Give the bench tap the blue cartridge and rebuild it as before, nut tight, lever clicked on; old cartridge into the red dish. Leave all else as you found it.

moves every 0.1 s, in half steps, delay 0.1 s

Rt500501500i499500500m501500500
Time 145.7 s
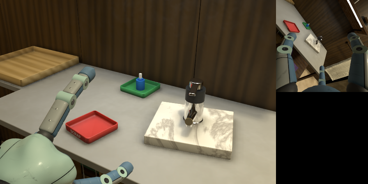C526 R481557334531507595589463473142t500418647i571541647m429541647e418497327

Rt500512500i490494500m510494500
hold
Rt500511499i491495499m509495499
Rt500507499i491495499m509495499
Rt500506500i490495500m510495500
Rt500505500i490494500m510494500
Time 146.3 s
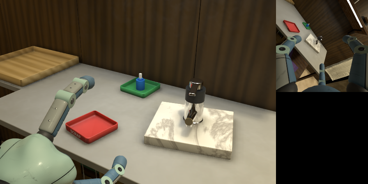C526 R481557334531507595589463473119t500432646i558534647m442534647e418497327

Rt500506500i489494500m511494500
Rt500507500i490494500m510494500
Rt500508500i490494500m510494500
Rt500508500i496497500m504497500
R501502505498498503500t500508500i496497500m504497500
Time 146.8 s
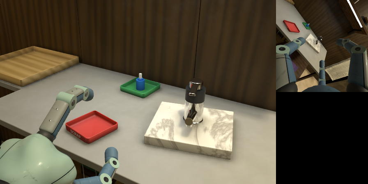C526 R481557334531507595589463473089t500442647i543525647m457525647e418497327

R503506514496496510500t500509500i497498500m503498500
R507510523495496516500t500508500
R508514533494494522500t500507499i488493498m512493498
R510516541491492527500t500503500i499500500m501500500
R514520551487490532500
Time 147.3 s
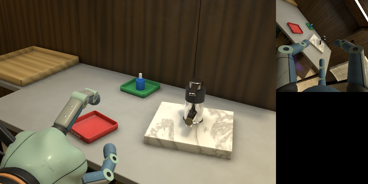C526 R482559339527514595594473478071t500455646i537521646m463521646e418497330

R513524559482490538500
R511526566478492543500
R513526571474494543500
R513526574470498545500
R513524578467502543500
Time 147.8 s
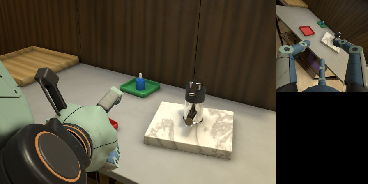C526 R485566355509538592599505488071t500456646i538522647m462522647e418496340

R512522580463508541500
R512518580461512537500
R511514577460518534500
R511512575462524531500
R508510571464528528500
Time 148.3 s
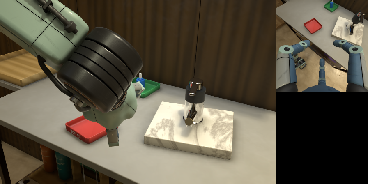C526 R488573376496568573589535472072t500456646i538522647m462522647e414494352

R506510567465534526500
R506510560469538521500
R505508557471542517500
R505506553476544513500
R505504553478548510500
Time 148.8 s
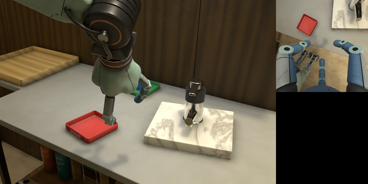C526 R490577393498587549566538435072t500456646i538522647m462522647e409493360

R505502553481548507500
R505498553486546503500
R506494551491544499500
R505490553495544497500
R504486554498542496500
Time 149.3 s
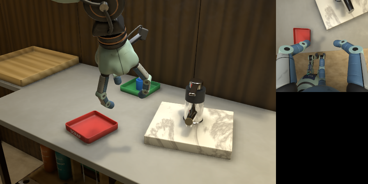C526 R492577407512594533530528409072t500456646i538522647m462522647e404492364

R503484556503538495500
R502482555507536493500
R501480552509534494500
R500478549509530494500
R498480546510524495500
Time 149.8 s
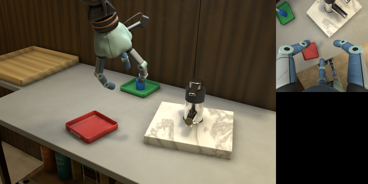C526 R493572422527592528497530405072t500456646i538522647m462522647e401492367

R496480542512520496500
R497482536510518495500
R498486529509514496500
R497490524508510498500
R497492517507508497500
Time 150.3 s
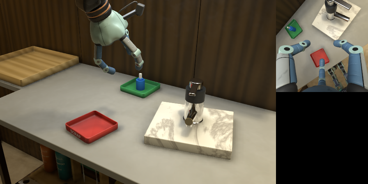C526 R493567433537588530481539410072t500456646i538522647m462522647e399491368

R498494508
hold
hold
hold
R500502500
hold
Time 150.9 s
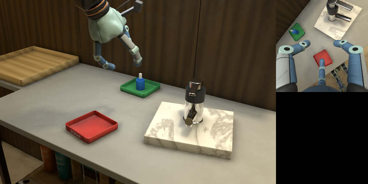C526 R493566435539587531478542412072t500456646i538522647m462522647e398491368

Re503492502
Re505484503
Re505480503
R500504500e507478504
Re509476505
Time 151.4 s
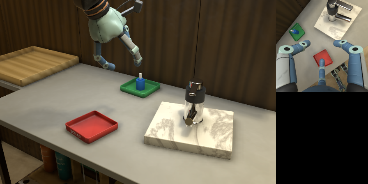C526 R493566436539587531479542412072t500456646i538522647m462522647e399488368

Re509472505
R500502500500502500500e510470506
Re512466507
Re514464508
Re514464508
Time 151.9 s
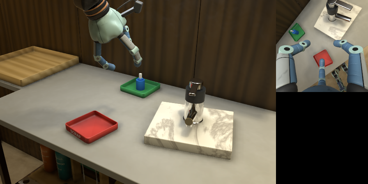C526 R493566436539587531478542412072t500456646i538522647m462522647e401480370

R500502500e515464509
Re515464509
Re517464510
Re517464510
Re519462511
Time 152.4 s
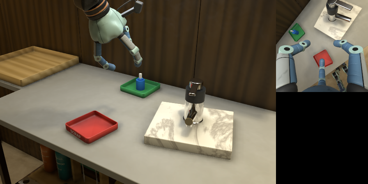C526 R493566436539587531478542412072t500456646i538522647m462522647e405470372

Re520462513
Re519466511
R500500500e517472510
Re514478508
Re512482507
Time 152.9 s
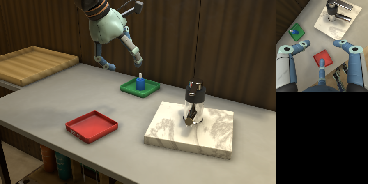C526 R493566436539587531478542412072t500456646i538522647m462522647e410461376

R500498500
Re505492503
hold
hold
hold
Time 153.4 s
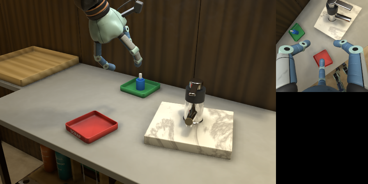C526 R493566436539586531478542412072t500456646i538522647m462522647e412457377

hold
hold
hold
B502496500
B506490500
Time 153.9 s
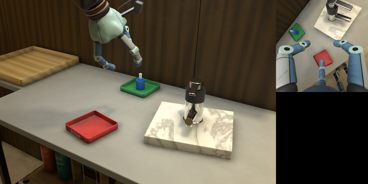C526 R493566436539587531478542412072t500456646i538522647m462522647e412458377

B511484500
B515478500
B519472500
B520469500
B522467500
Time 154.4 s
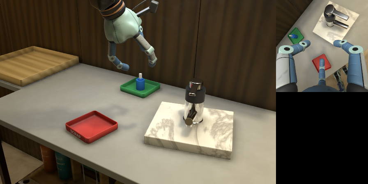C526 R504566435539587531478542412072t500456646i538522647m462522647e423457376

B522466500
B522467500
B520470500
B518473500
B515477500
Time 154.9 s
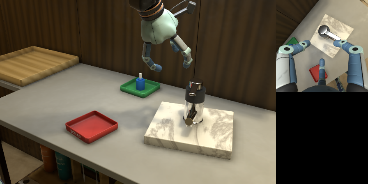C526 R526566433539587531478542412072t500456646i538522647m462522647e445458375

B511483500
B506490500
hold
hold
hold
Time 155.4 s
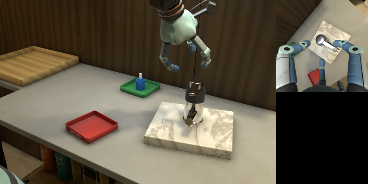C526 R535566433539587531478542412072t500456646i538522647m462522647e454458374

hold
hold
R506506506496500507500t500505500i496497500m504497500
R511514516488500516500
R525526532476498528500t500505500i496497500m504497500
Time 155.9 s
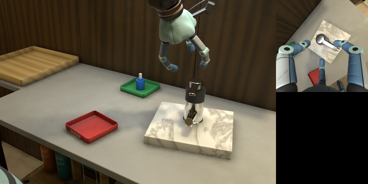C526 R535566433538588530477540411070t500457647i537522647m463522647e455458375

R536538541470498538500t500503499i496498499m504498499
R536552541468498541500t500512497i485492496m515492496
R529560534470498538500t500505499i494497499m506497499
R516554519479498527500t500510498i487493496m513493496
R506538506490500513500t500494502i507504502m493504502
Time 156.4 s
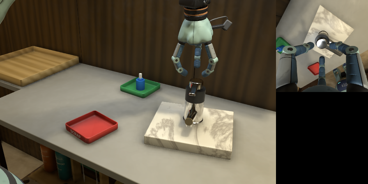C526 R542578442506600505471506405044t500468645i525515644m475515644e475479391

R500518500497500505500t500494502
hold
hold
hold
hold
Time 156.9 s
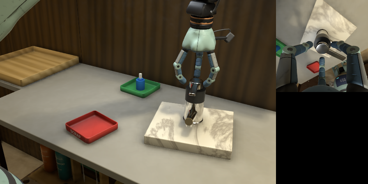C526 R543584442499600500471500404058t500463647i532519646m468519646e480486394

R502504501t500505500i496498500m504498500
R503510499
R503514499t500505500i496498500m504498500
R503512499t500505500i496497500m504498500
R503508499t500505500i496497500m504498500
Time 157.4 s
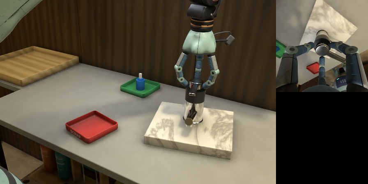C526 R543586442499600500471500404049t500468647i528517646m472517646e480486394

Rt500505500m504497500
Rt500505500i496498500m504497500
Rt500505500i496498500m504497500
Rt500500499i496498500m504498500
Rt500499499i496498500m500500501
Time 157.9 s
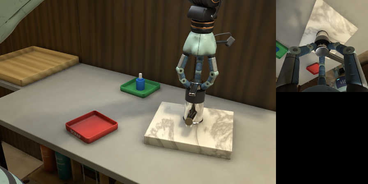C526 R543587442499600500471500404037t500474647i523513647m477513647e481487395

Rt500509497i492495497m508495497
Rt500524490i476486486m525485485
Rt500529486i470483479m532482478
Rt500528485i469482478m532481477
Rt500529484i467480476m534480475
R499494497t500532481i464479472m537478471
R499486497t500534479i462477468m539476467
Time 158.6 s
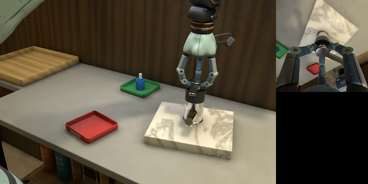C526 R544587442500600500471500404031t500477646i520512646m479512646e481487395

R498474499
R492466502
R482468510i462479469
R455482524
R426504541
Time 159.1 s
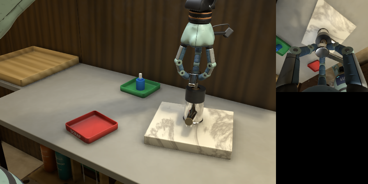C526 R541580444500600500471500404031t500477645i520511645m479513646e478484394

R405522552
R398534555
R398548555
R404560554
R414578548
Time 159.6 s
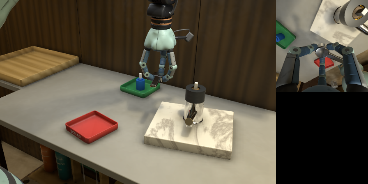C526 R515589458500600500471500404031t500477645i520511645m479513646e467480400

R429592539
R450600528
R468602518t500533480i461480469m538474467
R486582508
R496558502
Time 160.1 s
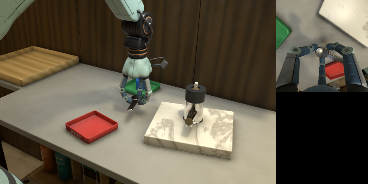C526 R500615466500600500471499404031t500477645i520511645m479513646e465491412

R500536500
R500524500
R500514500
hold
hold
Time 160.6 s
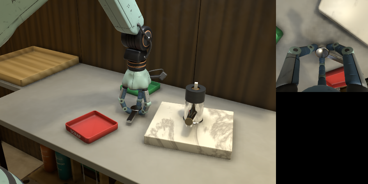C526 R500622466500600500471500404031t500477645i520512645m479513646e467497415

R500500500t500518492i478488488m523485487
Rt500501500i499500500m501500500
R500498500t500498500i501501500m498501500
R500496500t500496500i503501500m497501500
R500484500t500489500i509504500m492504500
R503466499501494498500t500475500i522512500m479511500
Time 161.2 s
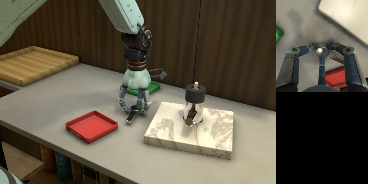C526 R500622466499600500471500404038t500473646i523513646m476514646e467496415

R509440494502476497500t500479500
R519420488501458494500t500487500i513507500m488507500
R541410476502444492500t500497500i504502500m497502500
R560412464504436490500
R574424456502436489500
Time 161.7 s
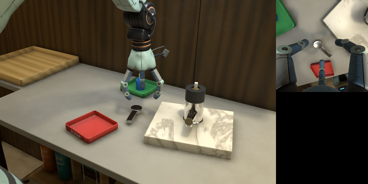C526 R506602462504600503506503400081t500451646i542524646m458524647e464485408

R586434452500438488500
R591446450500440488500
R592452449500440488500
R591462448498434485500
R587470450497426482500
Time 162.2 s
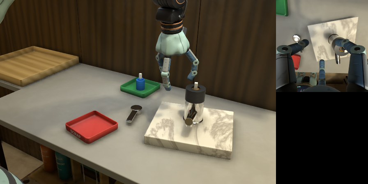C526 R531586449511599509561501420081t500452646i542524646m458524647e469477395

R565490462494428482500
R540510477496438484500
R517528492497462489500
R505538499499484495500
R500540500
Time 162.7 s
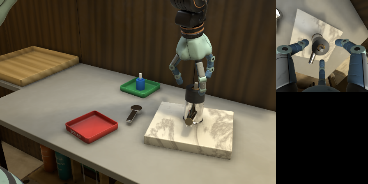C526 R543587442518597514591489461081t500452646i542524646m458524647e474477390

R500532500
R500518500
R500506500
hold
hold
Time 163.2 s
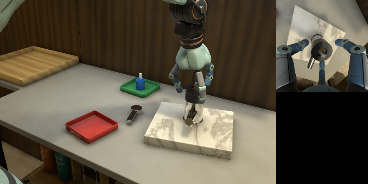C526 R543593442518597514592489462081t500452646i542524646m458524647e476480391

hold
R497500501t500505500i495498500m504497500
R497502501
Rt500505500m504497500
Rt500505500i496497500m505498500
Rt500505500i496497500m505498500
Rt500504500i496497500m505498500
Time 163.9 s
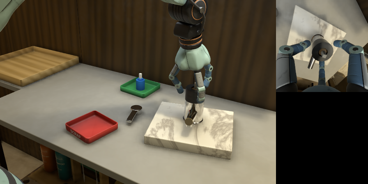C526 R543593442518597514592489462070t500457646i537522646m463521647e476480391

Rt500504500i496498500m504497500
Rt500504500i496498500m505497500
Rt500504500i496498500m505497500
Rt500504500i496498500m505497500
Rt500500501i499500500m501499499
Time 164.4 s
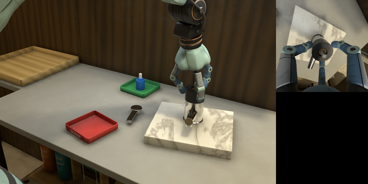C526 R543593442518597514592489462056t500464646i532518647m469518647e476480391

Rt500504499i494497498m507496498
Rt500508498i489494497m512493496
R500498500t500511496i486492495m515492495
R500482500
R500464500t500510497
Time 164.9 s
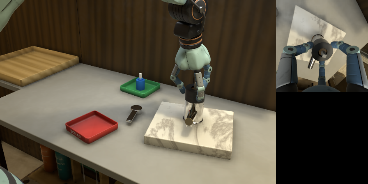C526 R543593442518597514592489462053t500465646i530517646m470517647e476480391

R498442499i487493496
R493430496
R478438486
R459460475499498502500
R436498463
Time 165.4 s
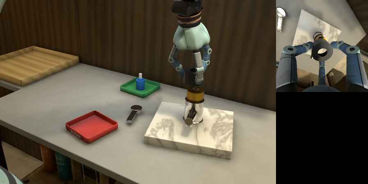C526 R540578440518597514592488462053t500465646i530517646m470517647e470472387

R420538454500498500500
R417568452500498500500
R423586453
R442596465499498502500
R459598475
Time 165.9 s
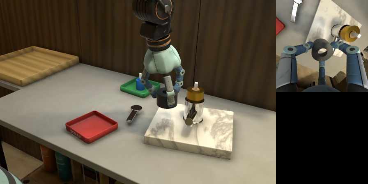C526 R519593428518597514592489463053t500465646i530517646m470517647e462465383

R478584486
R491558495
R497540498
R500528500
R502514501
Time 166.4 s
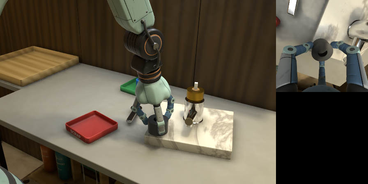C526 R515610425517598514593489464053t500465646i530517646m470517647e469473389

hold
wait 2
R500502500t500505499i493497499m507496498
R500500500500498500500t500499500i499500500m500500501
Rt500498500i502501500m498501500
R500498500t500496500i503502500m497502500
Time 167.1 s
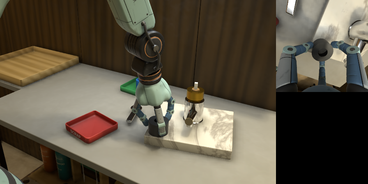C526 R515611425517598514593489465055t500464646i532518646m470518647e470474390

R500484500t500494500i505503500m494503500
R500468500500504500500m494503500
R502460501502520504500m496502500
R509456505504542509500
R526448516505572515500
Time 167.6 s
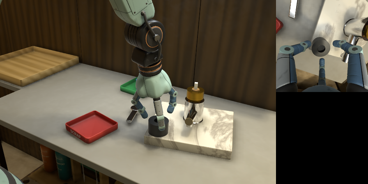C526 R515604425516598514589491455068t500458646i537521646m464521647e467471388

R546442528506596520500t500500501
R567444541505606522500
R582450550504612521500
R585460552502616520500
R579472548500614516500
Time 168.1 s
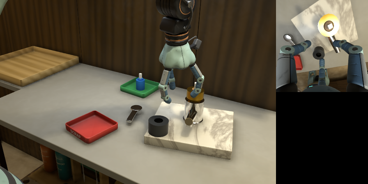C526 R531590435507600506515505401068t500458647i537521646m463521647e470473388

R558488535497606512500
R539500524496596510500
R522514514499568506500
R509526505499534502500
R502532501500514500500
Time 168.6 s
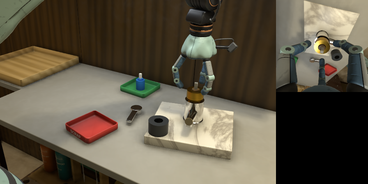C526 R543589442500600500438500421068t500458647i537521646m463521647e480487395

R500532500500504500500
R500520500
R500508500
hold
hold
hold
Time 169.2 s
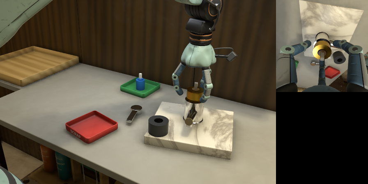C526 R543595442500600500435500424068t500458647i537521646m463521647e482490396

Rt500506500i496498500m504497500
hold
Rt500506500i496498500m504497500
Rt500506500i496498500m505498500
Rt500506500i496498500m505498500
Rt500506500i496498500m505498500
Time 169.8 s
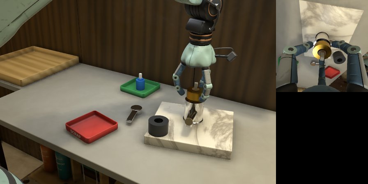C526 R543595442500600500435500424057t500465647i533519646m468518647e482490396

Rt500503500i496498500m504497500
Rt500500499i496498500m504497500
Rt500500499i496498500m504497500
Rt500503499i499500500m501499499
Rt500518494i483490493m518490492
Rt500532486i467481481m534481479
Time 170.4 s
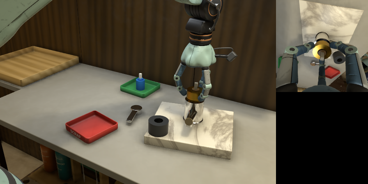C526 R543595442500600500435500424047t500468647i528516647m473515647e482490396

Rt500539478i458475468m543475467
hold
R499500497500492500500m541475468
R499502497500476500500
R499502497500462500500i459475469
R499502497500450500500
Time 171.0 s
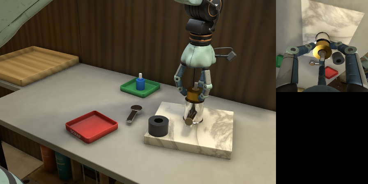C526 R543595442500600500442500418043t500471646i526516645m475514646e482490396

R499502497500456500500
R499502497500476500500
hold
hold
R501502498498454499500
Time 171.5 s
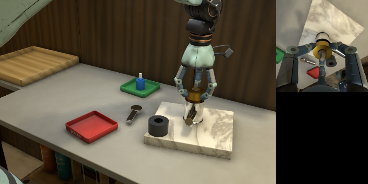C526 R543595442500600501467501406043t500471646i526516645m475514646e482490396

R501502498498406499500
R501502498500388500500i460473469m542477468
R501502498500386500500
R501502498498388499500
R501502498499386497500
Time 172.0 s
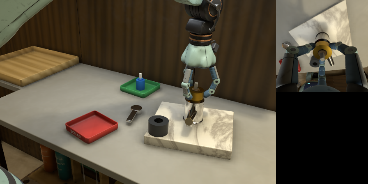C526 R543595442500600500541500409043t500471646i526516645m475515646e482490396

R501502498501388498500
R502502501500386500500
R502502501500386500500
R502502501501386498500
R502502501501390498500
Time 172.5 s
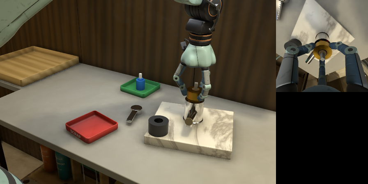C526 R543595442500600500600500492043t500472646i526516645m475515646e482490396

R501502503500390500500
R501502503500388500500
R501502503501388498500
R499502502501388498500
R499500502500388500500
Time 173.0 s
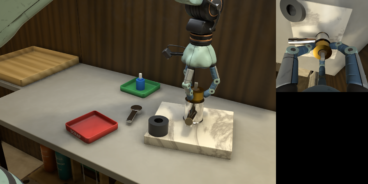C526 R543595442500600500556500583043t500472646i526516645m475515646e482490396

R498500503500390500500
R498500503501386498500
R497500501501388498500
R497500501500390500500
R497500501500388500500
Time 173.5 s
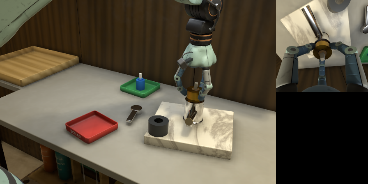C526 R544595442501600500455500589043t500472646i526516645m475515646e482490396

R497500501500388500500
R496500500500390500500t500536480i460472469
R496500500500388500500
R497500498500386500500
R497500498500396500500
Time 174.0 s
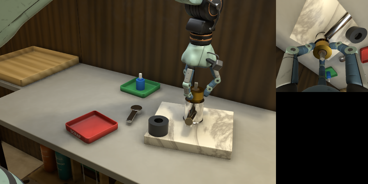C526 R543595442500600500400500505043t500471646i526516645m475515646e482490396

R498500499500436500500
R498500499500478500500
hold
hold
Rt500528486i467478479m533480479
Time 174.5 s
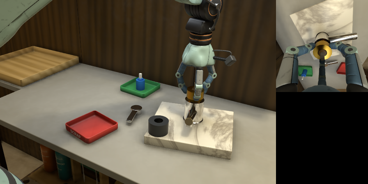C526 R543595442500600500410500456043t500471646i527515646m475515646e482490396

Rt500510496i488491495m513493495
Rt500499500i501500500m499500500
R499500497500508500500t500497500i502502500m498502500
R499502497500550500500t500496500i504503500m496503500
R500502500499594502500t500495500i505503500m495503500
R500500500499616502500t500495500i503502500m494503500
R500498500500618500500t500497500i502501500m496501500
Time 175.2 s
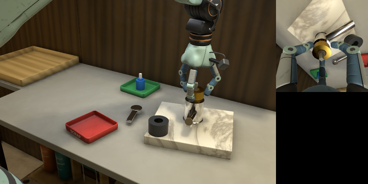C526 R543595442500600500400500502055t500464646i531518646m470518646e482490396

R500498500500618500500m499500500
R500500500502620501500i500500501
R500502500502620501500
R500500500500620500500
R500500500499618502500
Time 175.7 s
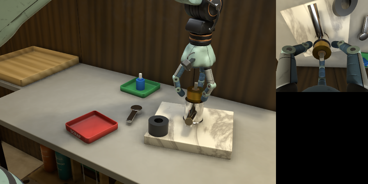C526 R543595442500600500459500591059t500462646i532519647m468519646e482490396

R500500500499616502500
R502500501500620500500
R500500500500618500500
R500500500502618501500
R500500500502620501500
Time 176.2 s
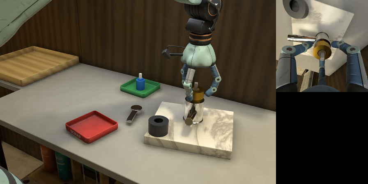C526 R543595442500600500564500577059t500462646i532519647m468519646e482490396

R500498500500620500500
R500500500499618502500
R500500500502618501500
R500500500500616500500
R500498500500620500500
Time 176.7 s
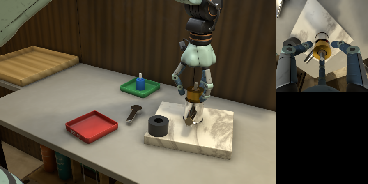C526 R543595442500600500597500476059t500462646i532519647m468519646e482490396

R500500500500618500500
R500500500502616501500
R500500500502618501500
R500500500499620502500
R500500500499620502500
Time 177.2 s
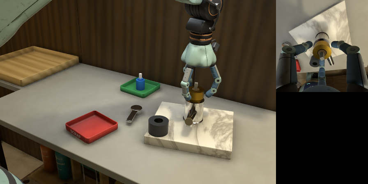C526 R543594442500600500520500402059t500462646i532519647m468519646e482490396

R500500500500618500500
R500500500500610500500
R500500500500570500500
R500500500500524500500
hold
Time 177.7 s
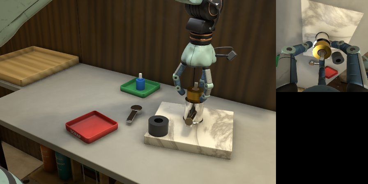C526 R543594442500600500438500421059t500462646i532519647m468519646e482490396

hold
Rt500504501i495497500m504498501
hold
Rt500505500m504498500
R500500500500492500500t500506500i495497500m505497500
R500500500500450500500t500506500i495497500m505497500
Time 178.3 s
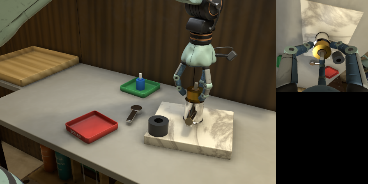C526 R543594442500600500438500421050t500466647i528516647m471517647e482490396

R500500500500406500500t500501500i500499500
R500500500500386500500t500514494i483489492m517490492
R500502500501382498500t500528487i466479479m533481480
R500500500501380498500t500538478i456474465m543476466
R500500500500380500500
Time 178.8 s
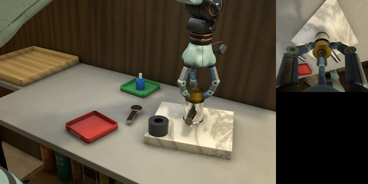C526 R543595442500600500514500401044t500470646i526516646m474514646e482490396

R500500500498380499500i458473467m542477468
R500498500501382498500t500535480
R500498500500380500500
R500498500500382500500
R500498500500382500500
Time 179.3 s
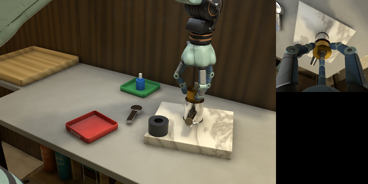C526 R543595442500600500596500471043t500471646i525517646m475515646e482490396

R500498500501382498500
R500500500501380498500
R499500502500382500500
R499498502500382500500
R499500502500380500500
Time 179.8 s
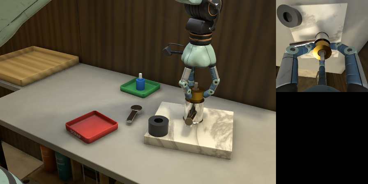C526 R543595442500600500569500573043t500471645i525517646m475515646e482490396

R499500502500382500500i459471467m542477468
R499500502500382500500
R497500501501382498500
R497500501501382498500
R498500499498382499500
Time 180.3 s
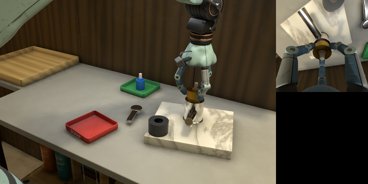C526 R543594442500600500464500593043t500471646i525516646m475515646e482490396

R498500499498380499500
R498500499500380500500
R498500499500382500500
R498500499501382498500
R498500499501390498500
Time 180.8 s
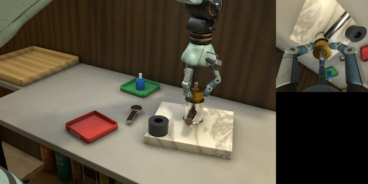C526 R543594442500600500400500508043t500471646i525516646m475515646e482490396

R498500499500432500500
R498500499500476500500
hold
hold
Rt500528487i466477478m534482479
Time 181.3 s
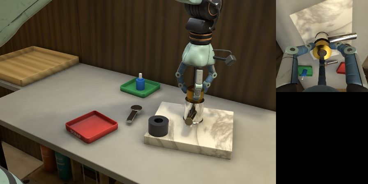C526 R543594442500600500410500456043t500470646i526516646m475515646e482490396

Rt500510497i487491495m513493495
Rt500499500i501500500m499500500
R500500500500508500500t500497500i502502500m498501500
R500502500500550500500t500496500i504503500m496503500
R500502500500594500500t500495500i505503500m494504500
R500500500502616501500t500494500
R500498500502618501500t500498500m497502500
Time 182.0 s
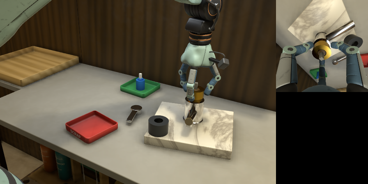C526 R543595442500600500400500502055t500464646i531519646m470518646e482490396

R501498498499618502500i501500500m499500500
R500500500499618502500
R500500500500618500500
R500500500500620500500
R500500500502620501500
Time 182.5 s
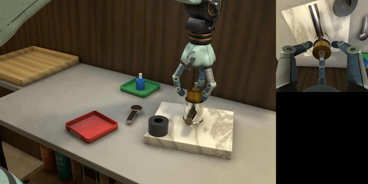C526 R543594442500600500459500591059t500463646i532519646m468519646e482490396

R500500500502616501500
R502500501499618502500
R500500500499618502500
R500500500500620500500
R500500500500616500500
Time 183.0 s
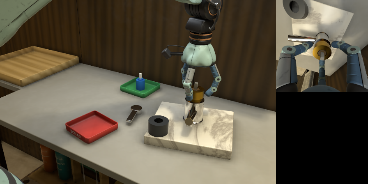C526 R543594442500600500564500576059t500463646i532519646m468519646e482490396

R500500500502618501500
R500500500502620501500
R500500500500620500500
R500500500500618500500
R500500500502616501500
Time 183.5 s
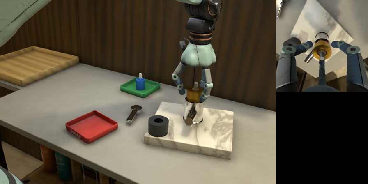C526 R543594442500600500597500475059t500463646i532519646m468519646e482490396

R500498500502618501500
R500500500499618502500
R500500500499620502500
R500500500500618500500
R500498500500620500500
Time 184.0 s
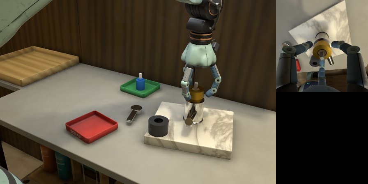C526 R543594442500600500520500402059t500463646i532519646m468519646e482490396

R500500500500618500500
R500500500500608500500
R500500500500568500500
hold
hold
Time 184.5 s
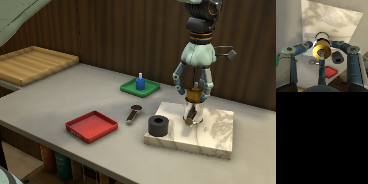C526 R543594442500600500438500421059t500463646i532519646m468519646e482490396

hold
Rt500504500i496497500m504498500
hold
Rt500504500i496497500m504498500
R500500500500492500500t500504500i496498500m504498500
R500500500500450500500t500504500i496498500m504498500
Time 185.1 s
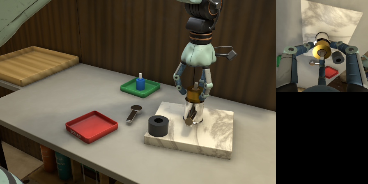C526 R543594442500600500439500421050t500467646i529516646m471517646e482490396

R500500500500406500500t500501500i496498500m504498500
R500500500500384500500t500506498i491494497m509495497
R500500500500382500500t500521491i474484486m526485486
R500500500500382500500t500534483i461476472m540477472
R499500502501380498500t500536480i459475467m542476468
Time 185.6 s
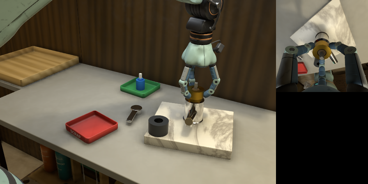C526 R543594442500600500526500403044t500470646i525515646m474515646e482490396

R497500501501382498500i459476469
R498498499500382500500t500534481
R500498500500382500500
R500498500500382500500
R498498499501380498500
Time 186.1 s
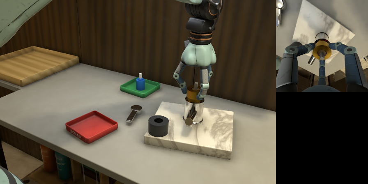C526 R543594442500600500598500481043t500471645i525515646m474515645e482490396

R500498500501380498500
R500498500500380500500
R500500500498382499500
R500500500501382498500
R500500500500382500500
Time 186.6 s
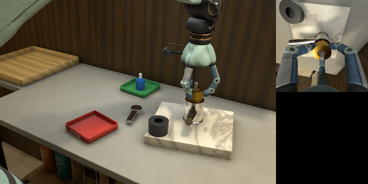C526 R543594442500600500559500580043t500471645i525515646m474515645e482490396

R500500500500382500500
R500500500500380500500i460474469m541475469
R500500500501380498500
R500500500501382498500
R500500500498382499500
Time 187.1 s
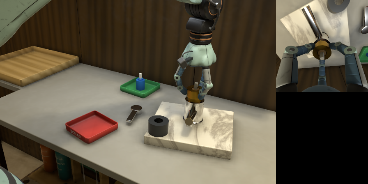C526 R543594442500600500454500589043t500471645i525515646m474515645e482490396

R500500500498380499500
R499500502500380500500
R499500502500382500500
R500500500501380498500
R500500500501388498500
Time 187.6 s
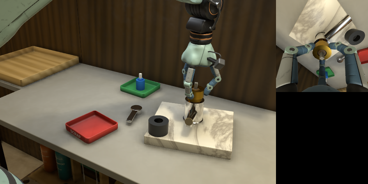C526 R543594442500600500400500497043t500471645i525515646m475515645e482490396

R498500499500430500500
hold
R500500500500496500500
hold
hold
Rt500526488i467480479m533479479
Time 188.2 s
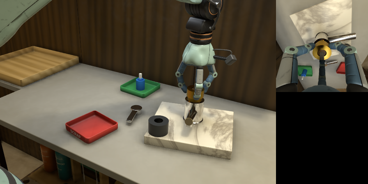C526 R543594442500600500410500456043t500470645i525515646m474515646e482490396

Rt500509497i488492495m512492495
Rt500499500i501500500m499500500
R500500500500508500500t500497500i502501500m498502500
R500502500500546500500t500496500i503502500m497502500
R500502500500584500500
R500500500502602501500t500499500
R499498502502608501500i503502500m498501500
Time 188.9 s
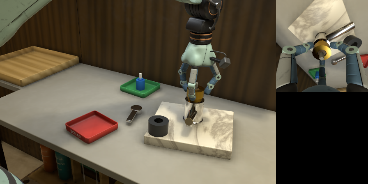C526 R543594442500600500400500498052t500465645i529517646m471518646e482490396

R500498500500608500500t500499501m498501501
R500500500499606502500t500498501m498501501
R500500500499606502500
R500500500500606500500m499500500
R500500500500610500500
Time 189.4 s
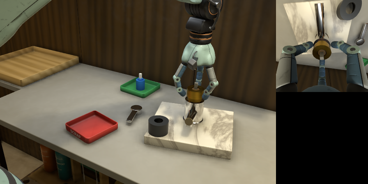C526 R543594442500600500445500584057t500464646i532518646m469519647e482490396

R500500500500608500500m499500500
R500500500502606501500t500499500
R500500500502606501500
R500500500499610502500i501500500
R500500500499600502500
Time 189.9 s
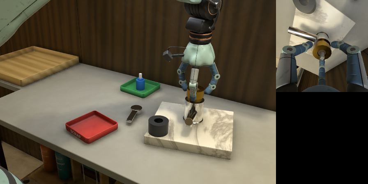C526 R543594442500600500543500590058t500463646i532518646m468519647e482489396

R500500500500562500500
hold
hold
R500500500500500500500
hold
hold
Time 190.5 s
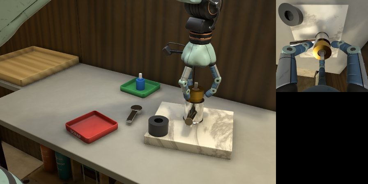C526 R543594442500600500574500568058t500463646i532518646m468519647e482490396

Rt500504500i496498500m504497500
hold
Rt500504500m504497500
R500500500500492500500t500504500i497498500m505498500
R500500500500454500500t500504501i497498501m505498500
R500500500500416500500t500504501i497498501m501500500
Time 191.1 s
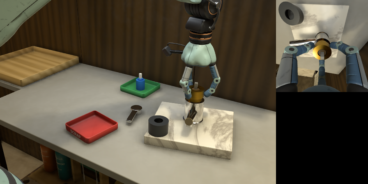C526 R543594442500600500569500573048t500468646i528516646m472516647e482490396

R500500500500396500500t500506498i492495498m510495497
R499500502500392500500t500521491i475485487m527485486
R499500502500392500500t500533482i461477472m542477471
R500500500501392498500t500536479i459475468m544476466
R500500500501392498500
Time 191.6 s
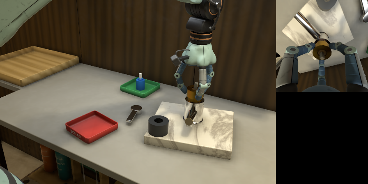C526 R543594442500600500479500598043t500471646i525516646m474514646e482490396

R499498502500392500500
R499498502500394500500
R497496501500392500500
R497494501499392497500
R497496501499390497500
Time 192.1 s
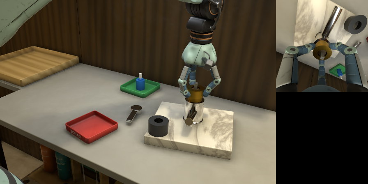C526 R543594442500600500406500533043t500471646i525516646m474514646e482490396

R500496500500394500500
R500496500500400500500
R500498500500436500500
hold
hold
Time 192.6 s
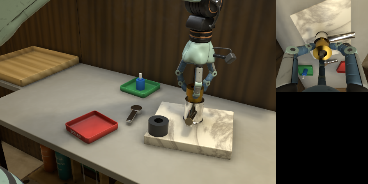C526 R543593442500600500410500456043t500472645i525516646m474514646e482489396

Rt500534481i460473469m543477467
hold
hold
R500482500
R501462498
R505438489500508500500
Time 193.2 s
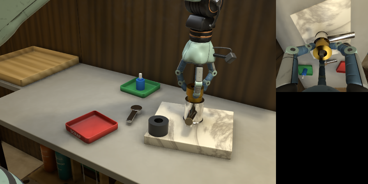C526 R543592442500600500410500457043t500472645i526516646m474515646e481489395

R511426474500516500500
R526440446500520500500
R537468420500524500500
R545510408500524500500
R544544409500524500500
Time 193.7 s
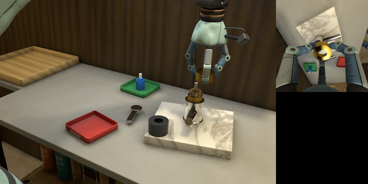C526 R548577431500600500404500471043t500472645i526516646m474515646e480481388

R536580426499522502500
R525604447500518500500
R516614470498514499500
R509608485498510499500
R502586492500506500500
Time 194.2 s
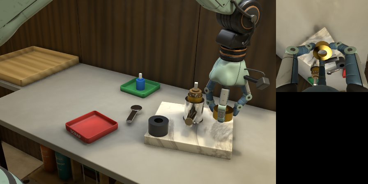C526 R557599413500600500401500489043t500471645i526516646m474515646e490489383

R499558497501504498500
R500538500
R499526502
R500514500
R500504500
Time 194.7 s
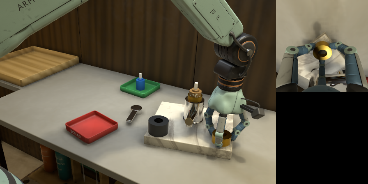C526 R557615413500600500400500492043t500471645i526516646m474515646e495498384

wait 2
R500502500t500518492i477484488m525487488
R500500500t500499500i499500500m501500500
R500500500500500500500t500498500i501501500m498501500
R500498500t500497500i503502500m497502500
R500482500t500494500i505503500m495503500
R499460502t500493500i506503500m494504500
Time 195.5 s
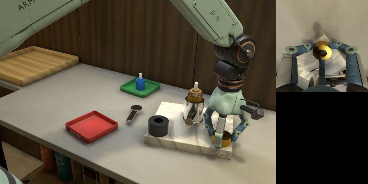C526 R557615412500600500400500492049t500468646i528517646m472516646e495498385

R496426507t500495500i504502500m496503500
R492398516t500498500m498501500
R484390535
R474394554t500500501
R462414578
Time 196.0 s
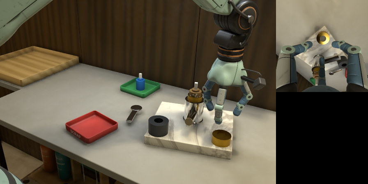C526 R555593417500600500400500492061t500462646i533520646m467519646e487486383

R455440592i500499500
R458476592
R464510579
R477546549
R490564524
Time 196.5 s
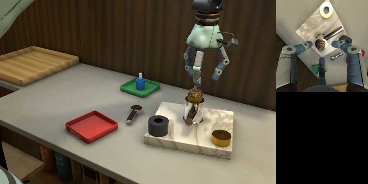C526 R545581439500600500400500492061t500462647i533519646m467519646e479484392

R496562510
R499544502
R500522500
hold
hold
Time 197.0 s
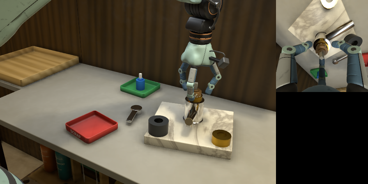C526 R543594442500600500400500492061t500462647i533519646m467519646e482490396

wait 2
Rt500505500i496498501m504498501
hold
Rt500505500i496498500m504498500
Rt500505500i495497500m505497500
Rt500505500i495497500m505497500
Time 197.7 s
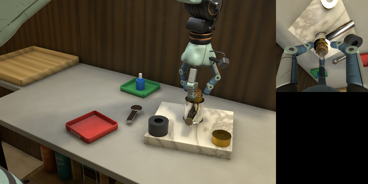C526 R543594442500600500400500492051t500467647i530517647m470517647e482490396

Rt500505500m505497500
Rt500505500i495497500m505497500
Rt500505500i495497500m505497500
Rt500505500i495497500m505497500
Rt500505500i495497500m505497500
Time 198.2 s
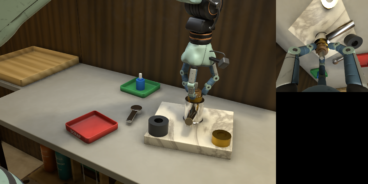C526 R543594442500600500400500492035t500475647i523513647m478513647e482490396

Rt500501500i498499500m505497500
Rt500507497i491495496m509495496
R500496500t500508496i490494495m510494495
R500484500t500511496i488493495m512493494
R500466500t500511496i488493495m512493494
R500446500t500512496i487492494m513492494
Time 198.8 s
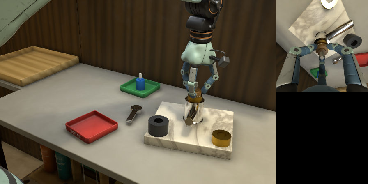C526 R543592442500600500400500492030t500477647i520511647m481511647e482489396

R497442498503500495500t500512495i485491493m514491493
R492444498510500487500t500513495i484491492m515490492
R467462496517498480500t500514494m517490491
R432484496523498474500i483490491m518489491
R402500496521498478500t500515493i482489490m519489490
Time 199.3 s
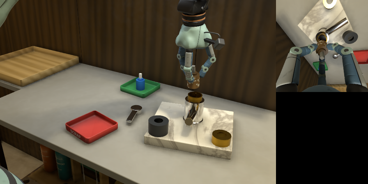C526 R539580442512599510401512492029t500478647i520512647m481511647e474477390

R384512497513498487500t500516493i481488490m519488489
R378524500507496497500t500517492i480488489m520487488
R377532502502496504500i479487488m521487487
R378534500498498508500t500518491i478487487m522486487
R379536499495498511500t500519491i477486487m523486487
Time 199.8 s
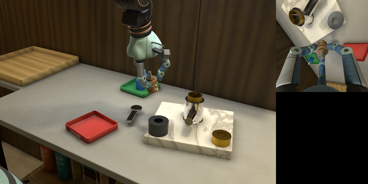C526 R507585442519596519403521491029t500478647i520511646m481511646e455463385

R381540500494498513500t500520491i476486486m524485486
R384546502493498512500t500521490i475485485m525485485
R391552502487498513500i474485484m526484484
R405558503481496516500t500522489i473484483m527484483
R432554503481496516500t500523488m527483482
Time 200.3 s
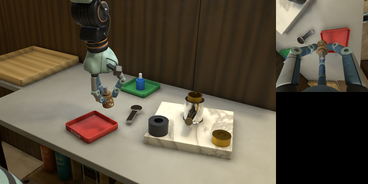C526 R475598442508599511401509488028t500478646i519511646m481511646e447462391

R464540501483498513500t500524488i472483481m528482481
R486524501488500509500t500524487i471482480m529482480
hold
Rt500526486i469482479m531481478
Ri469481478
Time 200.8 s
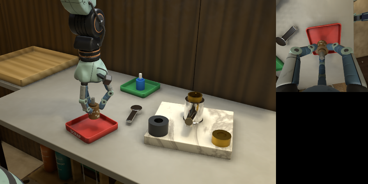C526 R467605442500600500401500486028t500478646i519511646m481511646e448469400

Rt500527485i468481477m532480476
Rt500528484i467480476m533480475
Ri466480475m534479474
Rt500529483i466479474m535479473
Rt500530483i465479473m535478472
R500508500t500530482i464478472m536478471
R500518500
R500530500t500532481i463477470m537477469
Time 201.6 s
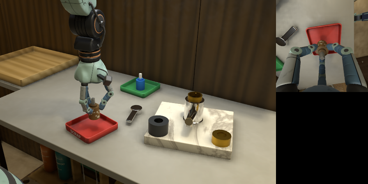C526 R467607442500600500401500486028t500479646i519511646m481511646e448469400

R500540500t500532480i462477469m538476468
R502538501t500533480i461477468m539476467
R500528500t500533479i461476467m539476466
R500518500t500534478i460476466m540475465
Rt500535478i460476465m540475464
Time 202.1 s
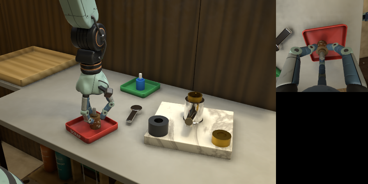C526 R467615442500600500401500486027t500479646i519511646m481511646e451475406

Rt500535477i459475464m541475463
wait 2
R498506499t500519491i476485486m524485486
R498504499t500500501i499500500m501500500
Rt500498500i501501500m498501500
R500500500t500496500i503502500m497502500
R500488500t500490499i509505500m491505500
R500470500t500482500i515508500m485509500
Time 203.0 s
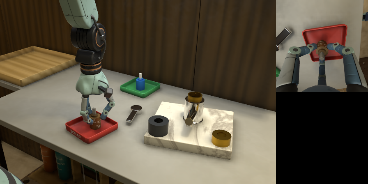C526 R467615442500600500401500486034t500475646i522513646m478513647e451475406

R499454497504504498500t500487500i512507500m488506500
R501444503509510496500t500494500i507504500m493503500
R509438520518522494500i502501500
R520438540524536491500
R535450566525542494500
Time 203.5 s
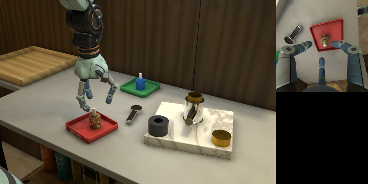C526 R469600445504599510400504499063t500461646i534520646m466519647e447466397

R545462591525542497500
R552476602522540499500
R551488604516534500500
R553496605514532504500
R554500608513530506500
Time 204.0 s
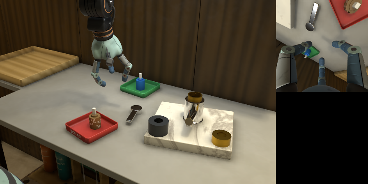C526 R482593471513596525407503536062t500461646i534520646m466519647e448468399

R553504605511530505500
R554508608510532506500
R552512607505534510500
R551518601499538513500
R543528587492538516500
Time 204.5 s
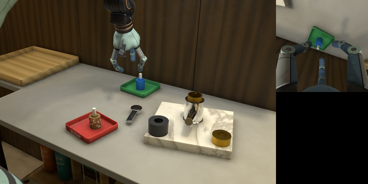C526 R497595500513595527423493563062t500461646i534520646m466519647e455486414

R530534565488536516500
R521530543486530515500
R511524523488522512500
R506514509491512506500
R502504501496504502500
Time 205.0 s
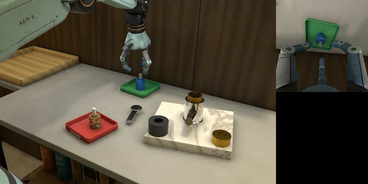C526 R503603513506599512445493583062t500461646i534520646m466519647e461520428

R500500500
hold
hold
hold
R503510499500498500500t500504500i496498500m505498500
R504522498500494500500
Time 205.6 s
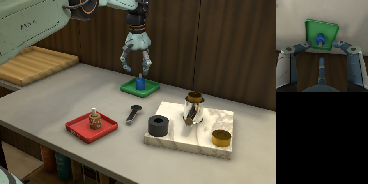C526 R503603513505599511445494584062t500461646i534520646m466519647e462524429

R505540496501490498500t500504500i496497500m505498500
R504552498499488497500t500504500i496497500m505497500
R503546499498490499500t500504500i496497500m504497500
R502530501500494500500t500504500i496498500m504497500
R500512500t500504500i496498500m505497500
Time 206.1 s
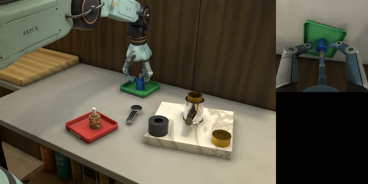C526 R504614512505599511438495579047t500468646i528516646m473515647e463530430

Rt500504500i496498500
R500500500t500504500i496498500m505498500
Rt500504500i496498500m505497500
Rt500504500i496498500m505497500
Rt500504501i496498500m505497500
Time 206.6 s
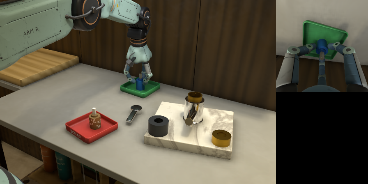C526 R504615512505599511438495578034t500474646i522513646m480512647e463531430

Rt500501500i499499500m501500499
Rt500508497i488493495m513493494
R500502500t500518491i476486486m524486485
R500498500t500525486i468482478m532481477
R500484500
R500468500501498498500m530482478
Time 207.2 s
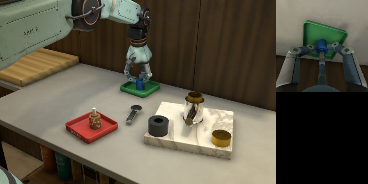C526 R504615512505599511438495578028t500477646i520511646m482510646e463531430

R501460498505498496500i470483480
R503456495509496494500t500523488
R510454480516488489500
R517452464523482481500
R530448439522478476500
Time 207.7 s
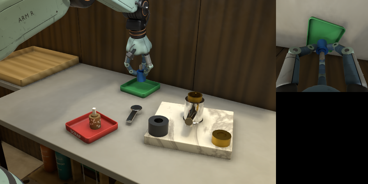C526 R505605511510598518434492575028t500477645i520512646m483511646e462513426

R543448414515478476500
R552452400506478478500
R554460397499482483500
R555466398493484484500
R559466395489484487500
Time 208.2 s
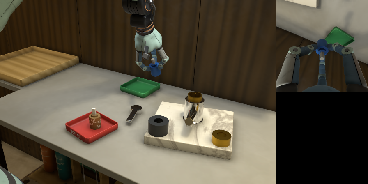C526 R517591489524591534419499559028t500477645i520512646m483511646e462484408

R560468394487484490500
R559472396488484493500
R559478395485482498500
R562482395479478504500
R557496406476472516500
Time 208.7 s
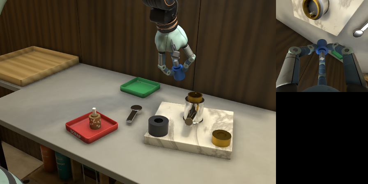C526 R533583460526592529411511544028t500477645i520512646m483511646e466473393

R547512428475470529500
R532520456478476531500
R516518482485484524500
R503512495491492515500
R500506500
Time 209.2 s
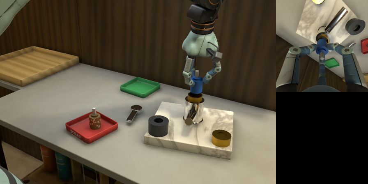C526 R543585442500599513402497522028t500477645i520512646m483511646e479482390

hold
R500500500
hold
hold
R499500502497500501500
hold
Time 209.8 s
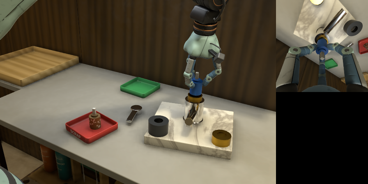C526 R543586442497599511402495521028t500477645i520512646m483511646e481484391

R501506503497498501500
R499512502
R500516500i469483479m529481479
R500512500
R500508500
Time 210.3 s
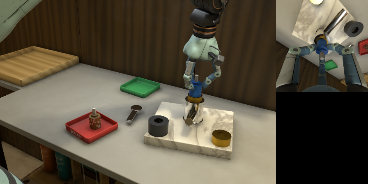C526 R543588442497599510402495520028t500477645i520512646m482511646e481486392

R500504500
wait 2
R500514500t500530481i462478469m537477468
R500524500t500532480i461477466m539476465
R500532500
R500538500t500532480m540476464
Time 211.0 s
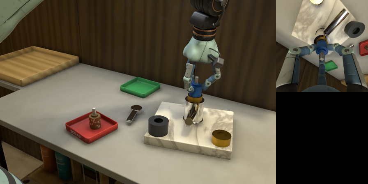C526 R543590442497599510402495520027t500478645i519512645m482510646e482487392

R500540500
R500536500
R500528500i463477469m541477464
hold
R499520502
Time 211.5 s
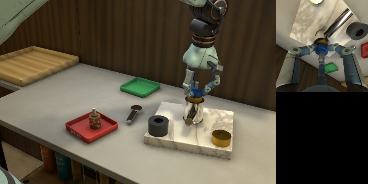C526 R543594442497599510402495520027t500478645i517512643m481509646e483489393

R499514502
R499508502
R499502502
hold
hold
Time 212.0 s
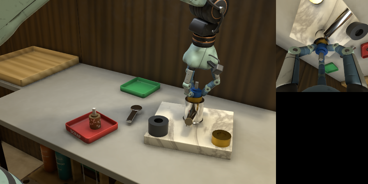C526 R543594442497599510402495520027t500477645i518512644m481509646e483489393

hold
R500502500t500518492i479487488m524487486
R500500500t500501500i499500500m501500500
Rt500498500i501501500m499501500
R500498500t500496500i503502500m497502500
R500488500t500490500i510505501m489507500
R500472500t500475500i523512502m477515499
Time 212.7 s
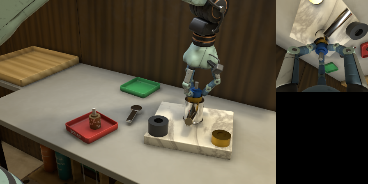C526 R543594442497599510402495520033t500474646i520513644m479511647e483488393

R501454498t500481501i520510502m481512500
R504448490498496499500i513506501m489507500
R515456467497492498500t500498500
R528472440495488497500
R540486415492486498500
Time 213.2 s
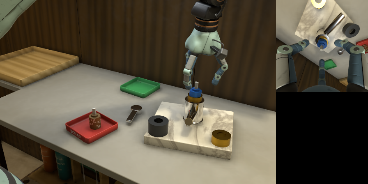C526 R545583439498600509402496518078t500453647i540523646m459523647e481483390

R545500403492488498500
R541528410494488499500
R534556429495490497500
R525580452495492497500
R515588472495492497500
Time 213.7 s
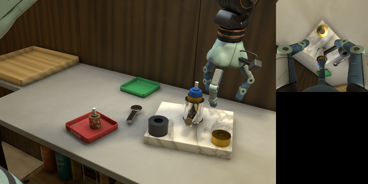C526 R555587416499600503400499506078t500453646i541523646m459523647e486484382

R506572487
R500544496498498499500
R498520499
R500506500
hold
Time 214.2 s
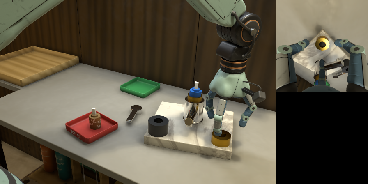C526 R557603412500600501400500502078t500453646i541523646m459523647e491491383

hold
hold
R499510502t500505500i496498500m505498500
R497522501
R497538501t500505500i496498500
R497548501t500505500i496498500m504497500
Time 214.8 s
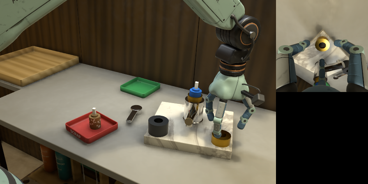C526 R557605412500600500400500502072t500456646i538522646m462522647e492492383

R499544502t500505500i496498500m504497500
R500528500t500504500i496498500m504497500
R500514500t500505500i496498500m505497500
Rt500504500i496497500m505497500
Rt500504500i496497500m505497500
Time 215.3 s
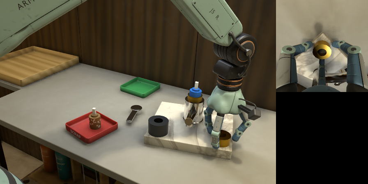C526 R557614413500600501400500502059t500463646i533519646m467519647e494497384

Rt500504500i496497500m505497500
Rt500504500i496498500m505497500
Rt500504500i496498500m505497500
Rt500499500i496498500m501500499
Rt500509497i488493496m513493495
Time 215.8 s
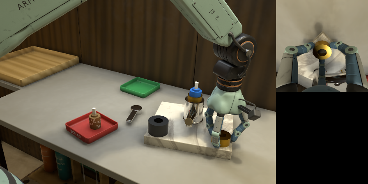C526 R557614413500600501400500502048t500468647i528516647m473515647e494497384

Rt500520492i476486488m525486487
R500498500t500528488i468482481m534481480
R500484500
R500466500500498500500m532481480
R498438503500494500500
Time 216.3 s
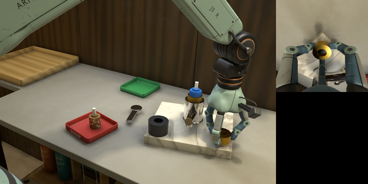C526 R557612413500600501400500502044t500470646i526515646m475515646e494496384

R494414510500488500500
R489400526500484500500
R481398542500480500500
R471410562500478500500m531480480
R464428579499476502500
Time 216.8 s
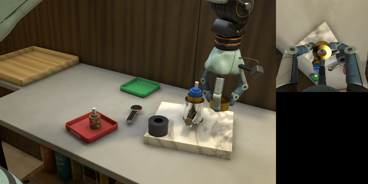C526 R554588420501600501401501488043t500470646i526515646m475515646e486485384

R460452588499474502500
R461478586500472500500
R470512568500474500500
R479540546500478500500
R490546524502484501500
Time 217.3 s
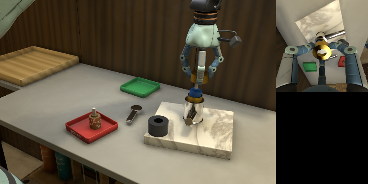C526 R544582440500600500406500465043t500470646i526515646m475515646e479484392

R496536510502492501500
R500518500
R499508497
Rm531479481
R500500500
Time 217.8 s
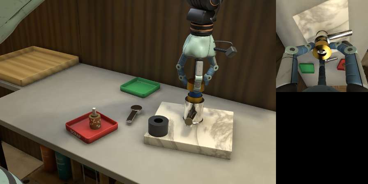C526 R543588442500600500408500460043t500470646i526515646m475515646e481487395

R500500500500498500500
hold
R500500500500500500500
hold
Rt500530485i465480478m536477476
Rt500535481i460477471m541475469
R500502500498500499500t500536480i460476470m541474467
R500514500
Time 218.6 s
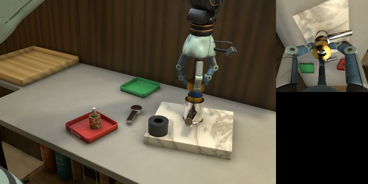C526 R543588442500600500409500459043t500470646i525515645m475514646e481487395

R500528500i460476470
R500530500
R500522500500508500500
R500512500500550500500
R502504501500594500500
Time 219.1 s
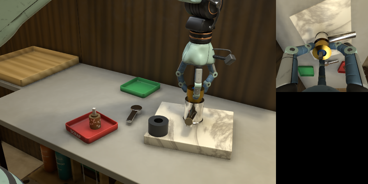C526 R543594442500600500408500461043t500470645i525515645m475515646e482490396

R502504501500614500500
R502504501500618500500
R502504501500622500500
R502504501501620503500
R502504501501620503500
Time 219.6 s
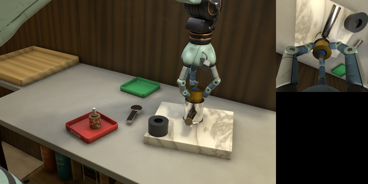C526 R543594442501600500418501557043t500471645i526515645m475515646e482490396

R500504500499620502500
R500504500500620500500
R500504500500620500500
R501504498501620503500
R501504498501620503500
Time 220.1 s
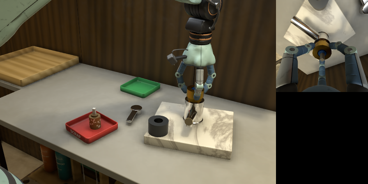C526 R543594442501600500516500599043t500470645i526515645m475515646e482490396

R500504500502620501500
R500504500502620501500
R500504500502620501500
R500504500499620502500
R500504500501620503500m540472468
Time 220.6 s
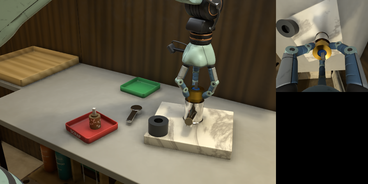C526 R543594442500600500596500528043t500470645i526515645m475515646e482490396

R500504500502622501500
R500504500500620500500
R500504500500620500500
R500504500500620500500
R500504500500620500500
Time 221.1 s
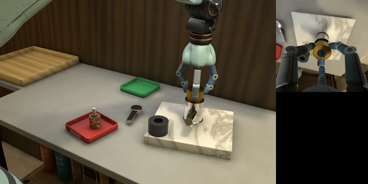C526 R543594442500600500567500426043t500470645i525515645m475514646e482490396

R500504500500622500500
R499504502500622500500
R499504502500618500500
R500504500500610500500
R500504500500572500500
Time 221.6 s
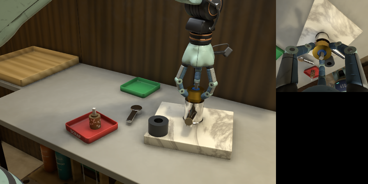C526 R543594442500600500463500407043t500470645i525515645m475514646e482490396

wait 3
R500502500t500519493i477486489m523484488
R500500500t500501500i499500500m501500500
Rt500498500i502501500m498501500
R500500500500492500500t500496500i503502500m497502500
R500500500500452500500t500496500i503502500m497501500
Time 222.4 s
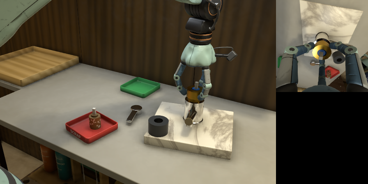C526 R543594442500600500436500423047t500468646i527516646m473516646e482490396

R502500501500406500500i502501500m498501500
R502500501501386498500t500499500i502501500m497502500
R500500500501384498500t500499500i502501500
R499500497500380500500
R500500500500380500500t500498500i502501500m499501500
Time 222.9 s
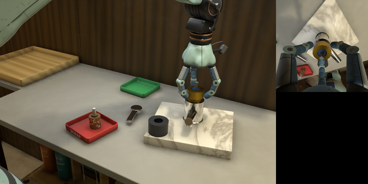C526 R543594442500600500511500401055t500465646i530518646m469518646e482490396

R502500501500382500500
R500500500501380498500t500499501
R500500500501380498500
R500498500498382499500
R500500500498382499500
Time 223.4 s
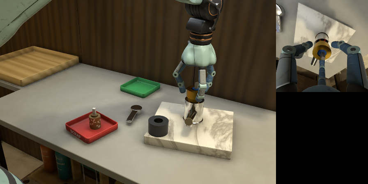C526 R543594442500600501595500468058t500463647i532519646m468519646e482490396

R500500500500382500500
R500500500500380500500
R500500500500380500500
R500500500500382500500
R500500500500382500500
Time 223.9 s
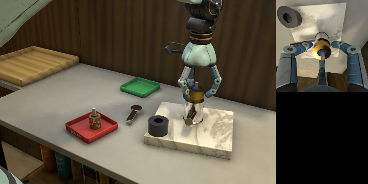C526 R543594442500600500570500571058t500463647i532519646m468519646e482490396

R500500500501382498500
R500500500501384498500
R500500500498382499500
R500500500498380499500
R500500500500380500500
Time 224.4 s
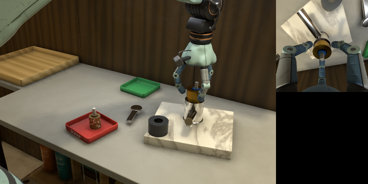C526 R543594442500600500467500595058t500463647i532519646m468519646e482490396

R500500500500382500500
R500500500501382498500
R500500500501382498500
R498500499500382500500
R500500500498390499500
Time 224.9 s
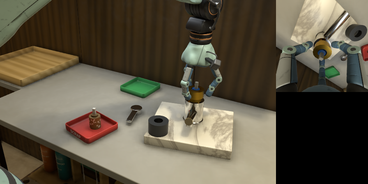C526 R543594442500600500401500511058t500463647i532519646m468519646e482490396

R500500500500430500500
R500500500500476500500
hold
hold
R500500500500500500500t500506500i497498501m504498501
hold
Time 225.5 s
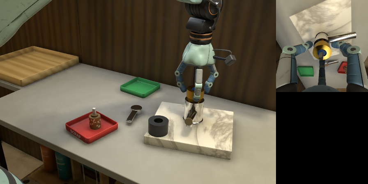C526 R543594442500600500409500459058t500463647i532519646m468519646e482490396

Rt500506499i497498500m504497500
R500500500500508500500t500506500i496497500m505497500
R500500500500550500500t500503500i495497500m505497500
R500500500500594500500t500499500m501499500
R498500499500616500500t500508497i491495497m510494496
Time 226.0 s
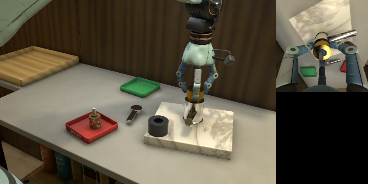C526 R543594442500600500403500474047t500469647i528516647m473516647e482490396

R500502500500618500500t500523490i473485486m527483485
R500502500500620500500t500536481i460478472m541476470
R500500500502620501500t500538478i457477467m543474466
R500500500502618501500i457477468
R499498502499620502500t500536479m542474467
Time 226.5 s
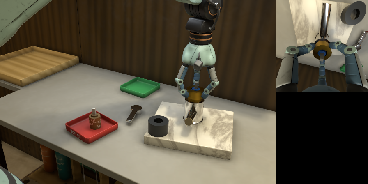C526 R543594442500600500433500574043t500472646i527514646m475516646e482490396

R499498502499618502500t500535480
R499498502500618500500i457478468
R501498503500620500500
R501500503502620501500
R502500501502616501500
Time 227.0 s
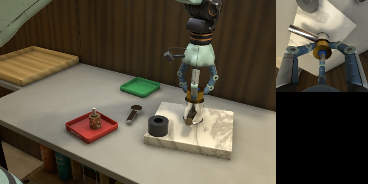C526 R543594442500600499539501592043t500472646i526514646m474515646e482490396

R502500501500620500500
R502500501500620500500
R502500501500620500500
R502500501502618501500
R502500501502620501500
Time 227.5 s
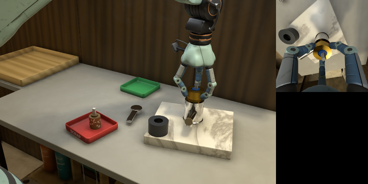C526 R543595442500600500600500506043t500472646i526514646m474515646e482490396

R503500499500618500500
R503500499500616500500
R503500499500616500500
R501500498500618500500
R501500498500620500500
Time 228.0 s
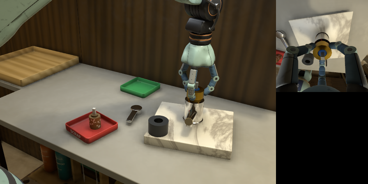C526 R543595442500600500549500413043t500472646i526514646m474515646e482490396

R501500498502620501500
R501500498502618501500
R501500498500612500500
R501500498500570500500
hold
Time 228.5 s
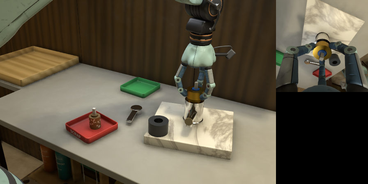C526 R543595442500600500445500417043t500472646i526514646m474515646e482490396

R498500499
hold
Rt500528486i465483479m534479478
Rt500510496i487493495m513492495
Rt500499500i501500500m499500500
Rt500497500i502501500m498502500
R500500500500492500500t500496500i504503500m496503500
R500500500500450500500t500494500i505504500m495503500
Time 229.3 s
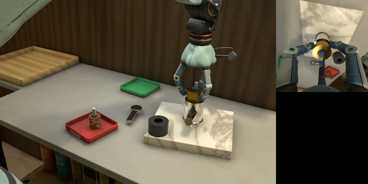C526 R543595442500600500437500423049t500468646i528515646m472516646e482490396

R500500500498406499500
R500500500499388497500i502502500m498501500
R500500500500380500500
R500500500500380500500
R500500500500380500500
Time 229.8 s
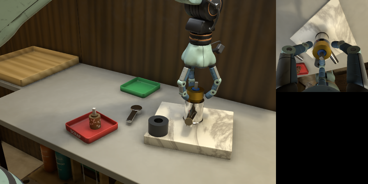C526 R543595442500600500522500402059t500463646i532519646m468519646e482490396

R500500500500380500500
R500500500500382500500
R500500500500384500500
R500500500500382500500
R500500500500380500500
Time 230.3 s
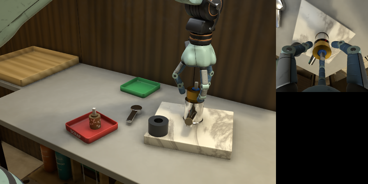C526 R543595442500600500597500477059t500463646i532519646m468519646e482490396

R500500500500380500500
R500500500501384498500
R500500500501382498500
R500498500500382500500
R502498501500384500500
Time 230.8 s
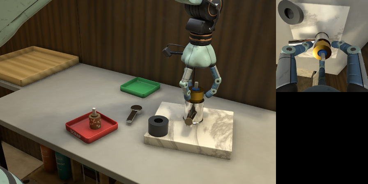C526 R543595442500600500562500579059t500463646i532519646m468519646e482490396

R502500501498382499500
R500500500498382499500
R498500499500382500500
R500500500500380500500
R500500500501382498500
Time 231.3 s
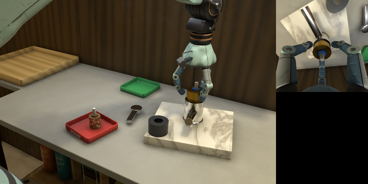C526 R543594442500600500456500590059t500463646i532519646m468519646e482490396

R500500500501382498500
R500500500500380500500
R500500500498384499500
R500500500501382498500
R500500500501388498500
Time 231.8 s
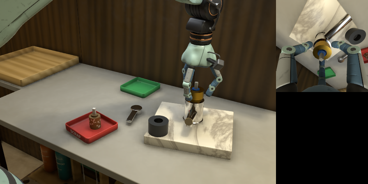C526 R543594442500600500400500500059t500463646i532519646m468519646e482490396

R500500500500432500500
R500500500500476500500
R500500500500496500500
hold
Rt500504500i497498500m504498500
hold
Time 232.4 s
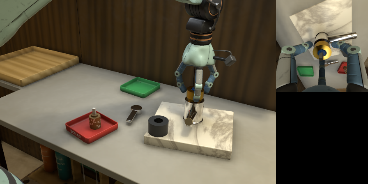C526 R543594442500600500409500459059t500463646i532519646m468519646e482490396

Ri497498500m504498500
Rt500503500i497498500m504498500
R500500500500508500500t500503500i497498500m504498500
R500500500500550500500t500503501i497498501m504497500
R500500500500594500500t500500501i501500501m499500500
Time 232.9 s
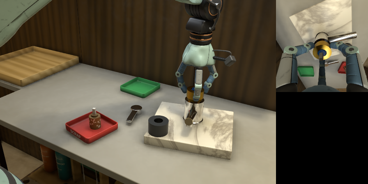C526 R543594442500600500408500461049t500468646i529516646m472516647e482490396

R500500500500616500500t500513496i483491494m517489493
R500500500499620502500t500527488i467482481m533479480
R500500500499620502500t500536479i456476467m543474466
R500500500500620500500t500535480m542475467
R500500500500620500500i457478468m541475468
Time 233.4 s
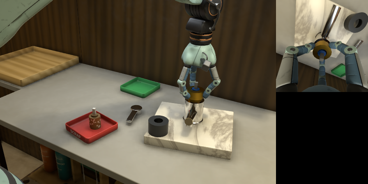C526 R543595442500600499418500557043t500471646i527514646m475515646e482490396

R500498500502620501500t500533481
R500498500502618501500
R499500502500618500500
R499500502499620502500
R499498502499620502500
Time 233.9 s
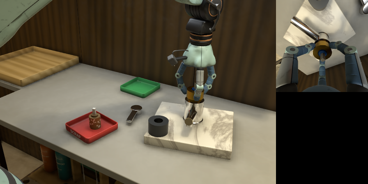C526 R543595442500600500516500599043t500471645i527514646m475515646e482490396

R502500501500618500500
R502500501500618500500
R502500501502618501500
R502500501502620501500
R502500501502618501500
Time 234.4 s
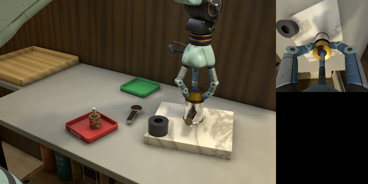C526 R543595442500600500596500527043t500471645i527514646m475515646e482490396

R502500501500618500500i457479469
R502500501500620500500
R502500501502620501500
R503500499502618501500
R503500499502618501500
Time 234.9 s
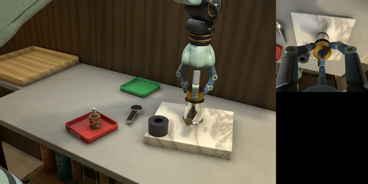C526 R543595442500600500566500425043t500471645i526515646m475515646e482490396

R501500498500618500500
R501500498500620500500
R501500498500618500500
R501500498502610501500
R500500500502568501500
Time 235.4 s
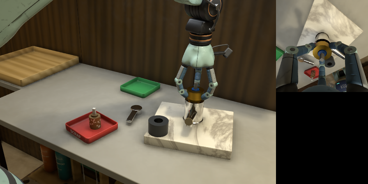C526 R543595442500600500462500407043t500471645i526515646m474515646e482490396

R500500500500526500500
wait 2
Rt500526488i465483479m534480479
Rt500509497i487494495m513492495
Rt500499500i501500500m499500500
R500500500501492498500t500497500i503501500m498501500
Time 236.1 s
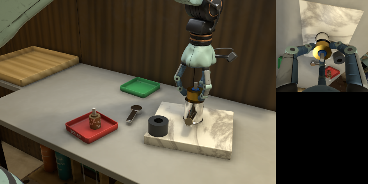C526 R543595442500600500436500423044t500471645i526515646m474515646e482491396

R500500500501454498500t500496500i504502500m497502500
R500502500500412500500m498502500
R500502500500392500500t500498500
R500502500500390500500t500498500i501501500m498501500
R500500500501390498500i501501500m498501500
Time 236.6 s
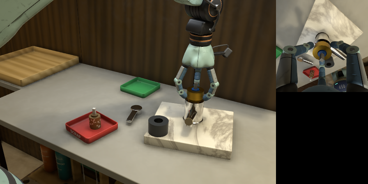C526 R543595442500600500486500401053t500466646i531517646m470517646e482490396

R500500500501390498500t500498501m498501500
R501500498500390500500t500498501
R501502498500390500500
R500502500500388500500
R500500500501390498500
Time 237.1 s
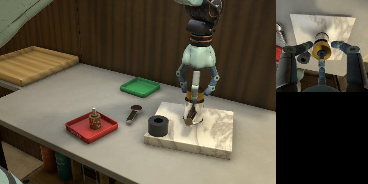C526 R543596442500600500578500438057t500463646i532518646m468518646e482491396

R500500500501392498500
R500500500498388499500
R500502500498388499500
R500502500500392500500
R500500500500390500500
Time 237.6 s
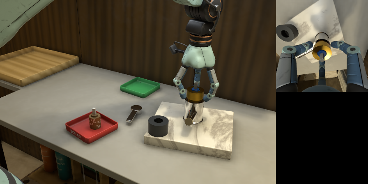C526 R543596442500600500593500537057t500463646i532518646m468519646e482491396

R500500500500388500500
R500500500500388500500
R500502500500398500500
R500500500500434500500
R500500500
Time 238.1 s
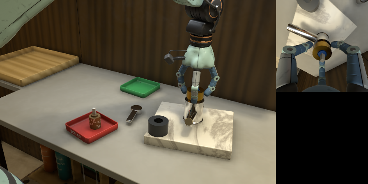C526 R543596442500600500516500599057t500463646i532518646m468519646e483491396

hold
hold
Rt500505500i496498500m504498500
hold
Rt500505500m504498500
R500500500500506500500t500505500i497498500m504498500
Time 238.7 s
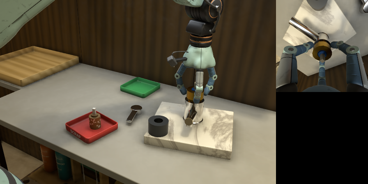C526 R543596442499600500507500600051t500467646i529517646m471517646e483491396

R500500500500544500500t500499500i497498500m503498500
R500500500500586500500t500499500i501500500m500499500
R499500502500604500500t500514495i483491493m516489493
R500500500500608500500t500529487i466482481m532480481
R500500500500608500500t500538479i457477469m542475468
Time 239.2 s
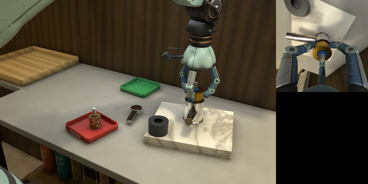C526 R543596442500600500557500582046t500469646i527515646m474516646e482491396

R500500500500608500500
R500500500502608501500i459478470m541474468
R502500501502610501500
R502500501500608500500
R500500500500604500500
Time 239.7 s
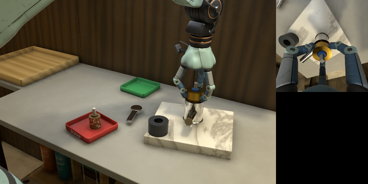C526 R543596442500600500600500494043t500471645i526514645m475517645e482491396

R500500500500596500500
R501500498502584501500
R500500500502572501500
R500500500500560500500m540473468
R500500500500552500500
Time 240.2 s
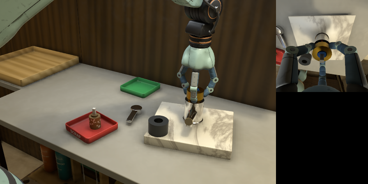C526 R543596442500600500562500422043t500471645i526514645m475517645e482491396

R500500500500544500500
R500500500500528500500
Rt500535481i458479470m539472469
hold
hold
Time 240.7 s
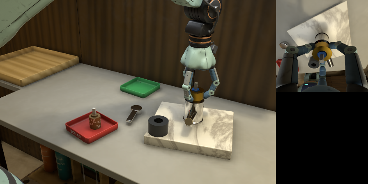C526 R543596442501600500534500406043t500471645i526514645m476517645e482491396

R500500500502520501500
R500500500502540501500
R500500500500546500500
R500500500500542500500
R500500500500528500500
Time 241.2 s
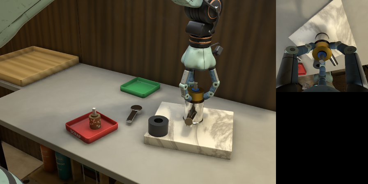C526 R543596442500600500512500401043t500471645i526514645m475517645e482491396

hold
Ri457481470m538470469
hold
R502500501502504501500
R502500501502522501500
R500500500500540500500
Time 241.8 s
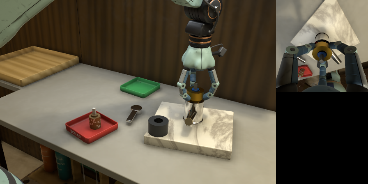C526 R543596442500600500500500400043t500471645i526513645m476517645e482491396

R500500500500548500500
R502500501500544500500i456482470m537469469
R503500499500528500500
R503500499500512500500i455485470m535466468
hold
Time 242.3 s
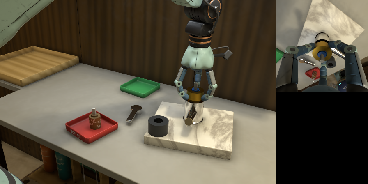C526 R543596442500600500468500405043t500471645i528511645m478519645e482491396

Rt500535480i454486470m534465468
R503500499500508500500
R503500499500524500500i454487471m534464468
R503500499500540500500
R503500499500548500500
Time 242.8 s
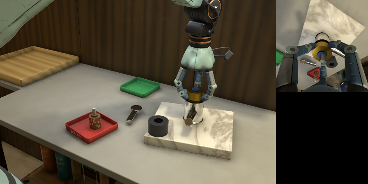C526 R543596442500600500462500408043t500471645i528511645m478519645e482491396

R501500498500548500500i454489471m533463468
R501500498500534500500i452491471m534463467
hold
Ri451494471m533461466
Rm532461468
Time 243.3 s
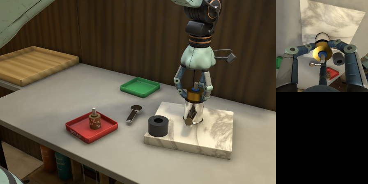C526 R543596442500600500438500422043t500471645i529508645m478519645e482491396

Rt500527487i458493478m530468475
Rt500510497i485498496m511489495
Rt500499500i501500500m499500500
Rt500497500i502502500m498501500
R498498499t500495500i504503500m496501500
R500484500t500482501i514513501m483506501
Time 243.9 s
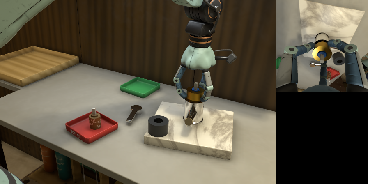C526 R543596442500600500436500423049t500468646i531508645m475521646e482491396

R500470500t500475500i517518501m477508500
R500456500t500482501i513515501m482505501
R498450499500496500500t500493500i506508500
R495462497501476498500i501503500
R490480494503452495500
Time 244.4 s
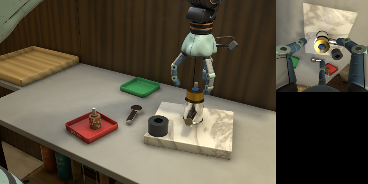C526 R543586442501600500439500421091t500446647i547526646m454527647e480487395

R474496484505426491500
R454508472505404489500
R433522459502396485500
R423534453500396484500
R420542454497394482500
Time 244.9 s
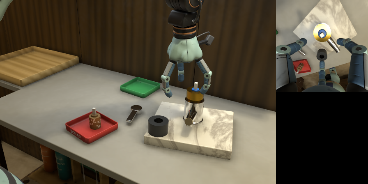C526 R531588435508599507515506401091t500446647i546526647m454527647e472475389

R426544457495396481500
R440542464493402481500
R457538471493408481500
R476528485494432487500
R490516494495456490500
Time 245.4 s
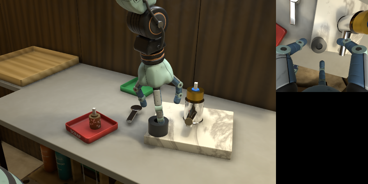C526 R515599425516598514587492452091t500446647i546526647m454527647e464467385

R498508499498478496500
hold
hold
hold
hold
R500508500t500505500i495498500m504497500
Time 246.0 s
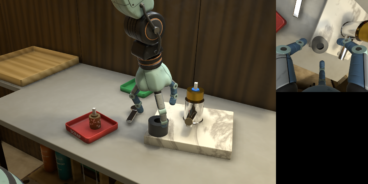C526 R515601425517597515593489465091t500446647i546526647m454527647e465468385

R501520498
R501536498t500505500i496498500
R503544499t500505500i496497500m504498500
R500538500t500505500i496497500m504498500
R500526500t500505500i496497500m504498500
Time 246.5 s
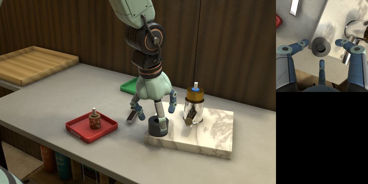C526 R515608425517597515593489465081t500452647i541524647m458524647e468472388

R500512500t500505500i496498500m504497500
Rt500505500i496498500m504497500
Rt500505500i496498500m505497500
Rt500505500i496498500m505497500
Rt500505500i496497500m505497500
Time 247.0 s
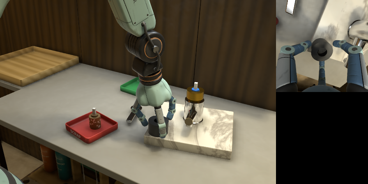C526 R515611425517597515593489465066t500460647i536521647m464521647e470474389

Rt500505500i496497500m505497500
Rt500505500i496497500m505497500
Rt500502500i495498500m505497500
Rt500503499i496498499m504498498
Rt500507498i491495497m509495497
Rt500512496i486492495m514492494
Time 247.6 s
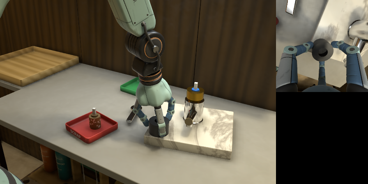C526 R515611425517597515593489465055t500465647i532518647m469518647e470474389

R500498500i486492495m515492495
R500486500
R500470500
R507442504
R515418509500502500500
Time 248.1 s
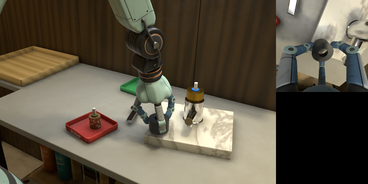C526 R515608425517597515593489464053t500466646i531517646m470517646e469472388

R532406520
R548410529
R563416539500502500500
R572426544
R573446545
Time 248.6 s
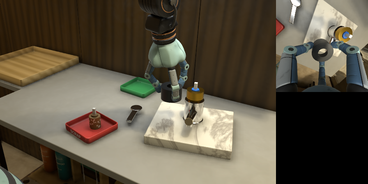C526 R526584431517597515592489463053t500466646i531517646m470517646e463465383

R570468543500502500500
R558502535
R538532523
R520538513
R507532504
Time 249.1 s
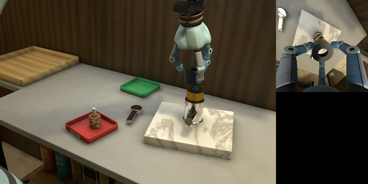C526 R542580441517598514592490462053t500466646i531517646m470517646e471474388

R502518501
hold
hold
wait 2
R498500499
hold
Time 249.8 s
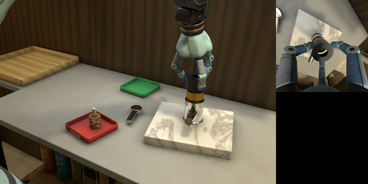C526 R543584442517597514592489462053t500466646i531517646m470517646e473476389

R498506499
R498512499m514491495
R500514500
R500512500
R500508500
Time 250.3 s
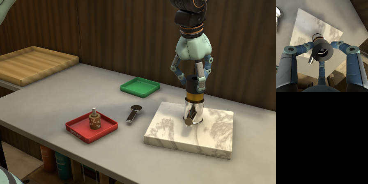C526 R543586442517597514592489462053t500466646i530517646m470517646e474477389

hold
hold
hold
R500512500
R500526500
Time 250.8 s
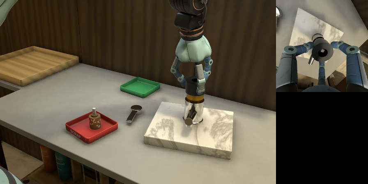C526 R543588442517597514592489462053t500466646i530517646m470517646e474477390

R500534500
R500530500
R500518500
hold
hold
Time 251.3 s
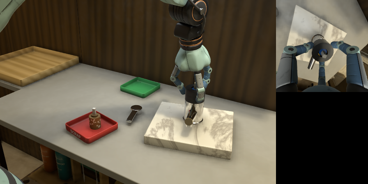C526 R543594442517597514592489462053t500466646i531518646m470517646e476480391

R500502500t500505498i493496498m507496498
R500500500t500499500i499500500m500499500
Rt500498500i502501500m498501500
R500496500t500496500i503502500m497502500
R500484500t500494500i505503500m495503500
R500470500t500494500m495503500
R499454502i502501500m497502500
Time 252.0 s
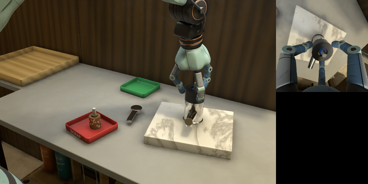C526 R543593442517597514592489462061t500462646i534519646m467519646e476479391

R495448504497496501500
R476462513493486503500
R454486526490476505500
R430512542487474506500
R412530552489474507500
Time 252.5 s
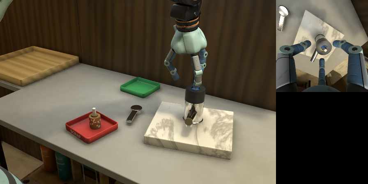C526 R537583445514598512595490472068t500458646i536521646m464521646e471475391

R406542555491476506500
R407548553491478506500
R408554551491478506500
R413560550493478507500
R427566542493478507500
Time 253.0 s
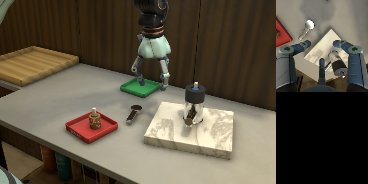C526 R512594459507600504600493495068t500458646i536521646m464521646e464479402

R445568532493476507500
R467558520496482507500
R486540508500488504500
R496518502
R500506500500498500500
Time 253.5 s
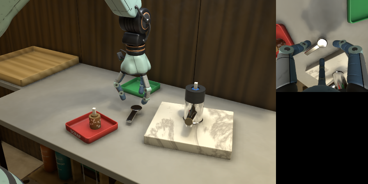C526 R499610466501600500599499513068t500458646i536521646m464521646e464489412

hold
hold
hold
R501508498t500504500i496498500m504498500
R503522499
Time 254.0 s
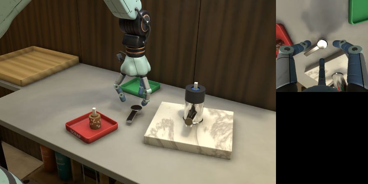C526 R499611466501600500599499514068t500458646i536521646m464521646e464489412

R503538499t500504500m504498500
R503548499t500504500i496498500m504498500
R501542498t500504500i496498500m504498500
R500528500t500504500i496498500m504498500
R500514500t500504500i496498500m504498500
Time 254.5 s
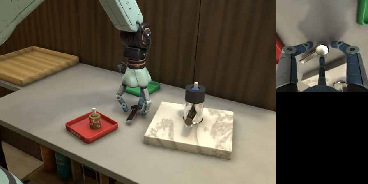C526 R500621466501600500599499514054t500464646i530518646m470518646e466495415

R500504500t500504500i496498500m504498500
Rt500504500i496498500m504498500
Rt500504500i496498500m504498500
Rt500504500i497498500m504498500
Rt500504500i497498500m504498500
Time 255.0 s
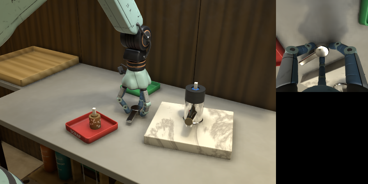C526 R500622466501600500599499514042t500471646i525515646m475515646e466496415

Rt500504500i497498500m504498500
Rt500504500i496498500m504498500
Rt500499500i501500500m504498500
R500498500m504497500
R500484500t500503499i496497498m503498498
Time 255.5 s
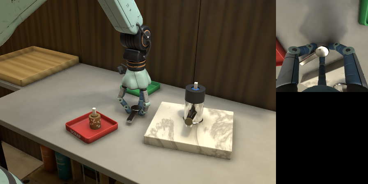C526 R500622466501600500599499514036t500473646i523514647m479513647e466496415

R501462498t500509498i489493496m509495496
R508428495500502500500t500511496i487493495m509494495
R518402490t500511496i488492495m510494495
R536392480t500511495i487491494m511493494
R555398471t500512495i486490493m513492493
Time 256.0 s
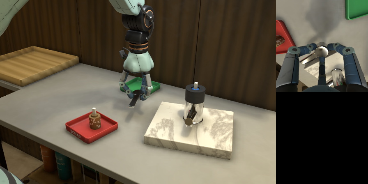C526 R503605464501600500599499513032t500475646i521513646m481512646e464487410

R574412459499502502500t500513495i485489493m513491493
R589428451
R599442446
R604456444
R602468445498502499500
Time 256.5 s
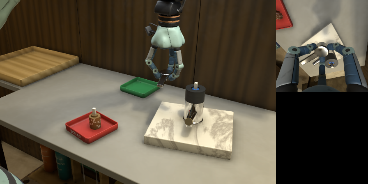C526 R525584452500600500599500512032t500475646i521513646m481511645e469480398

R591482450
R562500468501502498500
R535512481
R514510492
R503504499
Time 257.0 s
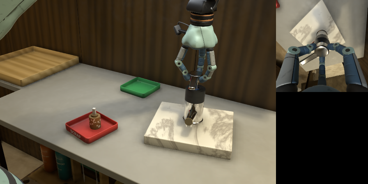C526 R543582442500600500599500510032t500475646i521513646m481511645e479484394

hold
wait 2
R498500499
hold
R499504497i486488493m512492494
R499510497
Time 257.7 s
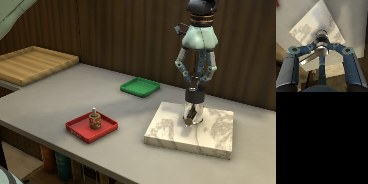C526 R543582442501600500599499510032t500475646i521513646m481511645e479485394

R500514500
R500514500
hold
hold
hold
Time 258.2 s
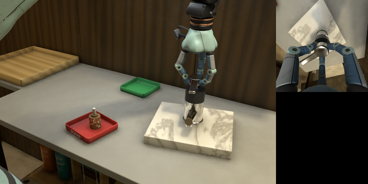C526 R543584442501600500599499510032t500474646i521512646m482511645e479485394

R500498500
R500490500
hold
hold
R500498500
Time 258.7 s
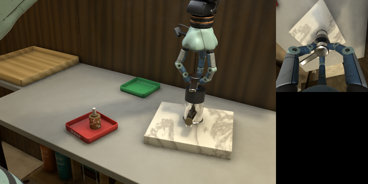C526 R543583442501600500599499510032t500474646i521512646m482511645e479485394

hold
Rm511492495
hold
hold
R500494500
R499490502
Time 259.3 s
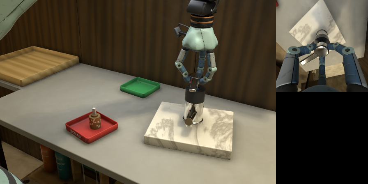C526 R543583442501600500599499510032t500474646i521512646m481511645e479485394

R501498503500502500500
R501512503
R502514501
R502510501
R500508500
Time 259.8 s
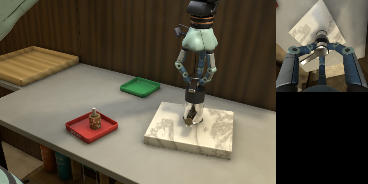C526 R543584442501600500600499509032t500474646i521512646m481511645e479485394

R500508500
R500508500i486487492m510492495
hold
hold
R500500500
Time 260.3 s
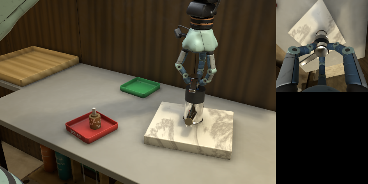C526 R543584442501600500600499509032t500474646i521512646m482511645e480486394

R500496500
R498496496
R494496494
R496500495
R498506499
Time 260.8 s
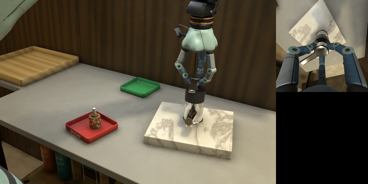C526 R543584442501600500600499509032t500474646i521512646m481511645e479485393

R500508500
R500508500
hold
hold
Rt500515494m509492496
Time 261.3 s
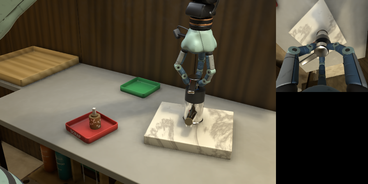C526 R543584441501600500600499509032t500474646i521512646m481511645e479485394

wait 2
R500500500
R502494501
R502494504
R501498505
R500504504
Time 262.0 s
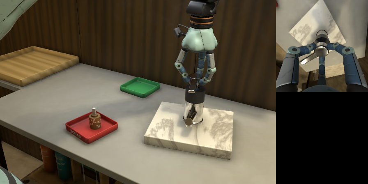C526 R543583442501600500600499509032t500474646i521512646m481511646e479485394

R499506502
R500506500
R500508500
hold
R500508500
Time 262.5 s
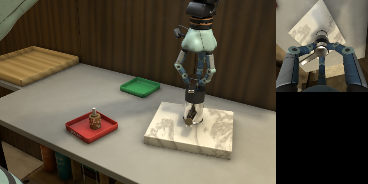C526 R543584442501600500600499509032t500474646i521512646m481511645e479485394

hold
hold
R500500500
R500496500
R502496497
R501496494
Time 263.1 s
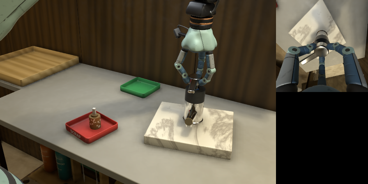C526 R543584442501600500600499509032t500474646i521512646m481511646e479485394

R501502494
R501506498
R500508500
R500506500
R500508500i488487493
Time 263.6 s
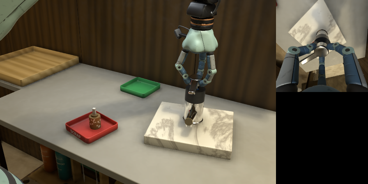C526 R543584441501600500600499509032t500474646i521512646m481511646e479485394

hold
R500506500
hold
hold
R500500500
R500494500
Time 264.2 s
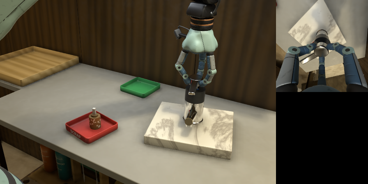C526 R543584441501600501600499509032t500474646i521512645m481510646e479485394

R496494502
R495496504
R496502502
R499506502
R500508500
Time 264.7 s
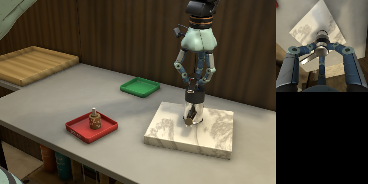C526 R543584442501600500600499509032t500474646i521512646m481511646e479485394

R500508500
hold
hold
hold
R500500500
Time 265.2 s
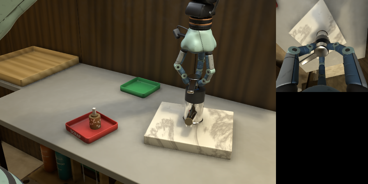C526 R543584442501600500600499509032t500474646i521512646m481510645e479485394

R500494500
R504494500
R507498500
R505504499
R503506499
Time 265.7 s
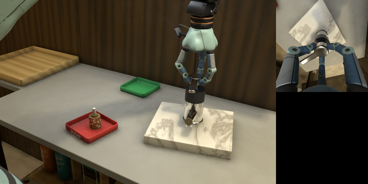C526 R543584442501600500600499509032t500474646i521512646m481511646e479485394

R500506500
R500506500
R500504500
hold
hold
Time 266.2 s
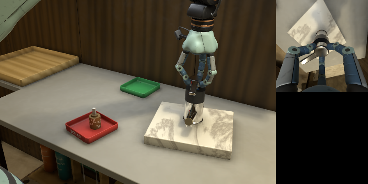C526 R544585442501600500600499509032t500474646i521512646m481511646e480486394

R500508500t499519491i483485490m514490493
R500518500t499530483i470478478m528482482
R500524500t499537476i462474467m536478471
R500524500t499537476m536477471
R500532500t499536476
R500536500t499535477
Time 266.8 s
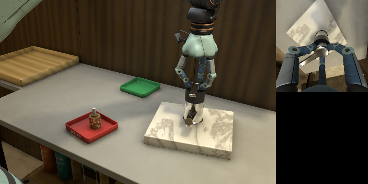C526 R544588442501600500600499509030t500476645i521512645m483512645e481487394

R500536500t500534480i460476467m537477467
R500532500
R500524500
R502516501
R502506501
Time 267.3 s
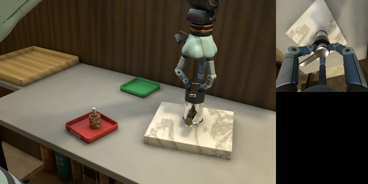C526 R544588442501600501600499509030t500476644i520513645m483512644e481487394

R500498500
R500498500
hold
hold
R499498502
R499496502
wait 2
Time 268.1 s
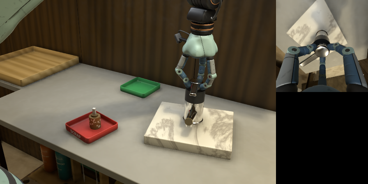C526 R544588442500600500600500509030t500476645i521513646m483512645e480487394

hold
R499498502t500518492i477486487m521487487
R499500502t500499500i499500500m501500500
Rt500498500i502501500m499501500
R500498500t500496500i503502500m497502500
R500486500t500489501i510505500m489506501
R498468499t500473501i522512500m474513500
R485446493505500491500t500474501i524512500m472514500
R469428486514500481500t500483500i517509500m481510500
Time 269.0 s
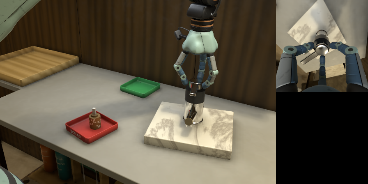C526 R543584442501600500600499509056t500462646i531519646m471518646e479485394

R447414479524500468500t500494500
R432416473530502462500
R435426472529500464500
R445440476526500469500
R463458484518500478500
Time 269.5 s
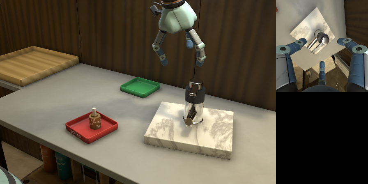C526 R531563437529593522595469506094t500445646i547527646m453528646e455459377

R479476492510500487500
R490492496
hold
hold
R502500501
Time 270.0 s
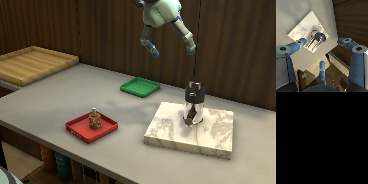C526 R525556435539587531591458502094t500445646i547527646m453528646e445453369

hold
hold
hold
hold
hold
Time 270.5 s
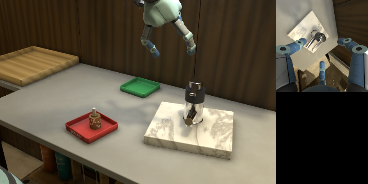C526 R525556435539587531591458502094t500445646i547527646m453528646e445453369

hold
hold
hold
hold
hold
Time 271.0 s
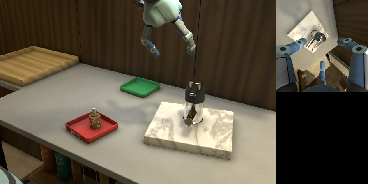C526 R525556435539587531591458502094t500445646i547527646m453528646e445453369

done
